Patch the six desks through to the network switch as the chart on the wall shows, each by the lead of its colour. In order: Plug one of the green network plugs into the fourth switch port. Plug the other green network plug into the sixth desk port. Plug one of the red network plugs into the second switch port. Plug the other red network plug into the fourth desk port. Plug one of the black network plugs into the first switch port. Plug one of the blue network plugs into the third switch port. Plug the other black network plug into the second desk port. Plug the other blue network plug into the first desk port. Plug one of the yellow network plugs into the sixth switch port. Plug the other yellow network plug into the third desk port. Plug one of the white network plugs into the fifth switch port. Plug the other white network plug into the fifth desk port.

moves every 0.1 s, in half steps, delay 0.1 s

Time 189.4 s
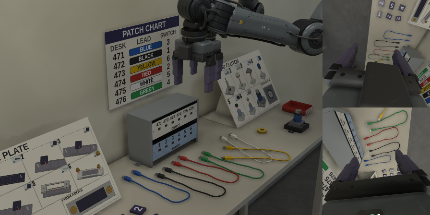C522 R536625633500600500575500434094e588582707 L519603542500600500425500566094e602574565

hold
B500501498
B501504493
B503509486
B504513479
B505517473
B506521466
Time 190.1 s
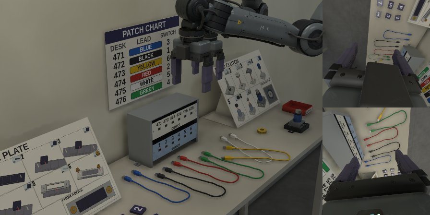C522 R538625633500600500573500431094e593582705 L517603543500600500427500569094e601574563

B507525460
B509528454
B510532448
B512535442
B513538438
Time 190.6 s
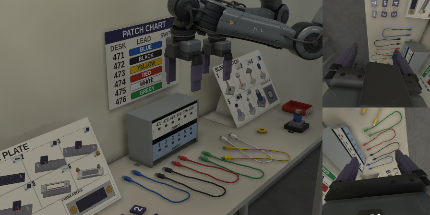C522 R547625633500600500561500420094e612582694 L511603547500600500439500580094e597574553

B513540434
B514542430
B515544426
B516547423
B517549420
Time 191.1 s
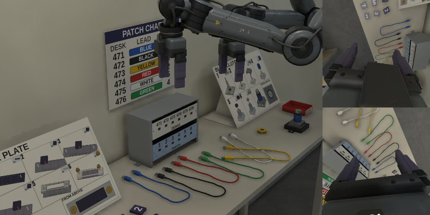C522 R560625630500600500538500408094e639582672 L503603556500600500462500592094e588574540

B518549418
B518549417
B517550417
B517551417
B518550417
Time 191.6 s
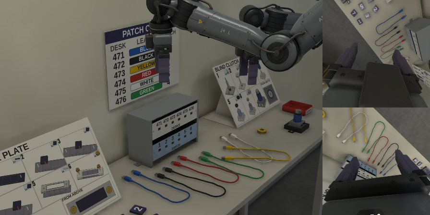C522 R574625622500600500508500400094e662582638 L497603569500600500492500600094e572574527

B518549418
B517548420
B516547422
B515546424
B515544428
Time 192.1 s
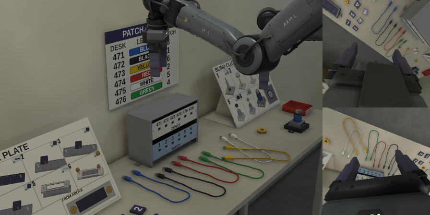C522 R584625609500600500477500403094e673582598 L495603583500600500523500597094e554574520

B514541432
B513539435
B512536440
B511533446
B509530451
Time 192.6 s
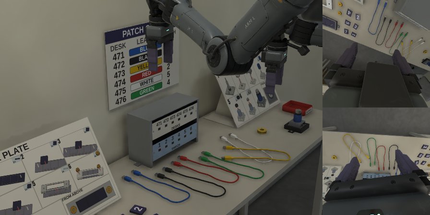C522 R590625597500600500453500412094e673582563 L497603594500600500547500588094e538574518

B508526457
B507523463
B506519469
B504515476
B503510483
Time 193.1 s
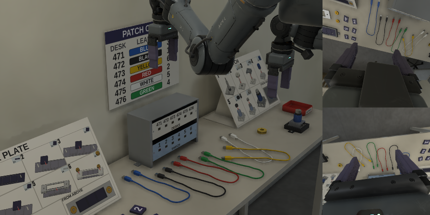C522 R591625589500600500439500421094e668582543 L499603601500600500561500579094e528574520

B502506490
hold
hold
hold
hold
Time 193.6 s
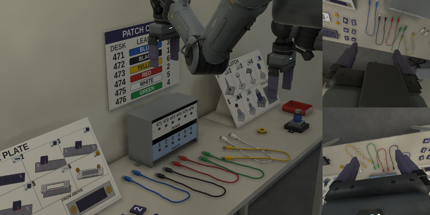C522 R592625588500600500437500423094e667582539 L500603602500600500563500577094e525574520

hold
R499500501
R492498506503494503500
R479494514507486504500
R464490524513478506500
R449486532516470509500e492516547
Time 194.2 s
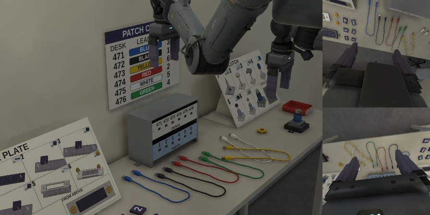C522 R590624589499600503441501420094e666583540 L500603602500600500563500577094e525574520

R437480537522460512500e488518557
R427472544526452513500e486518569
R417464546532446513500e483518581
R407456548537440512500e479514592
R404450545542434511500e476506600
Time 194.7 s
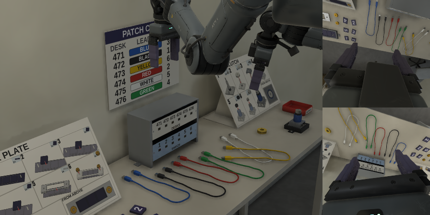C522 R571618600484596521476517405094e663588558 L500603602500600500563500577094e525574520

R403444544546430509500e474498606
R404440540550428505500e473490610
R408438535552426502500e471480615
R415436534557426497500
R426440533561428493500
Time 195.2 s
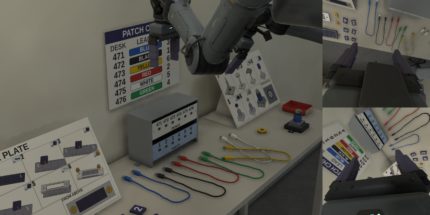C522 R545602612457580542534557425094e655586589 L500603602500600500563500577094e525574520

R436444531560430487500
R449450535560434484500
R462458536559438480500
R477462546560444476500e497420581
R486470545555448475500e502410572
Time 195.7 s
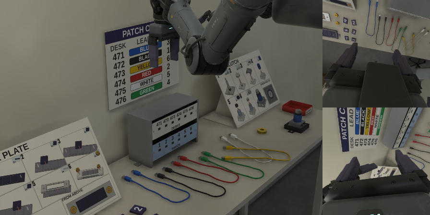C522 R530588622437561548570572500094e649570618 L500603603500600500563500577094e525574520

R500472557553456472500e507410563
R510476560548462471500e511416548
R516478560543468471500e514422538
R521480560537474471500e516430530
R527480557531480474500e519434523
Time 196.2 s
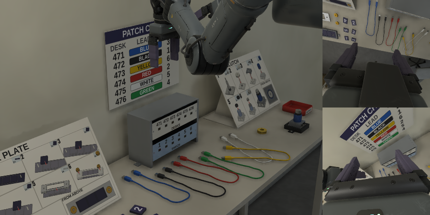C522 R530580637433556549573537558094e652547634 L500603602500600500563500577094e525574520

R528482553526484478500e521442516
R528486547523488481500e522454509
R524488539518490484500e516462504
R520490529512494487500
R514492521508496491500
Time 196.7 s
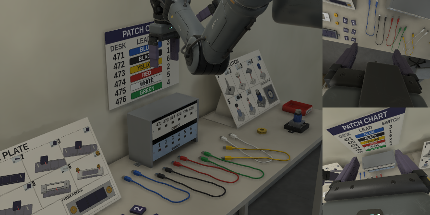C522 R537576650437557553567506574094e657533638 L500603602500600500563500577094e525574520

R508498510
hold
R500500500500500500500
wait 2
L500502500
R499506499e499506501 L500506500e500506500
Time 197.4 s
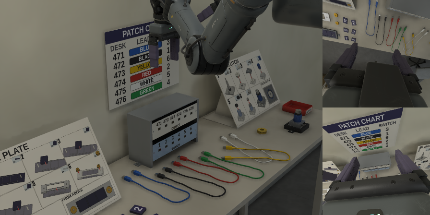C522 R539575653438557554566500575094e658531638 L500603602500600500563500577094e525574520

R499516499e499514501 L500514500e500516500
R500524500e499524501 L500524500e500524500
R501530501e500532500 L500532500e500532500
R500538500e500538500 L500538500e500538500
R500546500e501542499 L500546500e501542499
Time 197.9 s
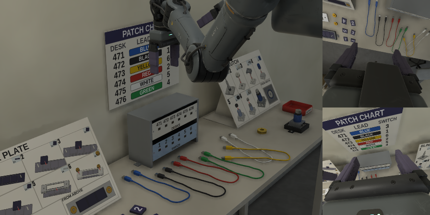C522 R539581653438558554566500575094e658536638 L500610602500600500563500577094e526579520

R500550500e501544499 L500550500e501544499
R500548500e501544499 L500548500e501544499
R500544500e500542500 L500544500e501542499
R500542500e500540500 L500542500e500542500
R500542500e500542500 L500542500e500542500
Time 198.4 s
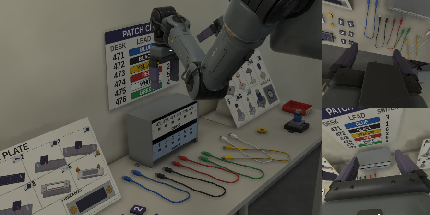C522 R539594653438557554566500575094e658547638 L500622602500600500563500577094e526591520

R500542500e500542500 L500542500e500542500
R500540500e500542500 L500540500e500540500
R500542500e500540500 L500540500e500540500
R500540500e500540500 L500540500e500540500
R500538500e500540500 L500538500e500540500
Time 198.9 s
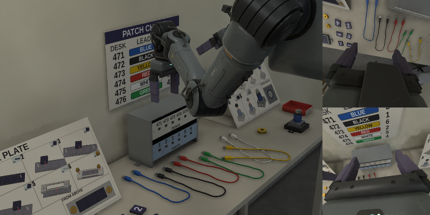C522 R539606653438557554566500575094e658559638 L500634602500600500563500577094e526602520

R501540499e500540500 L500540500e500540500
R500540500e500540500 L500540500e500540500
R500538500e500540500 L500538500e500540500
R500540500e500540500 L500540500e500540500
R500540500e500540500 L500540500e499540499
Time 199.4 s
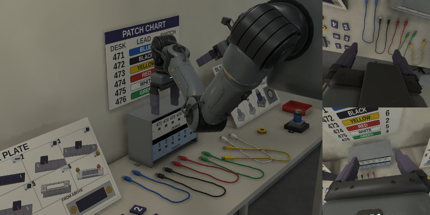C522 R539616653438557554566500575094e658570637 L500645602500600500563500577094e526613520

R500540500e500540500 L500540500e499540499
R500540500e500540500 L500540500e500540500
R500540500e500540500 L500540500e500540500
R500540500e500540500 L500540500e500540500
R500538500e499540501 L500536500e500540500
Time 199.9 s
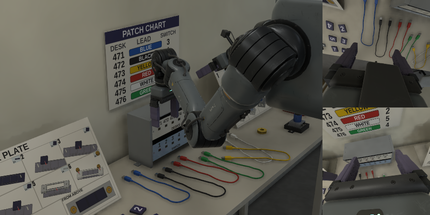C522 R539628653438557554566500575094e658581637 L500656602500600500563500577094e526624520

R500540500e500542500 L500540500e500542500
R500542500e500542500 L500542500e500542500
R500542500e500542500 L500542500e500542500
R500538500e499542501 L500540500e500540500
R500534500e499538501 L500534500e499538501
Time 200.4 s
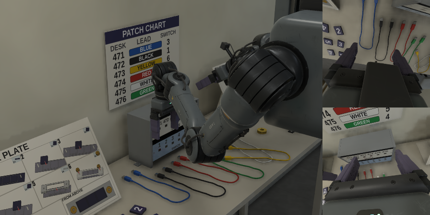C522 R539639653438557554566500575094e658592638 L500667602500600500563500577094e526636520

R500528500e497534503 L500526500e497536503
R500518500e499524501 L500518500e499524501
R500508500e500512500 L500510500e500510500
hold
L500502500
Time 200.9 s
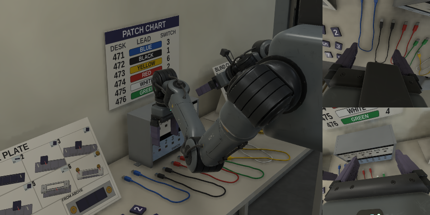C522 R539644653438557554566500575094e658600638 L500672602500600500563500577094e525643520

hold
hold
R504520493499500499460 L487496485
R508542485499500499460 L472490466
R510566477497500497460 L466490461e493516478
R513574474498500496500 L479494475
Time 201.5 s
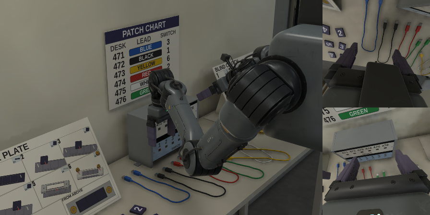C522 R540650651439558553566500575088e659601637 L496671598500600500563500577094e524645518

R511548483500500497460
R505516494500500500463
hold
hold
R500500500
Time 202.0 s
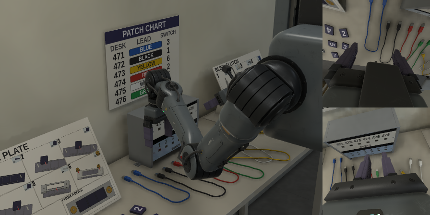C522 R542659648440560553566500575030e660604636 L494670596500600500563500577094e524646516

hold
hold
R504522493499500499500
R508548483497500497500
R511574473497500497500
R514590470497500497500
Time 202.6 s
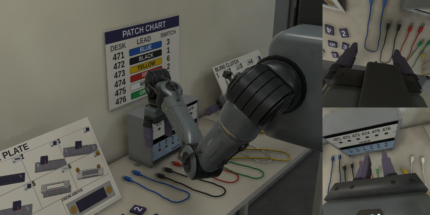C522 R543665645440561552566500575030e660605635 L494670596500600500563500577094e524646516

R517598467496500496500
R515600465496500496500
R514596467497500494500
R514590470497500494500
R512570475
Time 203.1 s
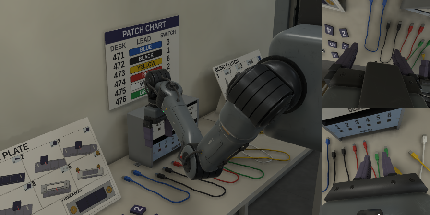C522 R547692636443566550566500575030e658618631 L494670596500600500563500577094e524646516

R508548483499500499500
R504524493
hold
hold
hold
R488510510
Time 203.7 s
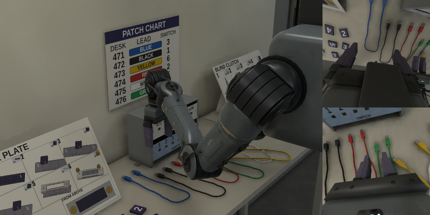C522 R548701633444567549566500575030e656624628 L494670596500600500563500577094e524646516

R474522522
R465528530e469516501
R462530533
R470528527
R482524516
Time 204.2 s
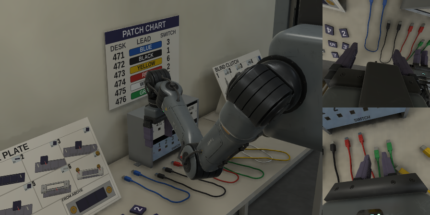C522 R541707639444567549566500575030e650628628 L494670596500600500563500577094e524646516

R489522509
R492520506
R496512504500502500500
R499504501
hold
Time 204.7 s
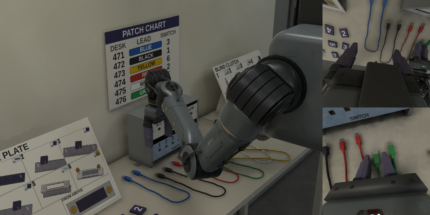C522 R538712642444567549566500575030e646631627 L494670596500600500563500577094e524646516

hold
R500500500500500500470
hold
hold
hold
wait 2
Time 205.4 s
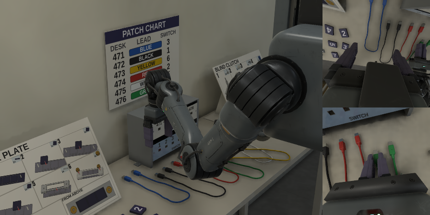C522 R538712642445567549567500575013e646631627 L494670596500600500563500577094e524646516

R500490500
R501472499
R489456506
R467448519
R450452528500498500500
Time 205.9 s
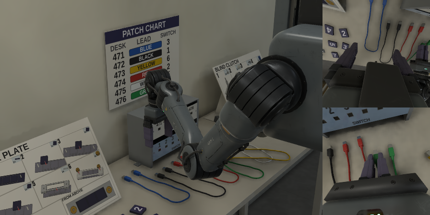C522 R538707643444567549567500575013e647629628 L494670596500600500563500577094e524646516

R442462534
R446478535
R455490532 L500500500
R465498530
R473502524
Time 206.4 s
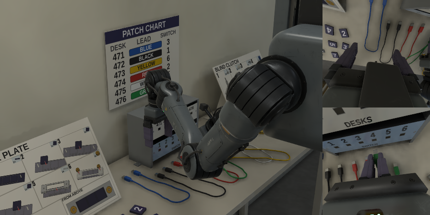C522 R524699651444567549566500575013e639630630 L494670596500600500563500577094e524646516

R482502516
R492500506
hold
hold
hold
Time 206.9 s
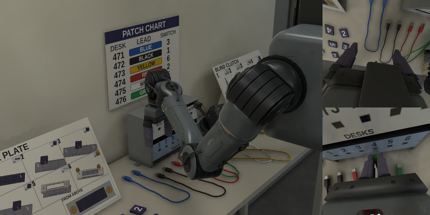C522 R520699655444567549566500575013e635631630 L494670596500600500563500577094e524646516

hold
hold
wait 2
R500500500500500500505
R497500503
R496500504
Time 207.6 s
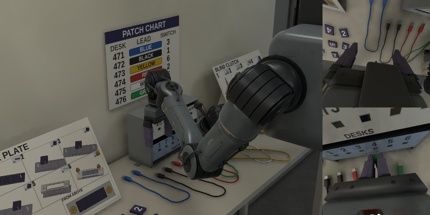C522 R520699655444567549566500575013e635631630 L494670596500600500563500577094e524646516

R492498506
R492500506
R492500506
R490500508
R489498509
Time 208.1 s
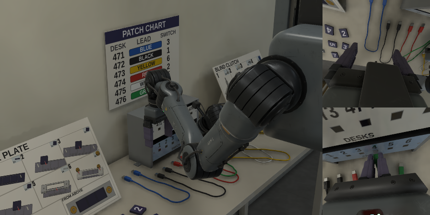C522 R518699657444567549566500575013e634631630 L494670596500600500563500577094e524646516

R488498510
R486496512
R486496512
R484494515
R481494518
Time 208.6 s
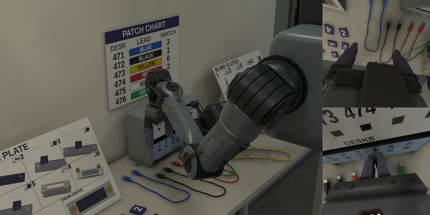C522 R517699658445568549566500575013e632631630 L495671596500600500563500577094e524646516

R477492519
R478490518
R477488519
R474488522
R471486525
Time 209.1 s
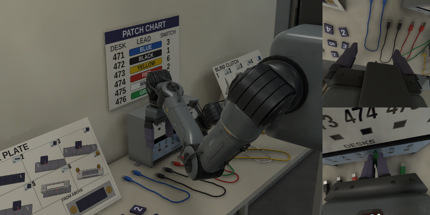C522 R516699658446569548566499575013e630631630 L495671595500600500563500577094e524646516

R469484528
R492494506501500501500
R492494506502500504500
hold
hold
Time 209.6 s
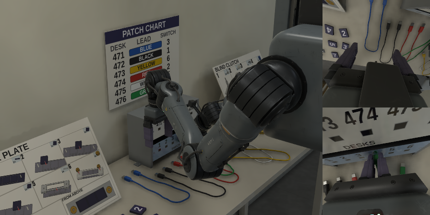C522 R516699659446569548566499575013e630631630 L494670596500600500563500577094e524646516

hold
hold
R493494505503500506500
R496494502
hold
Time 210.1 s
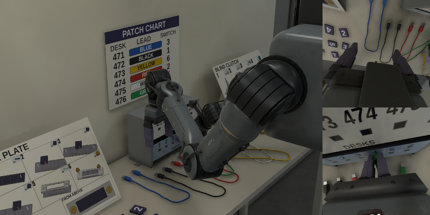C522 R516699659445568548566500575013e631631630 L494671596500600500563500577094e524646516

hold
R496494502
hold
R499500501500500500500
hold
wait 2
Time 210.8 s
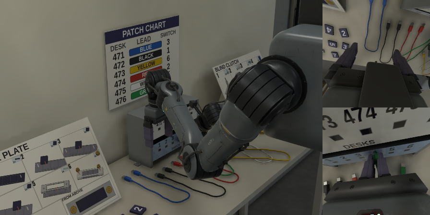C522 R516699659445568548566500575013e631631630 L494671596500600500563500577094e524646516

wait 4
R499500501500500500511
R499498501
R497496503501500501500
R497494503503500503500
hold
hold
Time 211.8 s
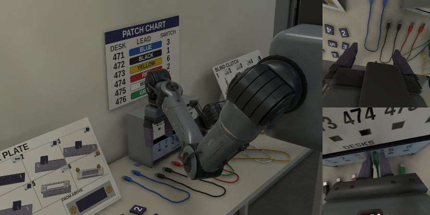C522 R516699659445567549566500575024e631631630 L494671596500600500563500577094e524646516

hold
hold
R503490494 L487498485504500504500
R512480487499500501506 L470496467506500508500
R531470474500502500500 L455498448509500514500
R549464467500506500500 L449498437512500516500
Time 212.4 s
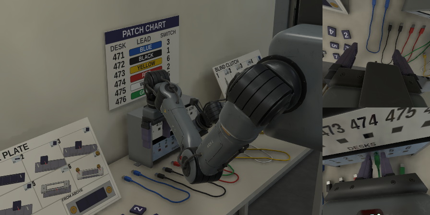C522 R516696658444567549566500575024e633630630 L491670593497600503563500577094e523648513

R572480460500508500500 L444496430514500518500
R589508459500508500500 L440494429514498518500
R594532477501508501500 L439496428514498518500
R585546499501508501500 L439496428514500518500
R561544513500506500500 L439494428515500519500
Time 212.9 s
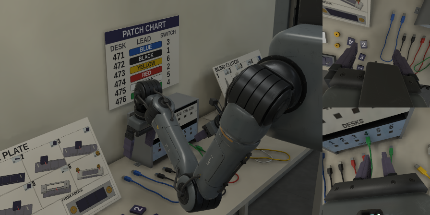C522 R536694649447567553571500570030e649624631 L476669574481597515563500578094e520657493

R535534518500504500500 L440494429515498519500
R515518513 L442494433514498518500
L448494439511500515500
L460496452508500512500
L474496469506498508500
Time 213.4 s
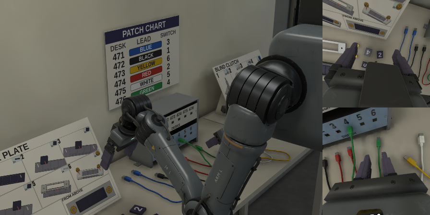C522 R546701652449566554573501568030e653623630 L460667555466590528562500578094e525662477

R500500500 L487498485
L496500496501500501500
hold
hold
R487510518500506500500
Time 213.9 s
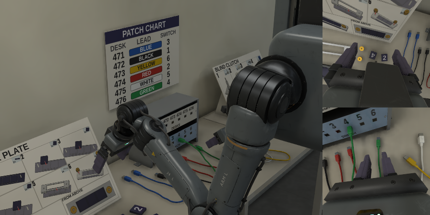C522 R546701652449566555573500568030e653623630 L456667551462587530562500578094e528663475

R473520535500510500500
R463526550500512500500
R461526554499512499500
R469526542499510499500
R479524529501506499500
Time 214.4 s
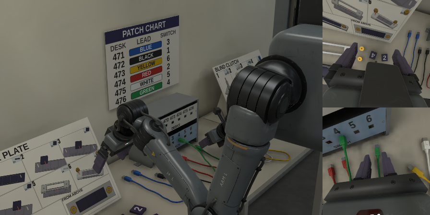C522 R539707661454567558579500562030e645629629 L456667551462587530562500578094e528663474

R488524519
R492522512
R497512506
R499504501
hold
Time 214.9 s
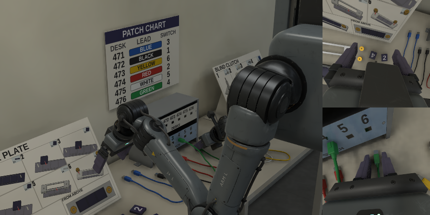C522 R535712666456567560580500560030e639633628 L456667551462587530562500578094e528663474

hold
R500498500500500500470
hold
R500500500
hold
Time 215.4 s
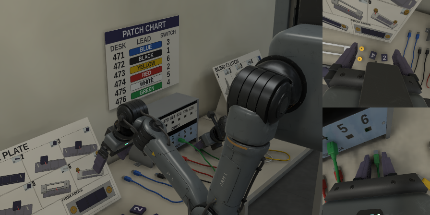C522 R535712666456567560580500560030e639633628 L456667551462587530562500578094e528663475

hold
hold
hold
hold
R500496500
R503480497
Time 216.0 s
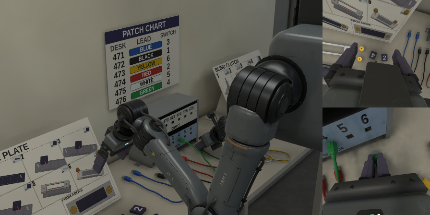C522 R535712666456567560580500560013e639633628 L456667551462587530562500578094e528663475

R507458495
R511436494499494501500
R512420492499486501500
R518410492500480500500
R518410492500478500500
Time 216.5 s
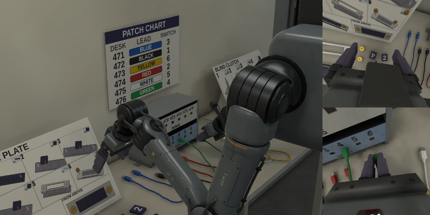C522 R537699665453567557577500563013e646626631 L456667551462587530562500578094e528663475

R511418497500480500500
R499428504499484499500
R482446516499490499500
R470466527
R467484527
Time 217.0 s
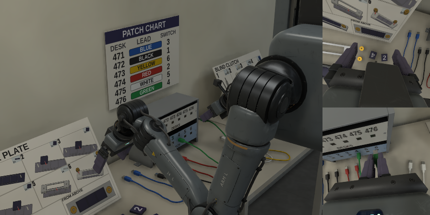C522 R538678666445567549566500575013e654613635 L456667551462587530562500578094e528663475

R474496522
R486500512
hold
hold
hold
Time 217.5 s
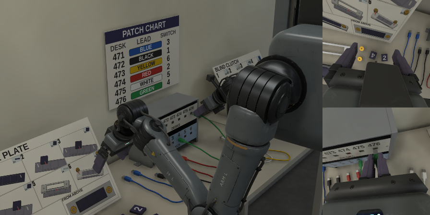C522 R533676670444567549566500575013e649615636 L456667551462587530562500578094e528663474

R500502500500500500505
R499502501
R494502503
R492500506
R490500508
R492500509
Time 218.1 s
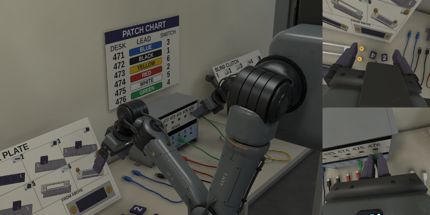C522 R532677671444567549566500575013e648615636 L456667551462587530562500578094e528663475

R490500508
R489500509
R488498510
R488496510
R486496512
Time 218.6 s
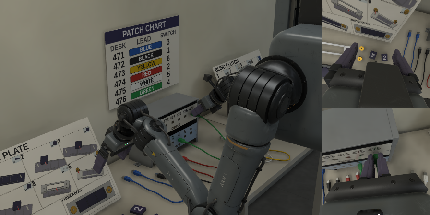C522 R530677672445567549566500575013e646616636 L456667551462587530562500578094e528663474

R484494515502500504500
R481494518502500504500
R480492517
R480490517
R477490519
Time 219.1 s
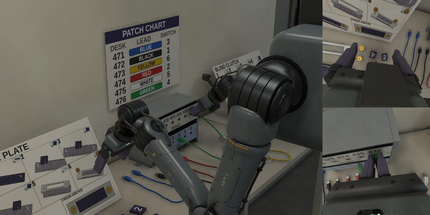C522 R529677673445568548566500575013e644617636 L457667551462588530562500578094e528663474

R474488522
R471486525
R470486527
R492494506503500503500
hold
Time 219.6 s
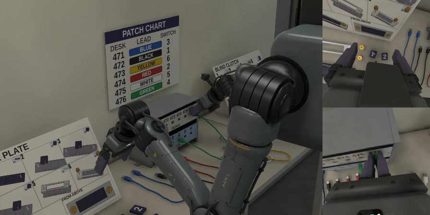C522 R529677674446569548566500575013e643617636 L457667550462588530562500578094e528663474

hold
hold
hold
hold
R494494503503500506500
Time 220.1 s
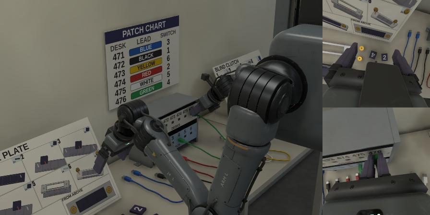C522 R529677674446569548566499575013e644617636 L456667551462587530562500578094e528663475

R497496500
R497496500502500504500
hold
hold
R500500500500500500500
hold
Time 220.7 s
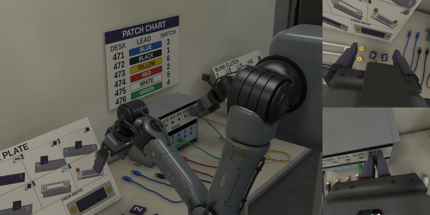C522 R529677674445567549566500575013e645617636 L456667551462587530562500578094e528663475

hold
hold
R499498501500500500511
R499496501501500501500
hold
R499496501500500503500
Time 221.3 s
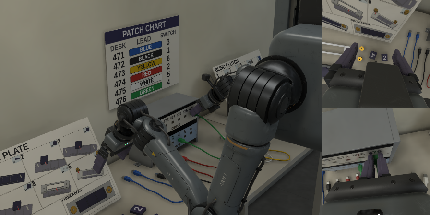C522 R529677674445568549566500575013e645617636 L456667551462587530562500578094e528663475

hold
hold
hold
hold
R505490494
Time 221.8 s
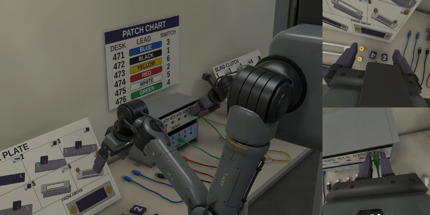C522 R529676674444567549566501575024e645617636 L456667551462587530562500578094e528663475

R512480487
R523468475
R524460459500498500506
R503472435
R473494413500498500500
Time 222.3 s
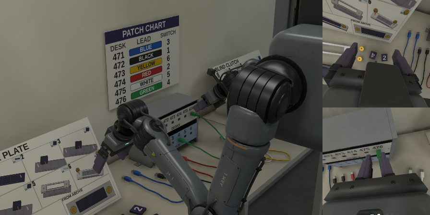C522 R533669667443567549566500576024e650612637 L456667551462587530562500578094e528663475

R456508403500496500500
R455518404
R463538412501498499500
R472556421500498500500
R486576433500496500500
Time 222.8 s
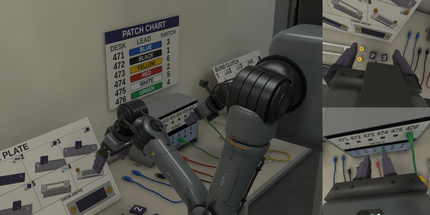C522 R523674642443567548564500577030e641622634 L456667551462587530562500578094e528663474

R496588445
R501590452500498500500
R499584456500498500500
R498564466
R500542476501498501500
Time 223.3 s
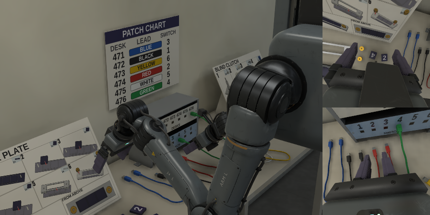C522 R521697627442567546562500579030e635630630 L456667551462587530562500578094e528663474

R499522489
hold
R500500500
hold
R499502501
R488510510499498499500
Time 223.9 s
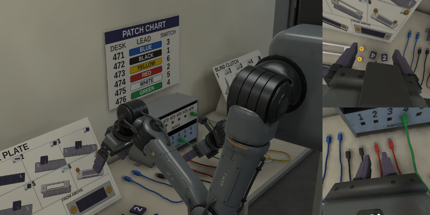C522 R521701625441566546561500579030e633633629 L456667551462587530562500578094e528663475

R473520521499494499500
R463528529499490501500
R463530531499490501500
R473526524499494499500
R481522515
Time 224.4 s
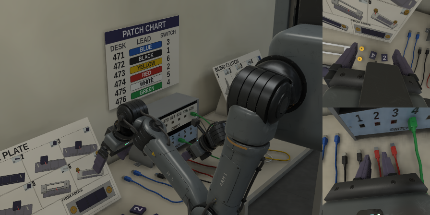C522 R514707631439567542556500583030e629634628 L456667551462587530562500578094e528663474

R486522509500498500500
R490520505
R496512504
hold
R500500500
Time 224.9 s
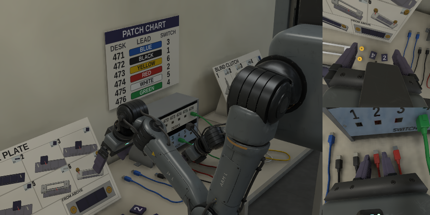C522 R511712634438567541555500584030e625636626 L456667551462587530562500578094e528663474

hold
R500500500500500500470
hold
hold
hold
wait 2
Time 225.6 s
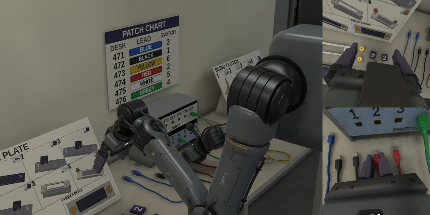C522 R511712634438567541555500584013e625636626 L456667551462587530562500578094e528663475

R500496500
R503476497
R507454498500502500500
R511444499500514500500
R512446505500524500500
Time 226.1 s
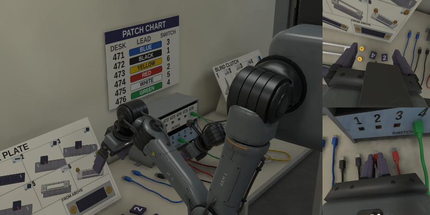C522 R511707633438567541556500583013e627634628 L456667551462587530562500578094e528663475

R494462516500520500500
R474480528500510500500
R466492531500504500500
R471500525
R486504512
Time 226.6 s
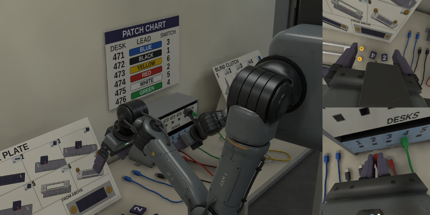C522 R508699639444567549566500575013e624634628 L456667551462587530562500578094e528663474

R496500504
hold
R500500500
R500500500500500500505
R497500500
R494502503
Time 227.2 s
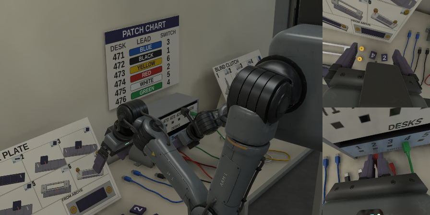C522 R506699640444567549566500575013e622634628 L456667551462587530562500578094e528663475

R492500506
R492500506
R492500506
R490500508500498500500
R489498509
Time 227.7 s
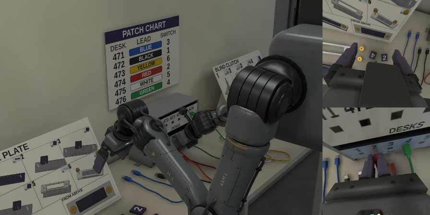C522 R505699642445567549567500575013e621635627 L456667551462587530562500578094e528663475

R486498509
R486496509
R485496511
R481494515
R480494517
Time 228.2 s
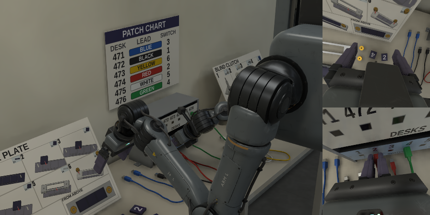C522 R504699642445568548566500575013e619635627 L457667551462587530562500578094e528663475

R478492518
R480490517
R477490519
R473488524
R469486526
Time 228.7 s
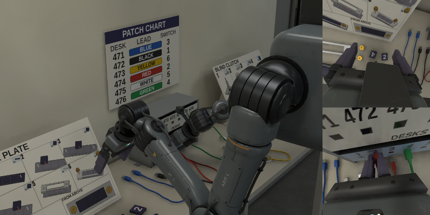C522 R503699643446569548566499576013e618635627 L457667550462588530562500578094e528663474

R467484527
R492496506500500500500
hold
hold
hold
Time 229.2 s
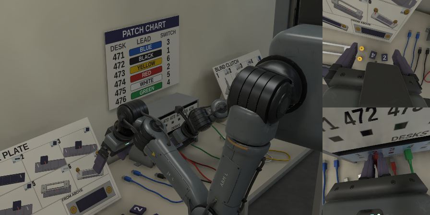C522 R503699644447570547566499575013e618635627 L456667551462587530562500578094e528663475

hold
hold
R494496503
R496498502
R497498500
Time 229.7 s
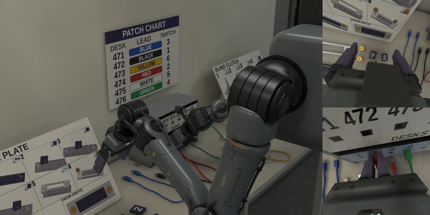C522 R503699644447570547566499575013e618635627 L456667551462587530562500578094e528663475

hold
hold
R497498500501498501511
R496498502
hold
hold
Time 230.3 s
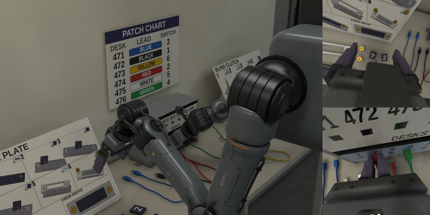C522 R503699644446570548565499576013e618635627 L456667551462587530562500578094e528663475

hold
hold
hold
hold
R506488500
R515478492
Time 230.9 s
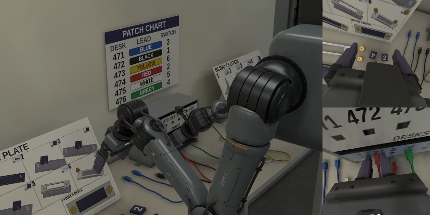C522 R502699643446569547565499576024e618635627 L456667551462587530562500578094e528663475

R530468479500496500500
R547462472500494503506
R573476477500492503500
R591498486501490501500
R592522494501488501500
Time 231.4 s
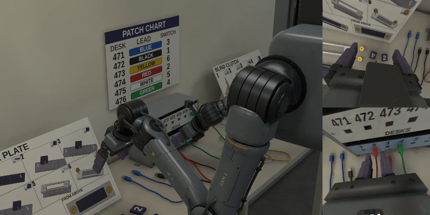C522 R513691638443568545562500578024e630631630 L456667551462587530562500578094e528663475

R578538501500488503500
R543544504500492503500
R510540507501494501500
R495524506
hold
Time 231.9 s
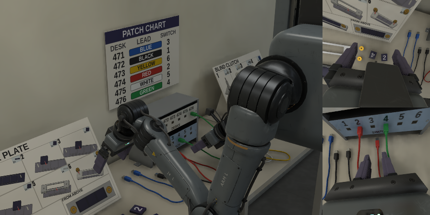C522 R529700638438567541555500584030e644626632 L456667551462587530562500578094e528663475

hold
hold
R481506512500506500492
R462514527500512500500
R448522536500516500500
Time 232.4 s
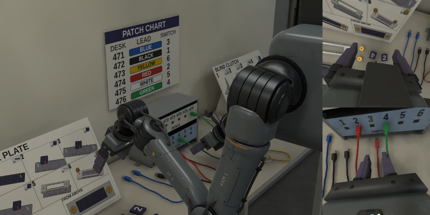C522 R527702640439567542556500583030e642627631 L456667551462587530562500578094e528663475

R447528541500514500500
R460530532500508500500
R477528519
R488528513
R490524508
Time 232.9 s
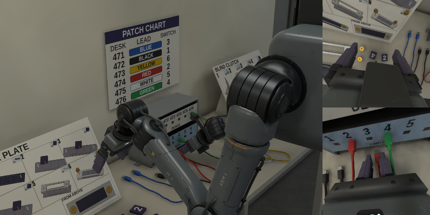C522 R515709648443567547564500577022e629634628 L456667551462587530562500578094e528663474

R494514503
hold
hold
R501500501
hold
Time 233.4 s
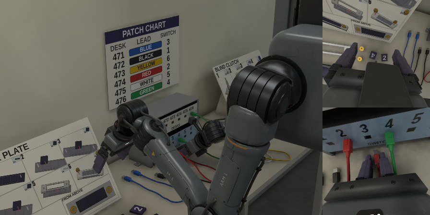C522 R514712649443567547564500577022e627635627 L456667551462587530562500578094e528663475

hold
R500500500500500500478
hold
hold
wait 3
R504488496
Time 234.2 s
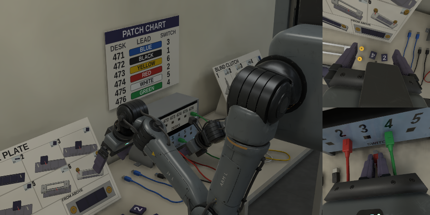C522 R514712650443567547564500577013e627635627 L456667551462587530562500578094e528663475

R514468488
R525446482
R534428474
R539414478500502500500
R536406493
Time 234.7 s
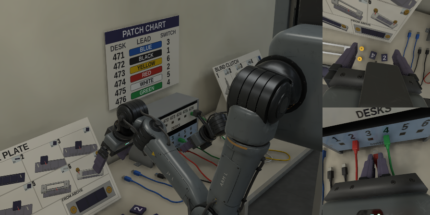C522 R519701645442567547563500577013e634631630 L456667551462587530562500578094e528663475

R530406509500504500500
R524408522
R507428531500504500500
R482462540
R466488540
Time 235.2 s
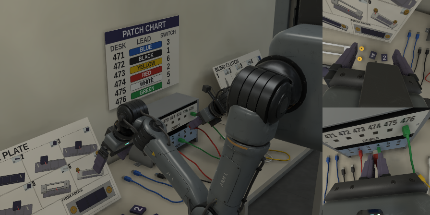C522 R526678648444567549566500575013e644621634 L456667551462587530562500578094e528663475

R466498531
R478502521
R492502509
hold
hold
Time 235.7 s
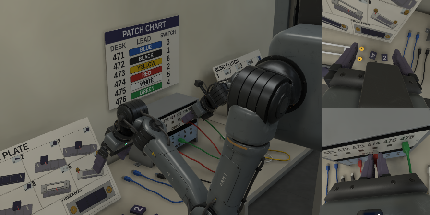C522 R520676655444567549566500575013e638622635 L456667551462587530562500578094e528663474

R500500500500500500505
R496500502
R493500505
R492498506
R492498506
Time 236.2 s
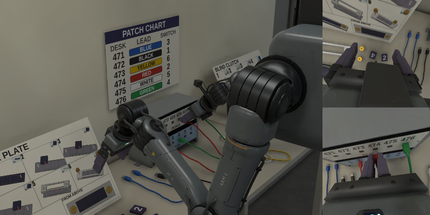C522 R519676656444567549566500575013e637622635 L456667551462587530562500578094e528663475

R490500508
R490500508
R489498509
R488498510
R488496510
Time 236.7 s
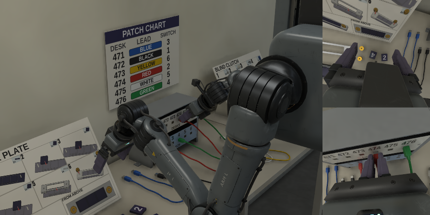C522 R517676657444567549566500575013e635623635 L456667551462587530562500578094e528663474

R486496512
R482494514
R481494515
R478492518500500503500
R480490517
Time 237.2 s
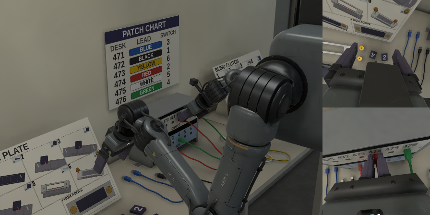C522 R516676658445568549566500575013e633623635 L456667551462587530562500578094e528663474

R477490519
R474488522
R471486525
R492496506500500500500
R492494506503500503500
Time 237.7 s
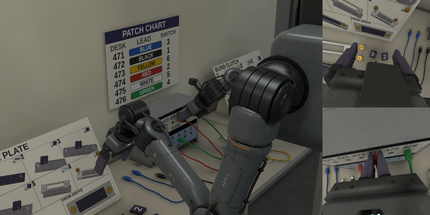C522 R516677659446569548566500575013e632623635 L457667550462588530562500578094e528663474

hold
R492494506502500504500
hold
hold
R494494503503500506500
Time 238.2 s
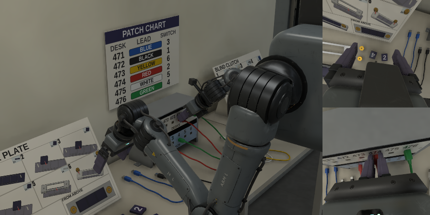C522 R516677659446569548566499575013e632623635 L456667551462587530562500578094e528663475

R497494500
hold
R497494500500500503500
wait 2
R499500501500500500500
hold
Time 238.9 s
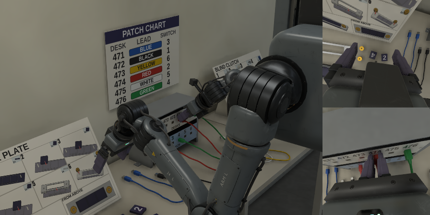C522 R516677659445568549566500575013e633623635 L456667551462587530562500578094e528663475

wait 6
R499498501500500500511
R499496501501500501500
hold
R499496501
hold
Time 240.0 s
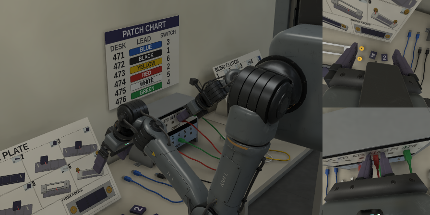C522 R516676659445567549566500575024e633623635 L456667551462587530562500578094e528663475

hold
hold
R504492496
R511482488
R523472478500498500500
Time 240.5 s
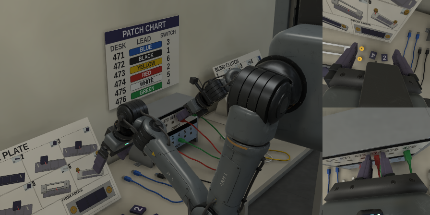C522 R516674658444567549566500575024e634623635 L456667551462587530562500578094e528663474

R527464465500498500506
R507474442500496500500
R482494419500494500500
R469510407500494500500
R466524410500496500500
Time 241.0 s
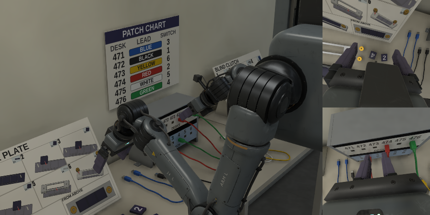C522 R517669643442567547563500578030e635623635 L456667551462587530562500578094e528663475

R474544419500496500500
R484564429500494500500
R494578441500494500500
R502584450
R505584456500496500500
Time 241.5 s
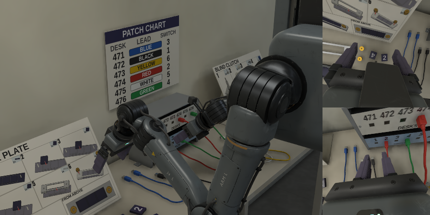C522 R512684623440567544560500580030e627628632 L456667551462587530562500578094e528663474

R504578460500494503500
R503560470
R502540480500498500500
R501520490
hold
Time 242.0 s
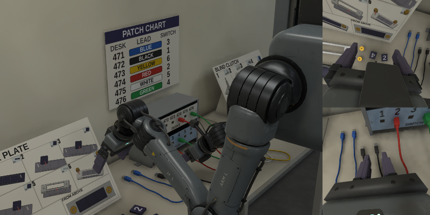C522 R513701614439567542557500582030e621631630 L456667551462587530562500578094e528663474

hold
hold
R486510509500498500500
R473522518500496500500
R464528524500496500500
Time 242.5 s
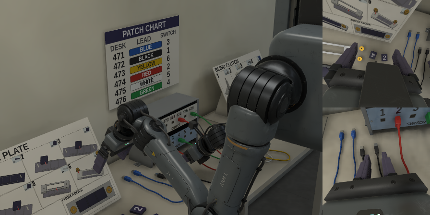C522 R511703616438567542556500583030e620631630 L456667551462587530562500578094e528663475

R462530527
R470528521500498500500
R481524512
R488522508
R492520506
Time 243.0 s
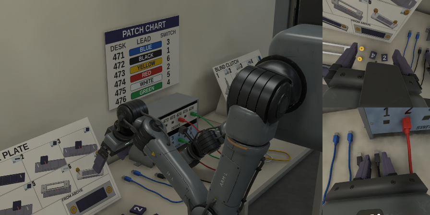C522 R503710621438567541555500584030e614634627 L456667551462587530562500578094e528663474

R494510503
R499504501
hold
hold
R500500500500500500470
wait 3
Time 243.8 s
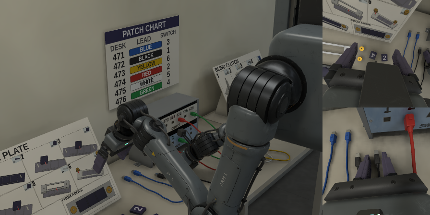C522 R502712622437567541555500584030e612635626 L456667551462587530562500578094e528663475

hold
hold
hold
hold
R500496500
R506476500
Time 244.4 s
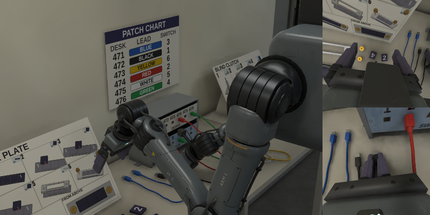C522 R502712622437567541555500584013e612635626 L456667551462587530562500578094e528663475

R511454502500502500500
R518442513500512500500
R521444527500524500500
R500462535499520499500
R481482539499510499500
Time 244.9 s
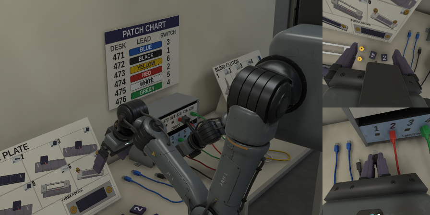C522 R506700626442567547564500577013e617632629 L456667551462587530562500578094e528663475

R470494535500504500500
R471500525
R484502512
hold
hold
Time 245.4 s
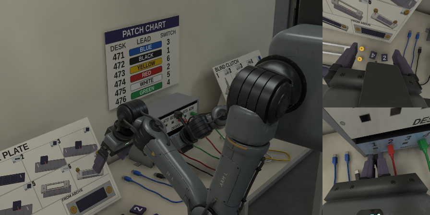C522 R500699633444567549566500575013e613633628 L456667551462587530562500578094e528663474

hold
hold
hold
hold
hold
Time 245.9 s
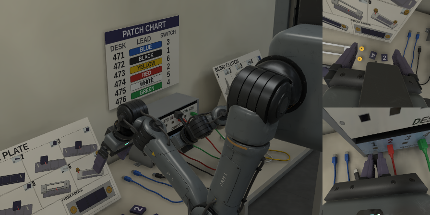C522 R500699633444567549566500575013e614633628 L456667551462587530562500578094e528663475

hold
R499500501500500500505
R494500503501502501500
R492498506
R492498506
R490498508
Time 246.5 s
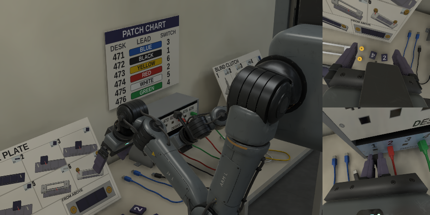C522 R499699634444566550566500575013e613633628 L456667551462587530562500578094e528663475

R490500508
R490500508
R489498509
R486498512
R486496512
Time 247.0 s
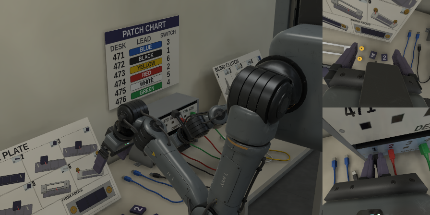C522 R497699635444567550566500575013e611633628 L456667551462587530562500578094e528663474

R485496513
R482494516
R480492519
R477492519
R478490518
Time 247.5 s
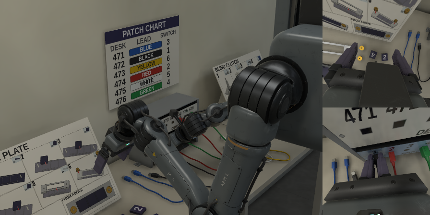C522 R496699636445568549566500575013e610633627 L456667551462587530562500578094e528663474

R475488521
R473488524
R470486527
R467484530
R492494506502500504500
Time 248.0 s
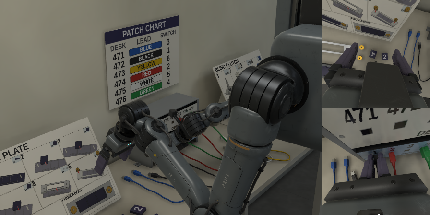C522 R496699636445568548566499575013e609633627 L457667550462588530562500578094e528663474

hold
hold
hold
hold
hold
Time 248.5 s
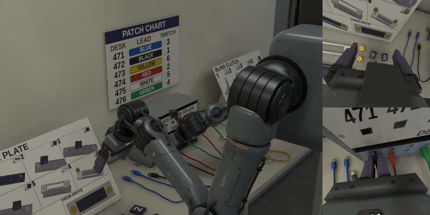C522 R496699636445568549566499575013e610633627 L456667551462587530562500578094e528663475

R493494505502500504500
R497494503
hold
hold
R499500501500500500500
hold
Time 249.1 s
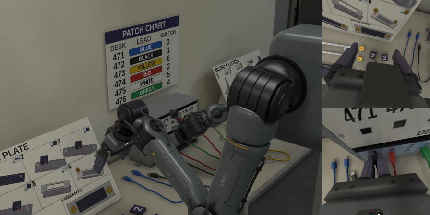C522 R496699636444567549566500575013e610633627 L456667551462587530562500578094e528663475

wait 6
R500500500500500500511
R499498501
R497496503501502501500
R497494503503502503500
hold
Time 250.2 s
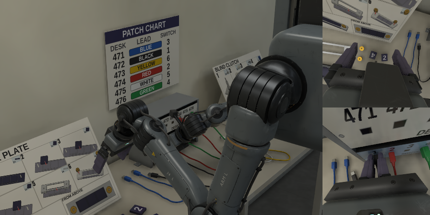C522 R496699636444567549566500575013e610633627 L456667551462587530562500578094e528663475

hold
hold
hold
hold
hold
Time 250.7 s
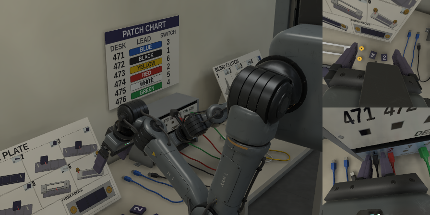C522 R496699637444567550566499575023e610632628 L456667551462587530562500578094e528663475

R496496499
R503490494
R512480487
R529466477500498500500
R534452466500498500506
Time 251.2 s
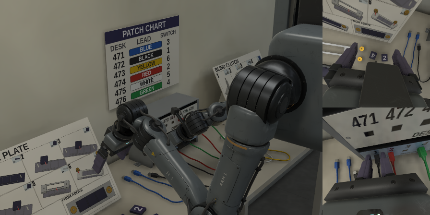C522 R498695634444566550566500575024e612632628 L456667551462587530562500578094e528663475

R523454448499496499500
R503470432
R468508431500496500500
R439540439
R427554447500498500500
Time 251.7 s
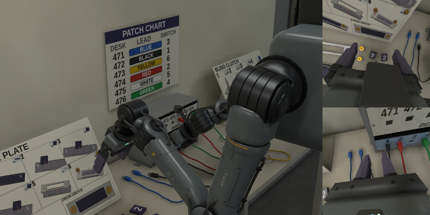C522 R497690619442567547563500577030e612632628 L456667551462587530562500578094e528663475

R431552451499496499500
R449540461
R468528473500498500500
R482514487
hold
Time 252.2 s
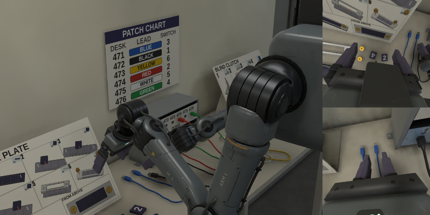C522 R483701609442567546562500579030e594636619 L456667551462587530562500578094e528663474

hold
hold
R489512509500502500500
R475524521500504500500
R466530528500504500500
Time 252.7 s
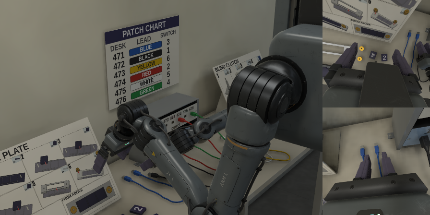C522 R481703610442567547563500578030e593636617 L456667551462587530562500578094e528663475

R465532530500504500500
R473530524
R482524516500502500500
R491522510
R493520507
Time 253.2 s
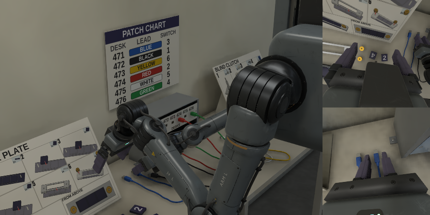C522 R473710616444567548565500576030e585637611 L456667551462587530562500578094e528663474

R496512504
hold
hold
R500500500500500500470
hold
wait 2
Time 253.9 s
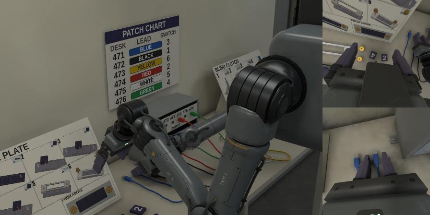C522 R473713617443567548565500576030e584637610 L456667551462587530562500578094e528663475

hold
hold
R501496499
R508478494
R518456489
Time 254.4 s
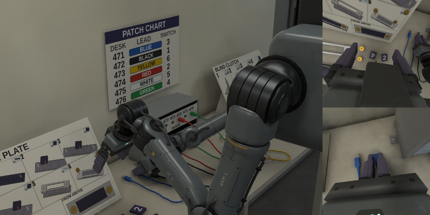C522 R473712617444567548565500576013e584637610 L456667551462587530562500578094e528663475

R532434489
R545420489e554496541
R555416499
R561416504
R563416508
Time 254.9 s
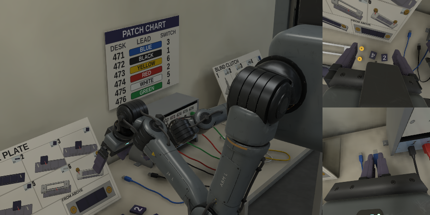C522 R484692615443567548565500576013e596636620 L456667551462587530562500578094e528664475

R564420510
R570436521500502500500
R574460535
R569502552
R561540564
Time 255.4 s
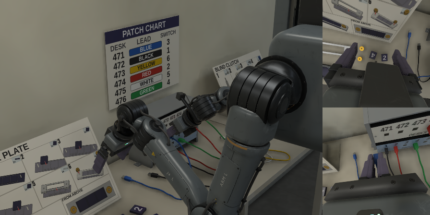C522 R503676620443567548565500576013e616636626 L456667551462587530562500578094e528663475

R555558567e562466527
R554562565
R550562561
R538556562
R509550552
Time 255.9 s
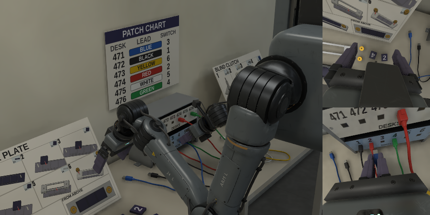C522 R518691638444567549566500576013e632628632 L456667551462587530562500578094e528663475

R482542540
R469526528
R473512521
R485504513
hold
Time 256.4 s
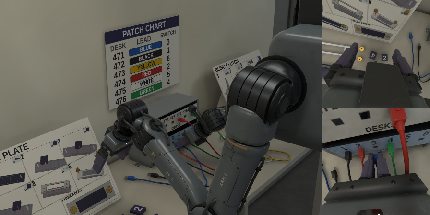C522 R513699647444567549565500576013e628629631 L456667551462587530562500578094e528663474

hold
hold
R499498501500502500505
R497498503
R496498504
R493500507
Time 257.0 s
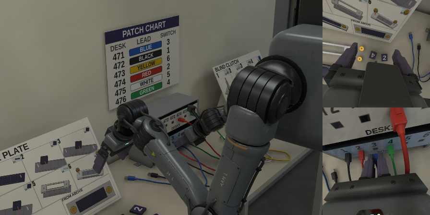C522 R513699648444567549566500575013e627630631 L456667551462587530562500578094e528663475

R492500509
R490500508
R490498508
R489498509500500500500
R486496512
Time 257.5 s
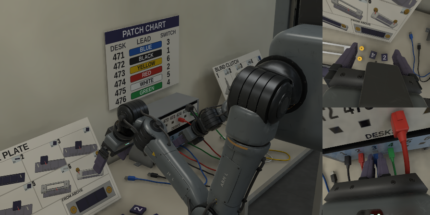C522 R511699649444567549566500575013e626630631 L456667551462587530562500578094e528663475

R486496512
R485494513
R482492516
R478492518
R475490521
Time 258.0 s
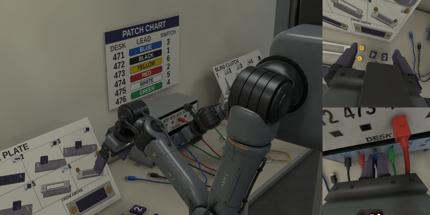C522 R510699650445568548566500575013e624630631 L457667551462588530562500578094e528663474

R478490518
R474488522
R471486525
R469486528
R492494506502500504500
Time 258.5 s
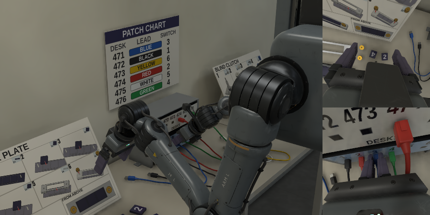C522 R509699651446569548566499575014e623630631 L457667550462588530562500578094e528663475

hold
R493494505
hold
hold
hold
R497494503502500504500
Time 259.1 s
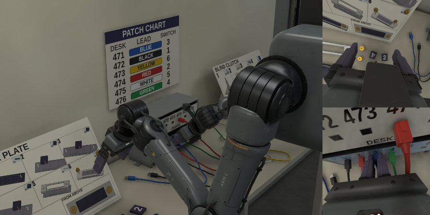C522 R509699651445568548566500575013e623630631 L456667551462587530562500578094e528663475

R500494500
hold
hold
R500500500500500500500
hold
hold
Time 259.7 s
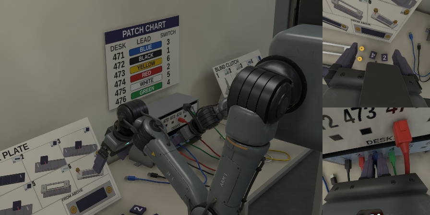C522 R509699651445568549566500575013e624630631 L456667551462587530562500578094e528663475

hold
R500500500500500500511
R500498500
R500496500501500501500
hold
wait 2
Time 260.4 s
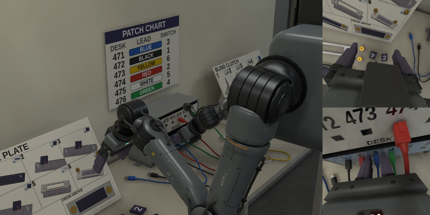C522 R509699651445567549566500575024e624630631 L456667551462587530562500578094e528663475

R507492495
R514482488
R522470479500496500500
R524462465500490500506
R511470440500488500500
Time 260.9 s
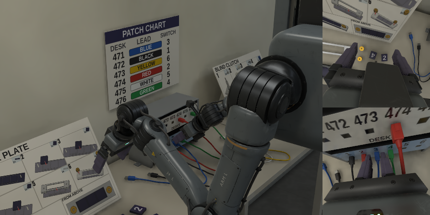C522 R513693648443567548564500576024e628628632 L456667551462587530562500578094e528663475

R493486415500486500500
R477500401500484500500
R471506401500486500500
R472508404500486500500
R470512405499484501500
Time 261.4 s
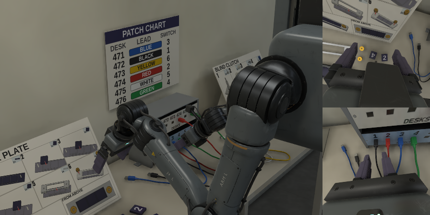C522 R509691624438567540554500584030e627630631 L456667551462587530562500578094e528663475

R471524416499484501500
R469536433500486500500
R476540464500488500500
R484534491500492500500
R494520503500496500500
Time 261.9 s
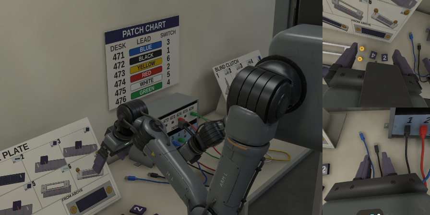C522 R501700607433567531542500591030e617635627 L456667551462587530562500578094e528663474

hold
hold
R500500500
R497502503
R485512508500498500500
R469520513
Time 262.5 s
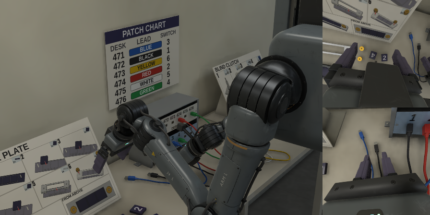C522 R501701607432567531541500591030e616635626 L456667551462587530562500578094e528663475

R458526519500496500500
R456530519500496500500
R467528516
R478526510500498500500
R486522506
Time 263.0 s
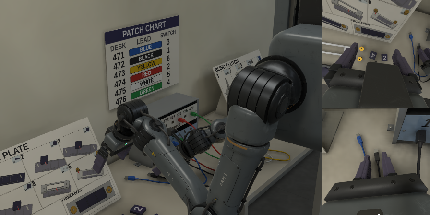C522 R491708612432567529539500592030e608637623 L456667551462587530562500578094e528663474

R490520505
R494512503
hold
hold
hold
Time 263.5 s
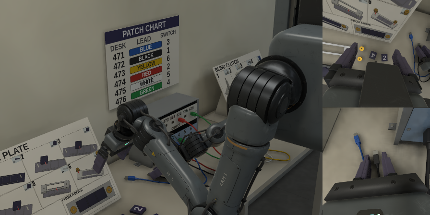C522 R488712613431567528538500592030e605638621 L456667551462587530562500578094e528663475

R500500500500500500470
hold
hold
hold
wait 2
R506490497
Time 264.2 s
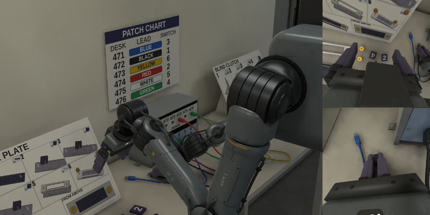C522 R488712613431567528538500592013e605638621 L456667551462587530562500578094e528663475

R514470494
R527450500500504500500
R540434515500508500500
R550430532500514500500
R556434548500522500500
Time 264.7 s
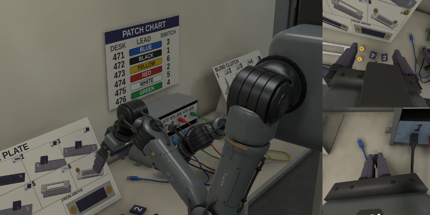C522 R494702613432567530541500591013e612635626 L456667551462587530562500578094e528663475

R558440558500526500500
R558442561501526499500
R554442560501524499500
R542442558500524500500
R518452552500518500500
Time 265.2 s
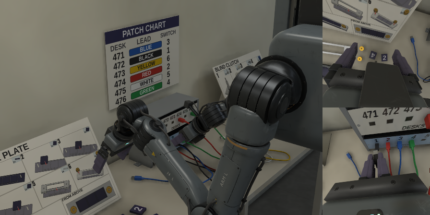C522 R510685628440567545560500580013e626629632 L456667551462587530562500578094e528663475

R488464543
R470478535
R469490528
R478498518
hold
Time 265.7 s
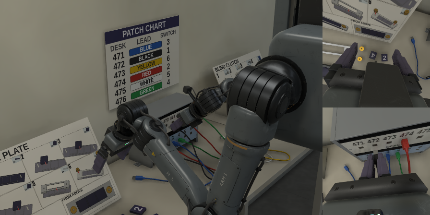C522 R507677639444567549566500575013e625630631 L456667551462587530562500578094e528663475

hold
hold
R499500501500500500505
R496500504
R492500506
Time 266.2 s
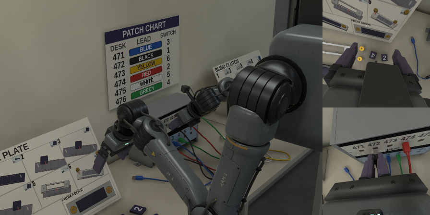C522 R506677640444567549566500575013e624630631 L456667551462587530562500578094e528663475

R492500506
R492500506
R490500508
R492498509
R489498509
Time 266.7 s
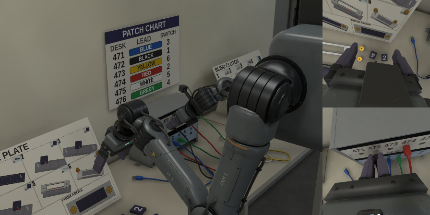C522 R505677642444567549566500575013e622630631 L456667551462587530562500578094e528663475

R486496512
R486496512
R485494513
R482494516
R480492519
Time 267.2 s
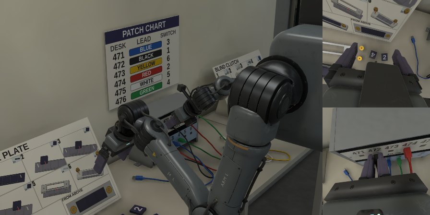C522 R504677643445568549566499575013e621630631 L457667551462588530562500578094e528663474

R480490517
R478490518502502504500
R475488521
R473486524
R492496506500500500500
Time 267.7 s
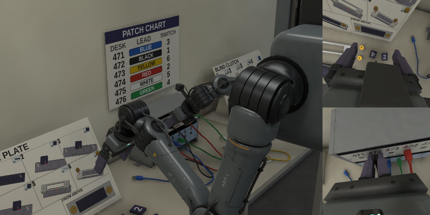C522 R502677644446569548566499575013e619630630 L457667550462588530562500578094e528663475

R492494506502500504500
hold
hold
hold
hold
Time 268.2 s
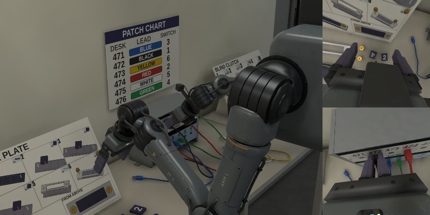C522 R502677644445568548566499575013e619630631 L456667551462588530562500578094e528663475

R494494503502500504500
R497494500
hold
R497494500
hold
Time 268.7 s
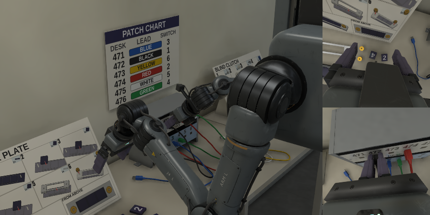C522 R502677644445568549566500575013e620630631 L456667551462587530562500578094e528663475

hold
R499500501500500500500
hold
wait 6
R499498501500500500511
R499496501501500501500
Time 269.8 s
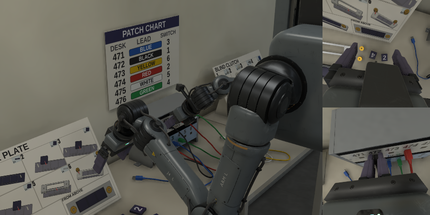C522 R502677644445568549566500575013e620630631 L456667551462587530562500578094e528663475

hold
R497494503
R497494503500500503500
R497498500
hold
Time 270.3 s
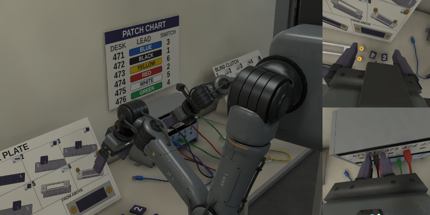C522 R503676644445567549566500575024e620630631 L456667551462587530562500578094e528663475

hold
R503490494
R512480487501498501500
R526468478501490499500
R534456466501484499506
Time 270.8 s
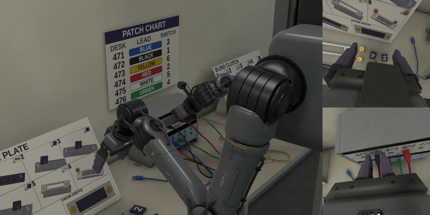C522 R504673642443567548565500576024e622629631 L456667551462587530562500578094e528663475

R533454452500478500500
R524464438500472500500
R497506432499470499500
R469550433499472499500
R453574438500472500500
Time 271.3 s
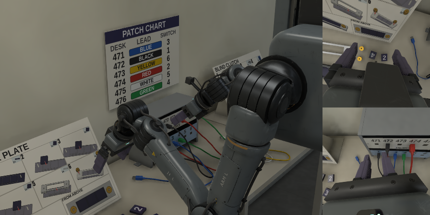C522 R508667627434567534545500589030e629628633 L456667551462587530562500578094e528663475

R451580447500474500500
R453584454500474500500
R453584457501474501500
R454584455501476501500
R457578458500478500500
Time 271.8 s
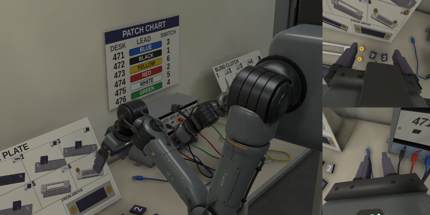C522 R494689613427567517522499597030e620634628 L456667551462587530562500578094e528663474

R466560469500482500500
R479540481500488500500
R490520491500494500500
R497506497
hold
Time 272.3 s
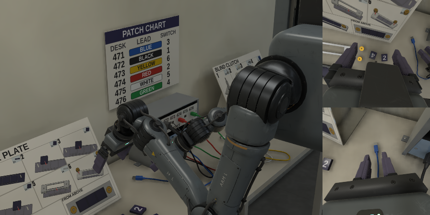C522 R488701607426567508511499599030e612638623 L456667551462587530562500578094e528663475

hold
R485512502
R466524502
R453528501497502500500
R453530504
R466528504
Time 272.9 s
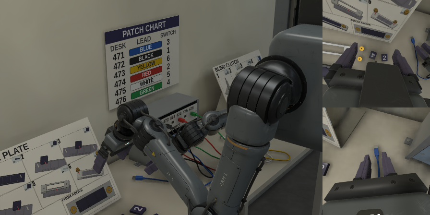C522 R482705607426567508511500599030e606639620 L456667551462587530562500578094e528663474

R479524502500502500500
R486522501
R489520501
R492510500
R499502501
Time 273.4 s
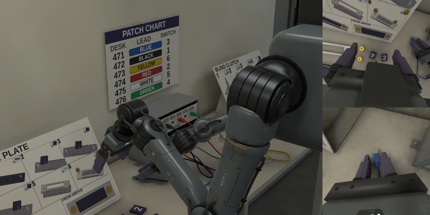C522 R475712608426567509512501599030e599641616 L456667551462587530562500578094e528663474

hold
hold
R500500500500500500470
hold
hold
hold
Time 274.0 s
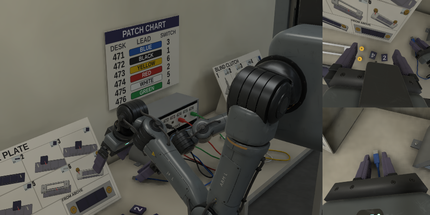C522 R475712608426567509512501599030e598641615 L456667551462587530562500578094e528663475

hold
hold
hold
hold
R501496499
R510480498
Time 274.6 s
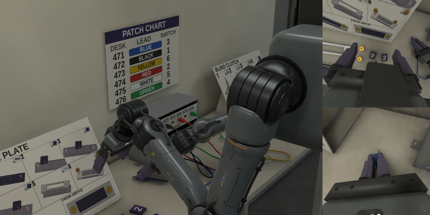C522 R475712608426567509512501599013e598641615 L456667551462587530562500578094e528663475

R521460500
R536446508500508500500
R547438516500516500500e554496524
R554444524500526500500
R557452533500534500500
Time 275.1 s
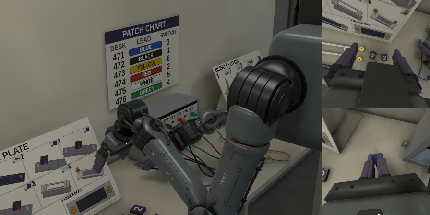C522 R482701610427567513518500598013e608639621 L456667551462587530562500578094e528663475

R556454537500536500500
R557456538500536500500
R558456540500536500500
R558456537501536499500
R550456537501534499500
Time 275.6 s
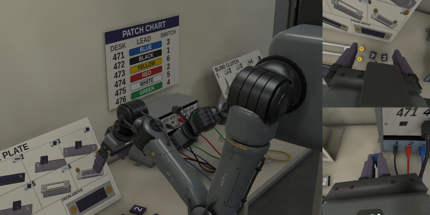C522 R498688619435567536548501587013e620638624 L456667551462587530562500578094e528663475

R536462535500530500500
R505464537500518500500
R478468536
R468482533
R471494525500502500500
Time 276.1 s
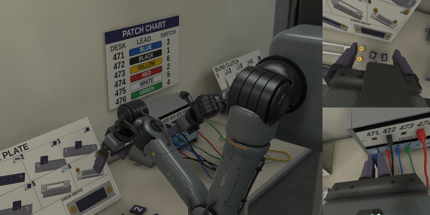C522 R504677629444567549565500576013e622639624 L456667551462587530562500578094e528663475

R485500513
R494500503500500500500
R500500500
hold
hold
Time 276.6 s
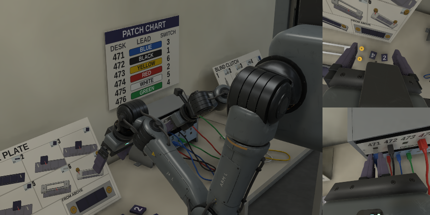C522 R500677632444567549566500575013e619639623 L456667551462587530562500578094e528663475

hold
R500500500500500500505
R499500501
R496498504
R493498507
R492500509
R490500508
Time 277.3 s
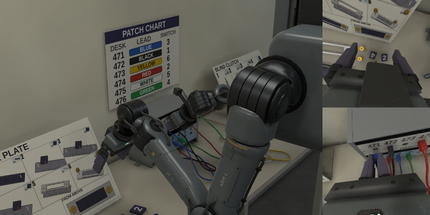C522 R499676633444567549566500575013e618639623 L456667551462587530562500578094e528663475

R490498508
R489498509
R488496510
R488496510
R485494513
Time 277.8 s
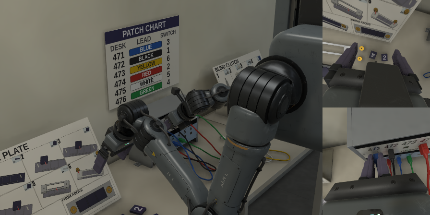C522 R498677635444567549566500575013e617640623 L456667551462587530562500578094e528663475

R484494515
R481492518
R481492518
R481490518
R477488522e490498499
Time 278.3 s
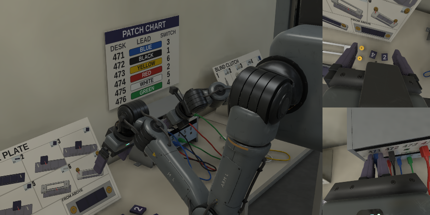C522 R496677636445568548566500575013e615640622 L457667550462588530562500578094e528663475

R473488524
R471486525
R492494506501500501500
R493494507502500504500
hold
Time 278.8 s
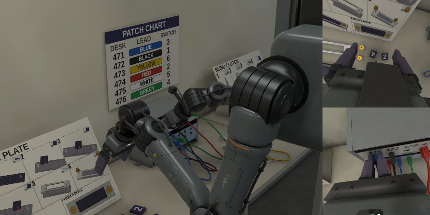C522 R496677636446569548566499575013e614641620 L457667550462588530562500578094e528663474

hold
R490494508
hold
hold
R495494506502500504500
R497494503
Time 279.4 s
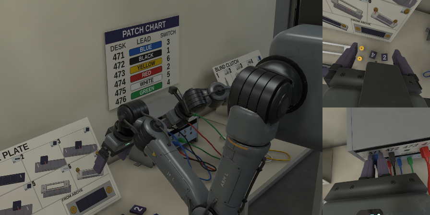C522 R496677636445568548566500575013e615641621 L456667551462587530562500578094e528663475

hold
hold
R499500501500500500500
hold
hold
hold
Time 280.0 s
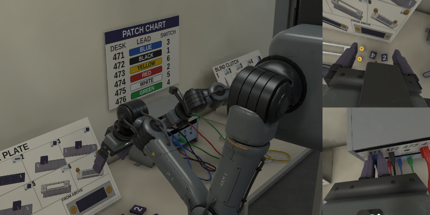C522 R496677636445568548566500575013e615641621 L456667551462587530562500578094e528663475

hold
hold
hold
hold
hold
R499498501500500500511
R499496501501500501500
R497494503503500503500
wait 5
R506490497
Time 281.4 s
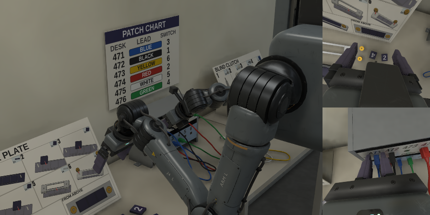C522 R496676636444567549566500575024e615640622 L456667551462587530562500578094e528663475

R512478490500498500500
R524466476500492500500
R535454467500486500506
R553448462500480500500
R571454464500478500500
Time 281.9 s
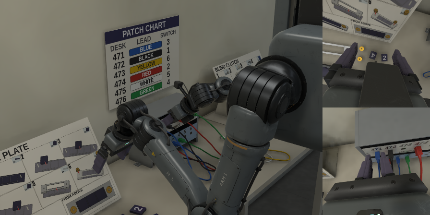C522 R501668631441567545561500579024e620642620 L456667551462587530562500578094e528663475

R587484479500478500500e584514479
R596516493500478500500e615484499
R600534500499478499500e632456512
R598538503500478500500
R595540503500478500500
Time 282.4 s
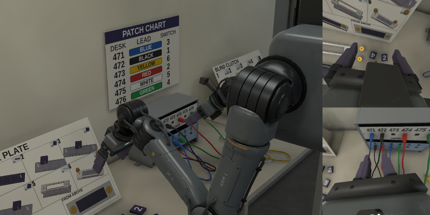C522 R524666626433567532544500590030e646641618 L456667551462587530562500578094e528663475

R595540503500478500500
R596540504500480500500
R597540507500480500500
R588546516500478500500e557392514
R581554527500478500500
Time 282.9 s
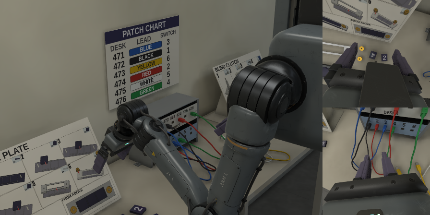C522 R551677627428567518525500597030e676614621 L456667551462587530562500578094e528663475

R567560539500478500500
R557564550500478500500
R553566554500480500500
R549562550500482500500
R537548539500486500500
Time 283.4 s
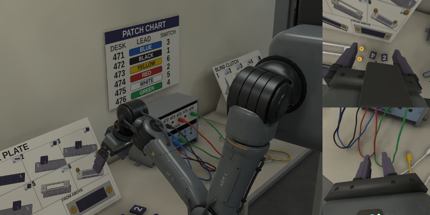C522 R569694639426567503504500600030e680601623 L456667551462587530562500578094e528664475

R525532526500490500500
R512516514
hold
hold
R485502487500506500494
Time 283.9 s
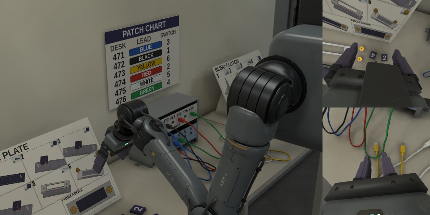C522 R575701645425567497496500600030e680605622 L456667551462587530562500578094e528664475

R472508477499510499500
R461526481
R457540493500502500500
R464532510
R477518519
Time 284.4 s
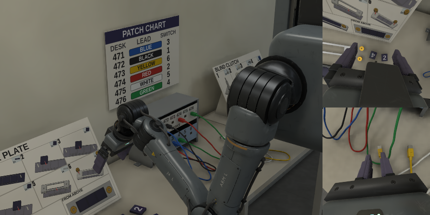C522 R567706642426567500501500600024e677617619 L456667551462587530562500578094e528664475

R487514518
R489516506
R487516499
R489516498
R493510499
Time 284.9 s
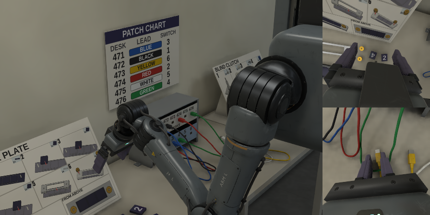C522 R562711644426567500501500600024e673624618 L456667551462587530562500578094e528663475

hold
hold
hold
hold
R497500500
R494498500500500500490
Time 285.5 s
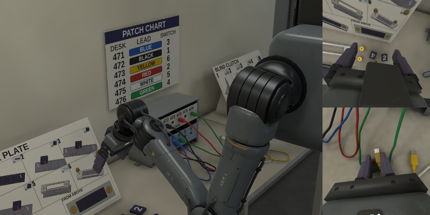C522 R561712644426567501501500600024e672625617 L456667551462587530562500578094e528664475

R494498500500500500490
R497498500500500500490
hold
hold
R500500500500500500493
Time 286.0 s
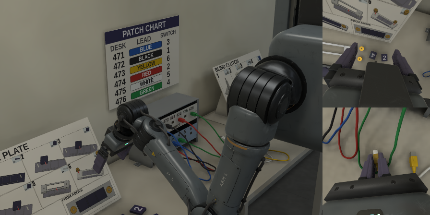C522 R561712644426567501501500600014e671626618 L456667551462587530562500578094e528664475

R500500500500500500493
R500500500500500500494
R497498500500500500494
R490480502500500500494
R480462504500504500500
R478464510500516497500
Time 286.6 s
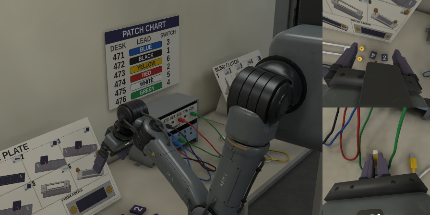C522 R559709645426567501502500600013e671625618 L456667551462587530562500578094e528664475

R482478511498530493500
R484484512498536493500
R484484515500536494500
R482484516498536493500
R478482518498538493500e481534485
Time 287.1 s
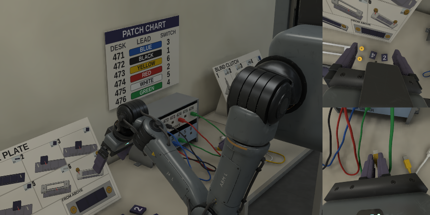C522 R554703648433571521530501595013e671626617 L456667551462587530562500578094e528664475

R464476521500538494500
R449472526500536497500
R439466531500534500500
R442468534500532500500
R464482543501522499500
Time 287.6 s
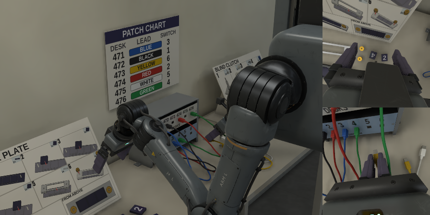C522 R542696655445573541560500580013e660638615 L456667551462587530562500578094e528663474

R485498552501510499500
R487514553
R477524546e463514502
R469522534
R471512523
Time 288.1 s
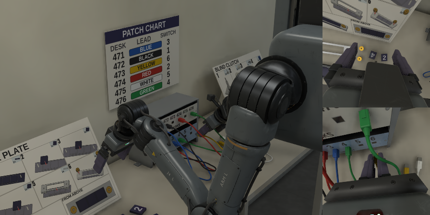C522 R536698668449573545566500575013e648642616 L456667551462587530562500578094e528663475

R485504513
hold
hold
hold
R499498501500500503505
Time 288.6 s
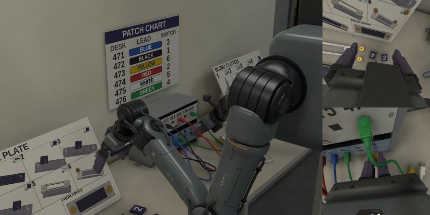C522 R533699670449573545566499575013e644643616 L456667551462587530562500578094e528663475

R499498501506500508500
R500496500510500512500
R499498499508500510500
R496500502
R492500506
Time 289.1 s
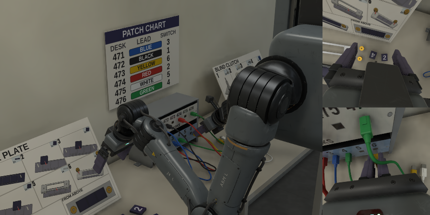C522 R533699670444567549566500575013e647643616 L456667551462587530562500578094e528663475

R490498508
R490500508
R490498508
R489498509
R486496512
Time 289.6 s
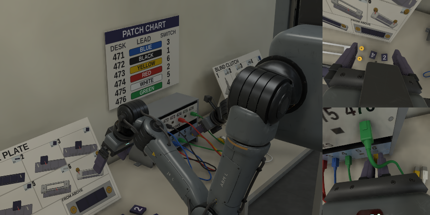C522 R531699672445567549566500575013e645643616 L456667551462587530562500578094e528663475

R486496512
R485494513
R481494515
R480492517
R478492518
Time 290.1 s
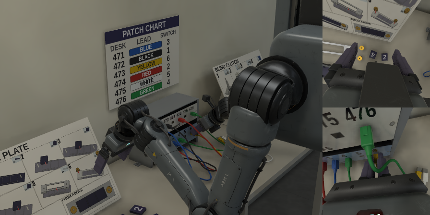C522 R530699673445568548566500575013e643644617 L457667551462588530562500578094e528663475

R478490518
R475488521
R473486524
R470486527
R492494506501500501500
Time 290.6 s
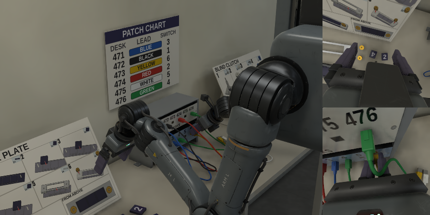C522 R529699674446570547566499575014e640644617 L457667550462588530562500578094e528663475

R493494505502500504500
hold
hold
hold
hold
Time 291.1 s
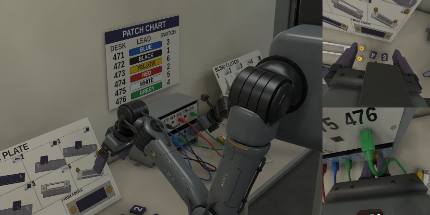C522 R529699674446569548566500575013e641643617 L456667551462587530562500578094e528663475

R494494503503500506500
R497494500
hold
hold
hold
R499500501500500500500
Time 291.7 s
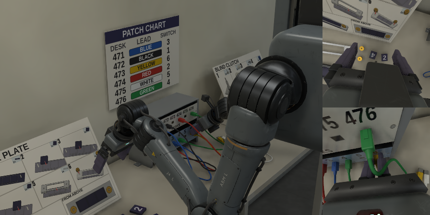C522 R529699674445568549566500575013e642643617 L456667551462587530562500578094e528663475

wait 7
R499498501500500500511
hold
R499496501500500503500
hold
hold
hold
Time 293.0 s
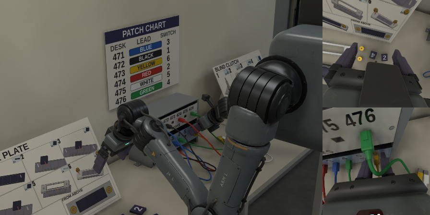C522 R529698674444567549566501575024e642643617 L456667551462587530562500578094e528663475

hold
hold
R505492494
R515482487
R530470476
R541454464500500500506
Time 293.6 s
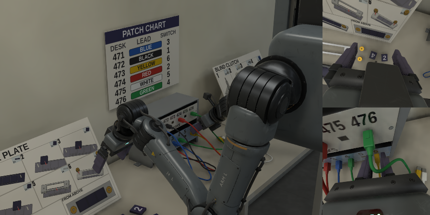C522 R531695672444567549566501575024e645643617 L456667551462587530562500578094e528663475

R552442455
R560434452
R569434454e574450502
R570442461501502499500e572446501
R563472484501514499500
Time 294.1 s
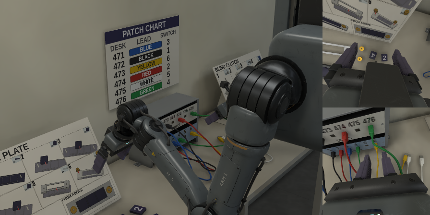C522 R547678660444567549566501575030e663633618 L456667551462587530562500578094e528663475

R553504507499528499500
R548526525499534499500
R545536533501536499500
R543544536501538499500
R536550535500536500500
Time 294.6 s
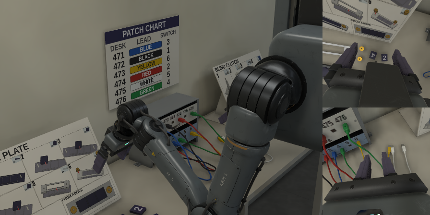C522 R561682664460567562584500554030e671629615 L456667551462587530562500578094e528663475

R523566534500522500500
R513576533e481518497
R507566528e483520495
R502548518e486516495
R499524507
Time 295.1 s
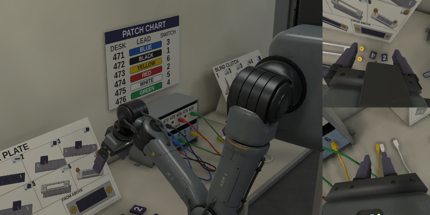C522 R565699672469567567591500542030e666634614 L456667551462587530562500578094e528664475

R499506501
hold
hold
R491512510500500500504
R481524521500498500500
R476528524501496501500
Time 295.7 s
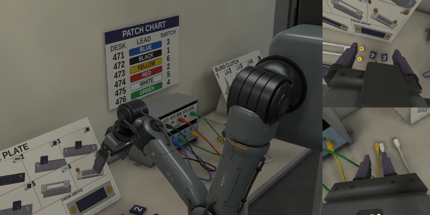C522 R565702674469567567591500542030e664636613 L456667551462587530562500578094e528663475

R477530522501496501500
R484528518500498500500
R492524512
R496520507
R499518507
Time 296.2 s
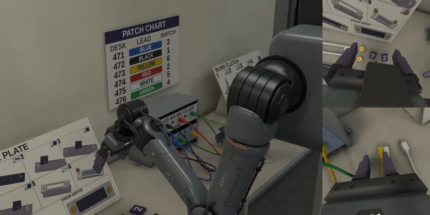C522 R560710679467567567590500544034e657640613 L456667551462587530562500578094e528663475

R508512510
R517504511
R525500512
R523500510
R513500506
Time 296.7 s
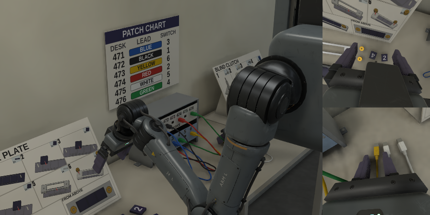C522 R563712682467567567590500544034e658640614 L456667551462587530562500578094e528663475

hold
hold
hold
R489496506500494500493
R479494514500490500500
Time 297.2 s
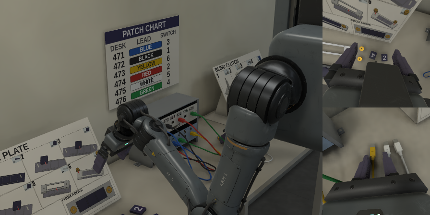C522 R564712683467567567590500544034e659639614 L456667551462587530562500578094e528663475

R478498521500492500500
R482504516
R490504508
hold
hold
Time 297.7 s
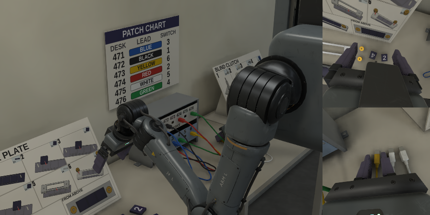C522 R560712686463567565587500549027e655640615 L456667551462587530562500578094e528663475

R501500501
hold
hold
hold
R500500500500500500473
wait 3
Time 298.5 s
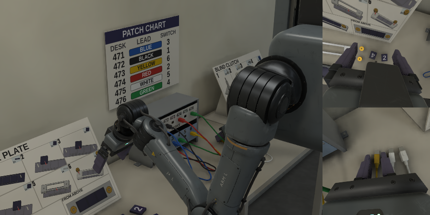C522 R560712687463567565587500549027e655640615 L456667551462587530562500578094e528663475

hold
hold
R503490494
R508470485
R510446474
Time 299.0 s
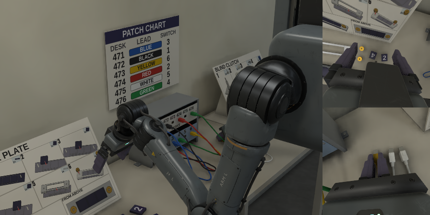C522 R560711686463567565587500549013e656639615 L456667551462587530562500578094e528663475

R510426463500496500500e545468504
R503418452500492500500
R499416442500488500500
R493416439500486500500
R491416438499486499500
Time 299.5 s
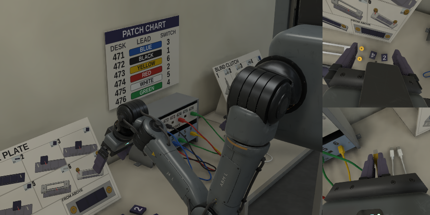C522 R561692675460567563584500554013e667630617 L456667551462587530562500578094e528664475

R481424434499486499500
R467438429500486500500e499500501
R450458424500486500500
R434476424500486500500
R426486424500486500500
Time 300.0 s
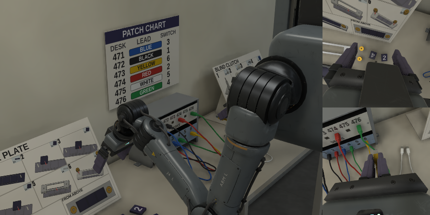C522 R554674656452567557577500564013e669626619 L456667551462587530562500578094e528664475

R424490426499486501500
R422492431499486501500
R418496441500486500500
R417502473500490500500e423540492
R422512518e426530495
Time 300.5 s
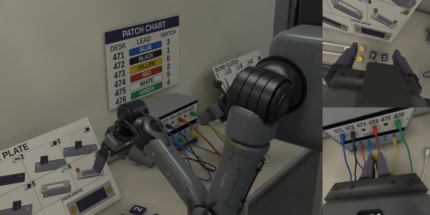C522 R533671637445567550567500574013e652639617 L456667551462587530562500578094e528664475

R431520543e436516502
R445520545e451506507
R459518536e462502506
R470512530e472502504
R481506521
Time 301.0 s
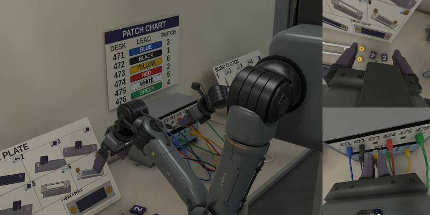C522 R516676645444567549566500575013e636644618 L456667551462587530562500578094e528663474

R492502509
hold
hold
R501500501500500500505
R500500503
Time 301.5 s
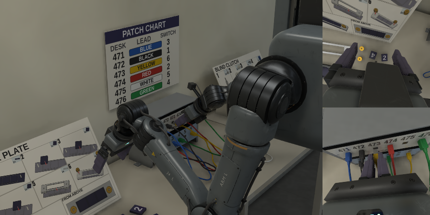C522 R513676647444567549566500575013e633644618 L456667551462587530562500578094e528663475

R496500504
R493498505
R492498506
R492500509
R492500509
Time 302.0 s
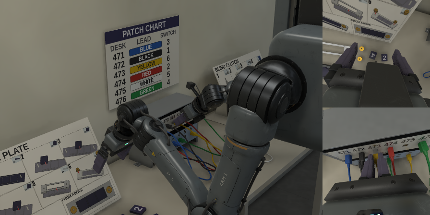C522 R512676649444567549566500575013e632644618 L456667551462587530562500578094e528663475

R490500508
R488498510
R488498510
R486496512
R484494515
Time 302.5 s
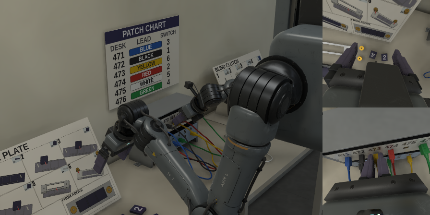C522 R511676650445568549566500575013e630644618 L456667551462587530562500578094e528663475

R482494516
R481492518
R481492518
R478490521
R476488524
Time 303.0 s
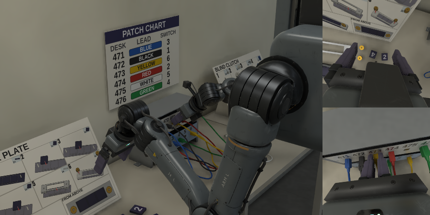C522 R509676651446569548566500575013e628645618 L457667550462588530562500578094e528663475

R471486525
R493496505501500501500
R495494506502500504500
hold
hold
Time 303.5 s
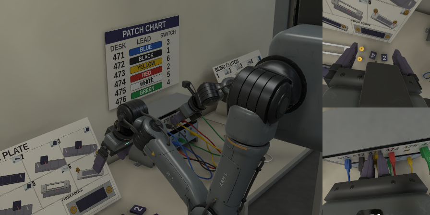C522 R509677651446569548566499575013e627645618 L456667551462587530562500578094e528663475

hold
hold
R496494504503500506500
R499496501
hold
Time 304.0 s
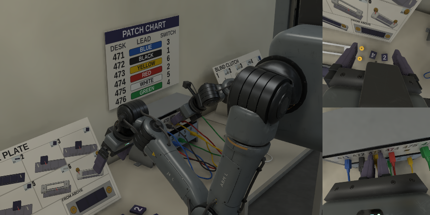C522 R509677651444567549566500575013e628644618 L456667551462587530562500578094e528663475

R500494500
hold
hold
R500500500500500500500
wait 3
R500500500500500500511
R499498501501500501500
R499496501
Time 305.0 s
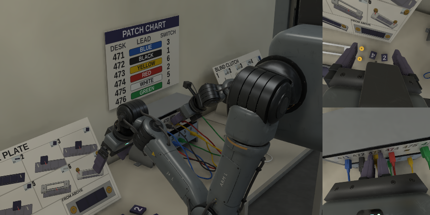C522 R509677651444567549566500575013e629644619 L456667551462587530562500578094e528663475

hold
hold
hold
R507490495
R516478488500502500500
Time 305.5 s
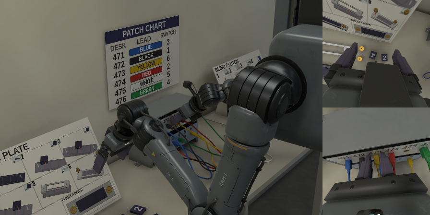C522 R509676651444567549566500575024e629644619 L456667551462587530562500578094e528663475

R529464477500506500500
R540452471500508500497
R558446475500510500500
R577452484500514500500e533536449
R590484511499514499500e556520459
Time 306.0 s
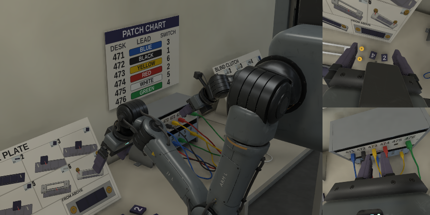C522 R520664645447566553571500571024e635646615 L456667551462587530562500578094e528663475

R595516535499514499500e582488488
R596528552501514499500e597462510
R594532554501512499500e595454511
R591532548500512500500e591446507
R589536548500512500500e585442505
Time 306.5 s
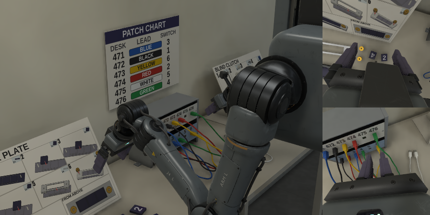C522 R546668655454567559579500562021e656643612 L456667551462587530562500578094e528664475

R583546551500512500500
R576556553500512500500
R563570549500512500500
R550582546500512500500
R543584545500512500500
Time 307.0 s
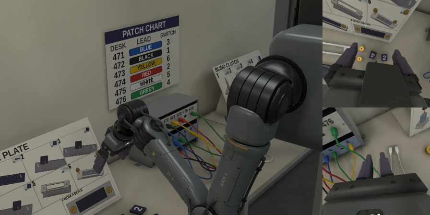C522 R567684669461567563585500552021e673629613 L456667551462587530562500578094e528663475

R539580541500512500500e494520486
R531562531500510500500e491522486
R521544519500506500500
R509522511
hold
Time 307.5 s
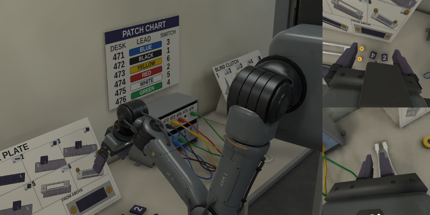C522 R575701678466567566589500545021e673632610 L456667551462587530562500578094e528663475

hold
R500498500
R500500503
R491510516
R480520531501502499500
R474528541
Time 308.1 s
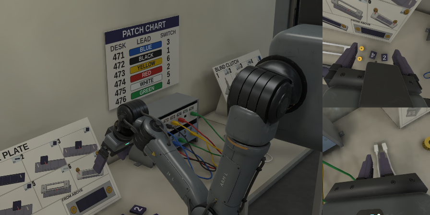C522 R574703680467567566589500545021e671633610 L456667551462587530562500578094e528663475

R474530544
R482528535
R488524522
R494522513
R495522509
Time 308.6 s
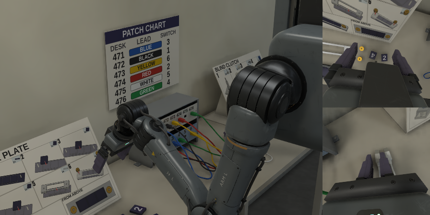C522 R569710689467567567590500544021e661640612 L456667551462587530562500578094e528663474

R496512507
hold
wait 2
R501500499500500500479
hold
hold
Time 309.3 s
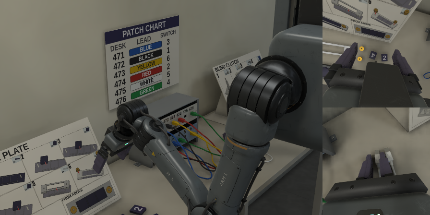C522 R568712690467567567590500544021e658641612 L456667551462587530562500578094e528663475

hold
hold
hold
R500498500
R503480494
R506460484
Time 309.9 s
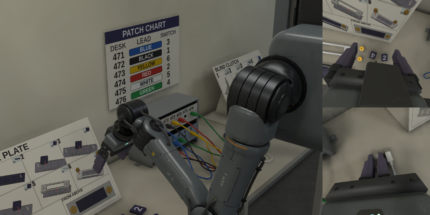C522 R568712690467567567590500544013e659641612 L456667551462587530562500578094e528663475

R507442466500496500500e542476498
R503434446500490500500e551468498
R498438428500484500500e551460500
R492444420499480501500e547456502
R490446415499478501500e543456504
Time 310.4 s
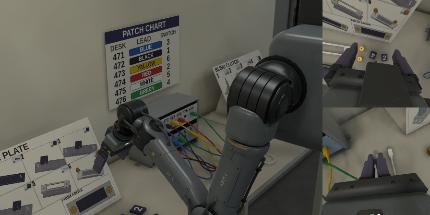C522 R569697679463567565586499550013e670633612 L456667551462587530562500578094e528663475

R487448413500478500500
R478456412500478500500
R464462415500476500500
R444476425500476500500
R428492440500480500500
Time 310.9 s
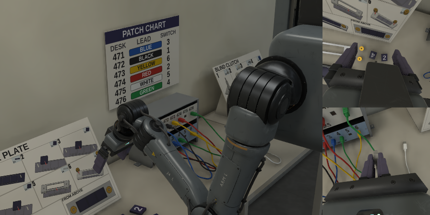C522 R563684655450567555574500567013e678624613 L456667551462587530562500578094e528664475

R424512471499488501500
R428528505499494501500
R433536529500496500500e436556490
R440538540
R442540539
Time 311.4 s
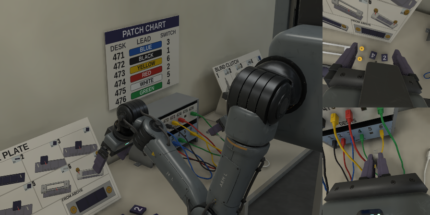C522 R544688650444567549566500575013e664638612 L456667551462587530562500578094e528663475

R447538538
R451532533
R455526529
R464518524
R475508521
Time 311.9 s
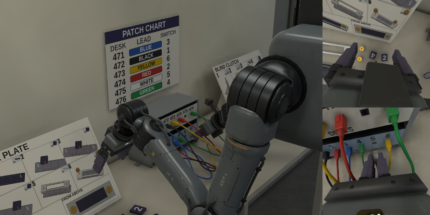C522 R529698660444567549566500575013e647646612 L456667551462587530562500578094e528663474

R488502513
hold
hold
hold
R499500499500500500505
R497500500
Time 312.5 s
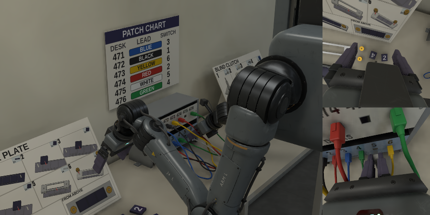C522 R526699663444567549566500575013e643646613 L456667551462587530562500578094e528663475

R494500503
R492500506
R490500508
R492500509
R490500508
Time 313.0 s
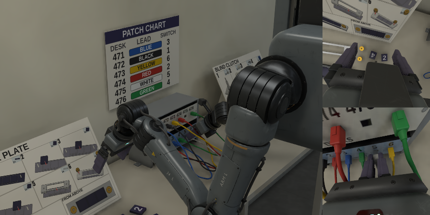C522 R525699664445567549566500575013e641647613 L456667551462587530562500578094e528663475

R489498509
R488498510e487506496
R486496512
R484496512
R481494515
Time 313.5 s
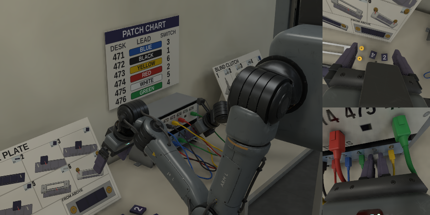C522 R523699665445567549566500575013e639647613 L457667551462588530562500578094e528663475

R480492517
R477492519
R477490519
R475488521
R471488525
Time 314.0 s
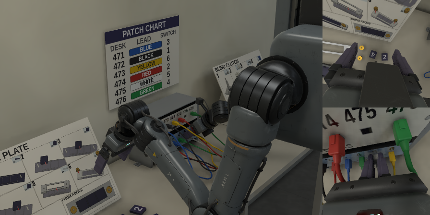C522 R523699666445568549566500575013e637647613 L457667550462588530562500578094e528663475

R492494506501500501500
hold
R490494505
hold
hold
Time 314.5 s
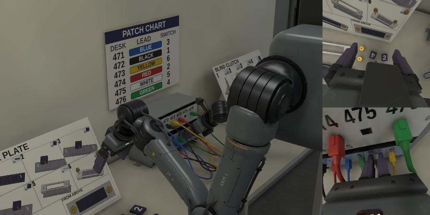C522 R522699666445568549567500575013e637647613 L456667551462587530562500578094e528663475

hold
R493494502500498503500
R497496500
hold
hold
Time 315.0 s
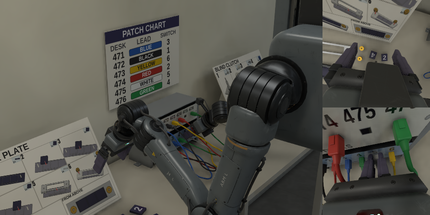C522 R522699666444567549566501575013e638647613 L456667551462587530562500578094e528663475

R500500500500500500500
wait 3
R500500500500500500511
R499498501
R497496500501498499500
hold
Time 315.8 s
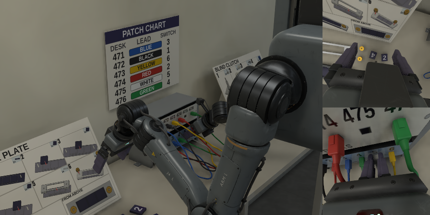C522 R522699666444567549567501575013e638647613 L456667551462587530562500578094e528663475

hold
hold
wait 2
R504490496
R512480490499502499500
R526464480499506499500
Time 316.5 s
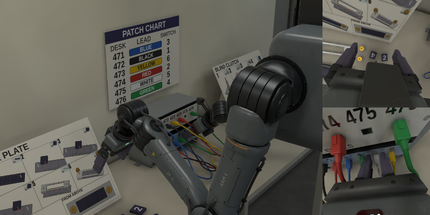C522 R523698665444566549566500575024e639647613 L456667551462587530562500578094e528663475

R537450471500512500500
R548438462501516499500
R556430459501518499506e548492489
R566432463500520500500e553490486
R578446468499520499500
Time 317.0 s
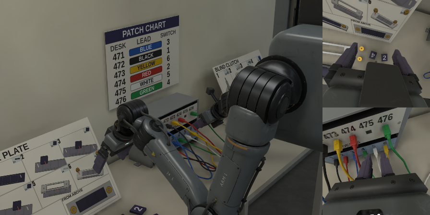C522 R533683657450566556574500567024e650645612 L456667551462587530562500578094e528663475

R591472483499520499500
R603500497500520500500
R609514505500520500500
R609518508500520500500e575424509
R601526517501520499500
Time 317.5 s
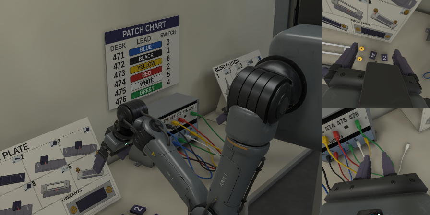C522 R559677653461567563585500552030e670633612 L456667551462587530562500578094e528663475

R588538529500522497500
R558552553499522499500
R529564569500520500500
R511566575500518500500
R503562571500518500500e461552489
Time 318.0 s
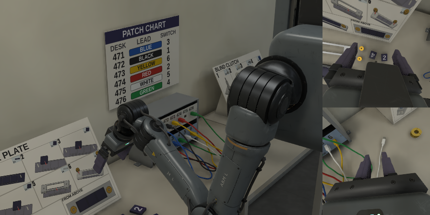C522 R579689664475567569594500534030e678625612 L456667551462587530562500578094e528663475

R502550554501514499500e464544492
R500534535501508499500
R501518517500504500500
hold
hold
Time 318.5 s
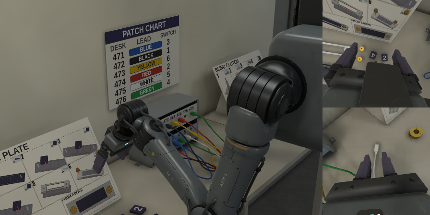C522 R579701677482567572597500524030e670635610 L456667551462587530562500578094e528664475

hold
R494510516500502500500
R487522535500506500500
R484528545500506500500
R485532546500506500500
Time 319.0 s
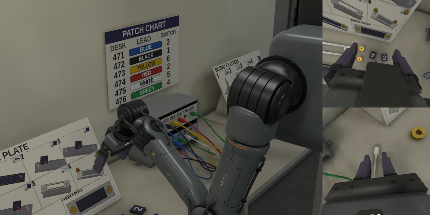C522 R578704682484567573598500521030e667637610 L456667551462587530562500578094e528664475

R490530537
R493524523500502500500
R498522514500502500500
R498520511
hold
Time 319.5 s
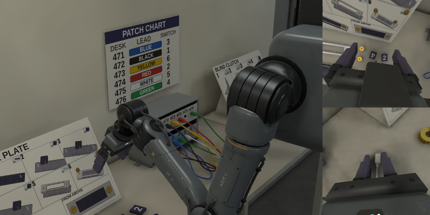C522 R576711690487567573598500518030e658642611 L456667551462587530562500578094e528664475

hold
R500500500
hold
R500500500500500500470
hold
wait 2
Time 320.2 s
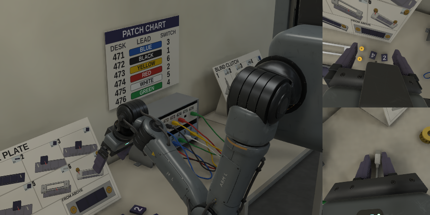C522 R575712690487567573598500518030e657642611 L456667551462587530562500578094e528664475

hold
hold
R500496497
R501478490
R503458479500498500500
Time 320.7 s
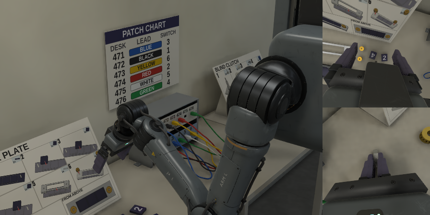C522 R575712690487567573598500518013e658642611 L456667551462587530562500578094e528664475

R494438462500492500500
R482424448500484500500e540476498
R468422441500476500500e535478497
R457426434500472500500e528478499
R455426434500470500500e521482498
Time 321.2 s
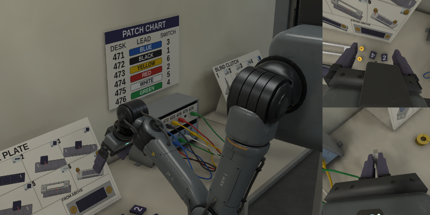C522 R572695678478567571596500529013e667636611 L456667551462587530562500578094e528664475

R452428434500468500500e515492495
R445432436500466500500
R434438442500466500500
R416452456499466501500
R401468469499466501500
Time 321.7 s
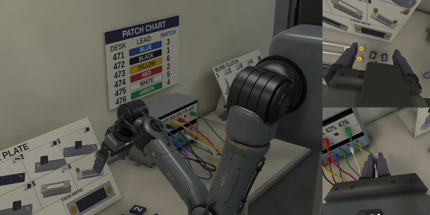C522 R557676661458567562582499557013e668635611 L456667551462587530562500578094e528663475

R400486482500468500500e421540509
R408498494500474500500e424530509
R428514510497486500500
R450524525
R464522527
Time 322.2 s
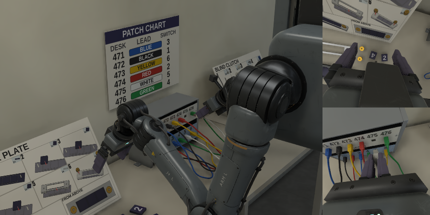C522 R533673658444567549566500575013e649644613 L456667551462587530562500578094e528663474

R474512522501500501500
R485506513
hold
hold
hold
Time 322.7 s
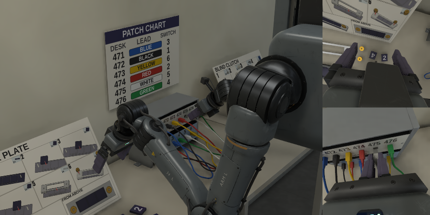C522 R526676662444567549566500575013e644644615 L456667551462587530562500578094e528663474

R500500503500500500505
R499500504500500497500
R496500504
R492500506
R492500506
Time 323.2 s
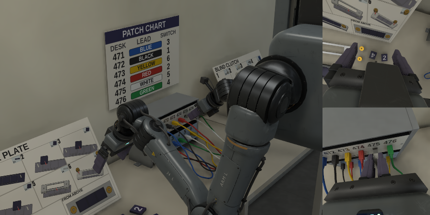C522 R526676663445567549566499575013e642644616 L456667551462587530562500578094e528663475

R492498509
R492498509
R489498509
R488496510
R488496510
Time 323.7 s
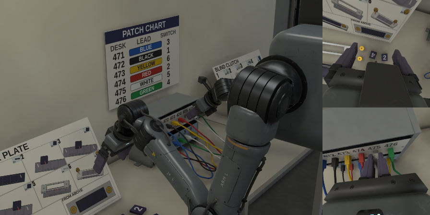C522 R524676665445568549566499575013e640644616 L456667551462587530562500578094e528663474

R485494513
R484494515
R481492518
R481492518
R480490519
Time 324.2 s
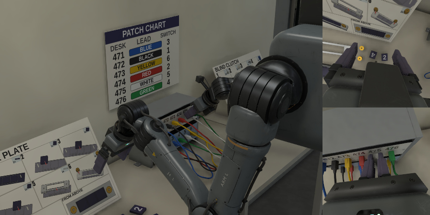C522 R523676666446569548566499575013e637645617 L456667551462587530562500578094e528663474

R477488522
R474486525
R493496505501500501500
R496494504502500504500
hold
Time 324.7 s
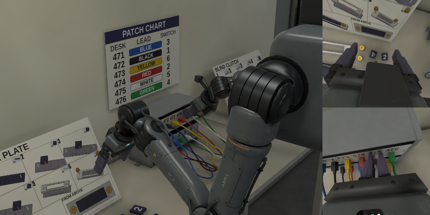C522 R522676666447570548566499575013e636645617 L456667551462587530562500578094e528663474

hold
R493494505
hold
R493494505502500504500
R497494503503500506500
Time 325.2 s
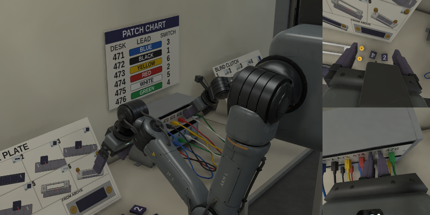C522 R522676666446569548566499575013e637644617 L456667551462587530562500578094e528663475

R500494500
hold
hold
R500500500500500500500
hold
hold
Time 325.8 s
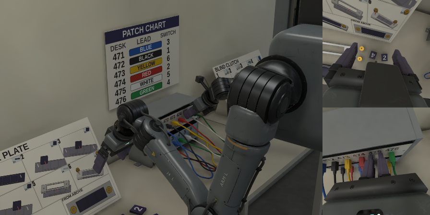C522 R522676666445568548566500575013e638644617 L456667551462587530562500578094e528663475

hold
R500500500500500500511
R500498500
R500496500501500501500
hold
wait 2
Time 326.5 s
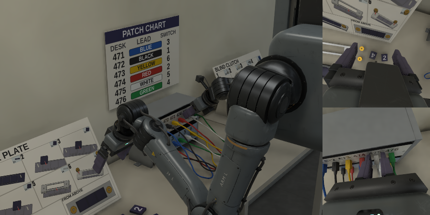C522 R522676666445567549566499575024e638644617 L456667551462587530562500578094e528663474

R500500500
hold
R501498499
R508492494
R514484488
R522470482
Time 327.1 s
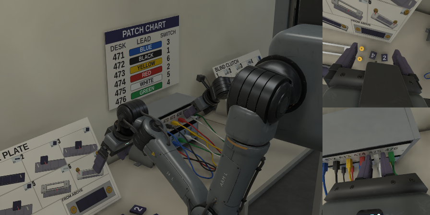C522 R523675665445567549566499575024e639644617 L456667551462587530562500578094e528663475

R528460472500500500540
R535452456500502500540
R538452440499502501540e519514476
R541454429499500501540e511522470
R538458423500500500540e494526468
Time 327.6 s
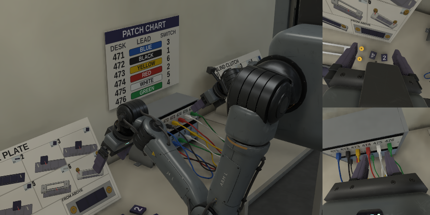C522 R532663653444567549566500575049e645645614 L456667551462587530562500578094e528663475

R535460426500500500537e473530470
R530464435e463510499
R521472454e483458557
R516484471e507414596
R512496490e510432569
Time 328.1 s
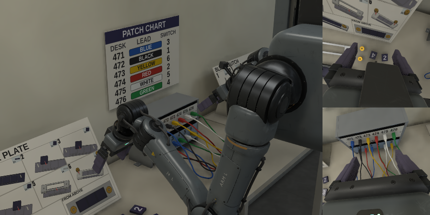C522 R540653636444566549566500575094e642646614 L456667551462587530562500578094e528663474

Re504474525
hold
hold
hold
hold
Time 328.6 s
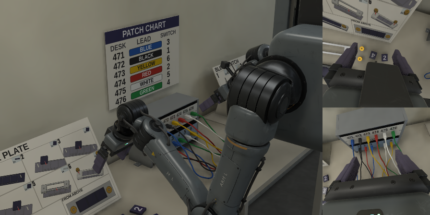C522 R541653635444567549566500575094e643637623 L456667551462587530562500578094e528663474

hold
hold
hold
hold
hold
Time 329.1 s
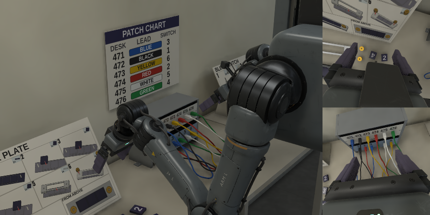C522 R541653636444567549566500575094e643637623 L456667551462587530562500578094e528663475

hold
hold
hold
hold
hold
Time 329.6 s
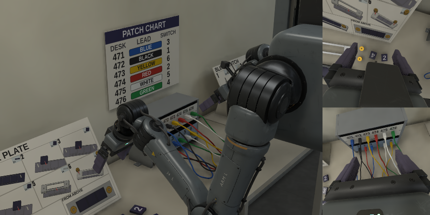C522 R541653636444567549566500575094e643637623 L456667551462587530562500578094e528663475

done
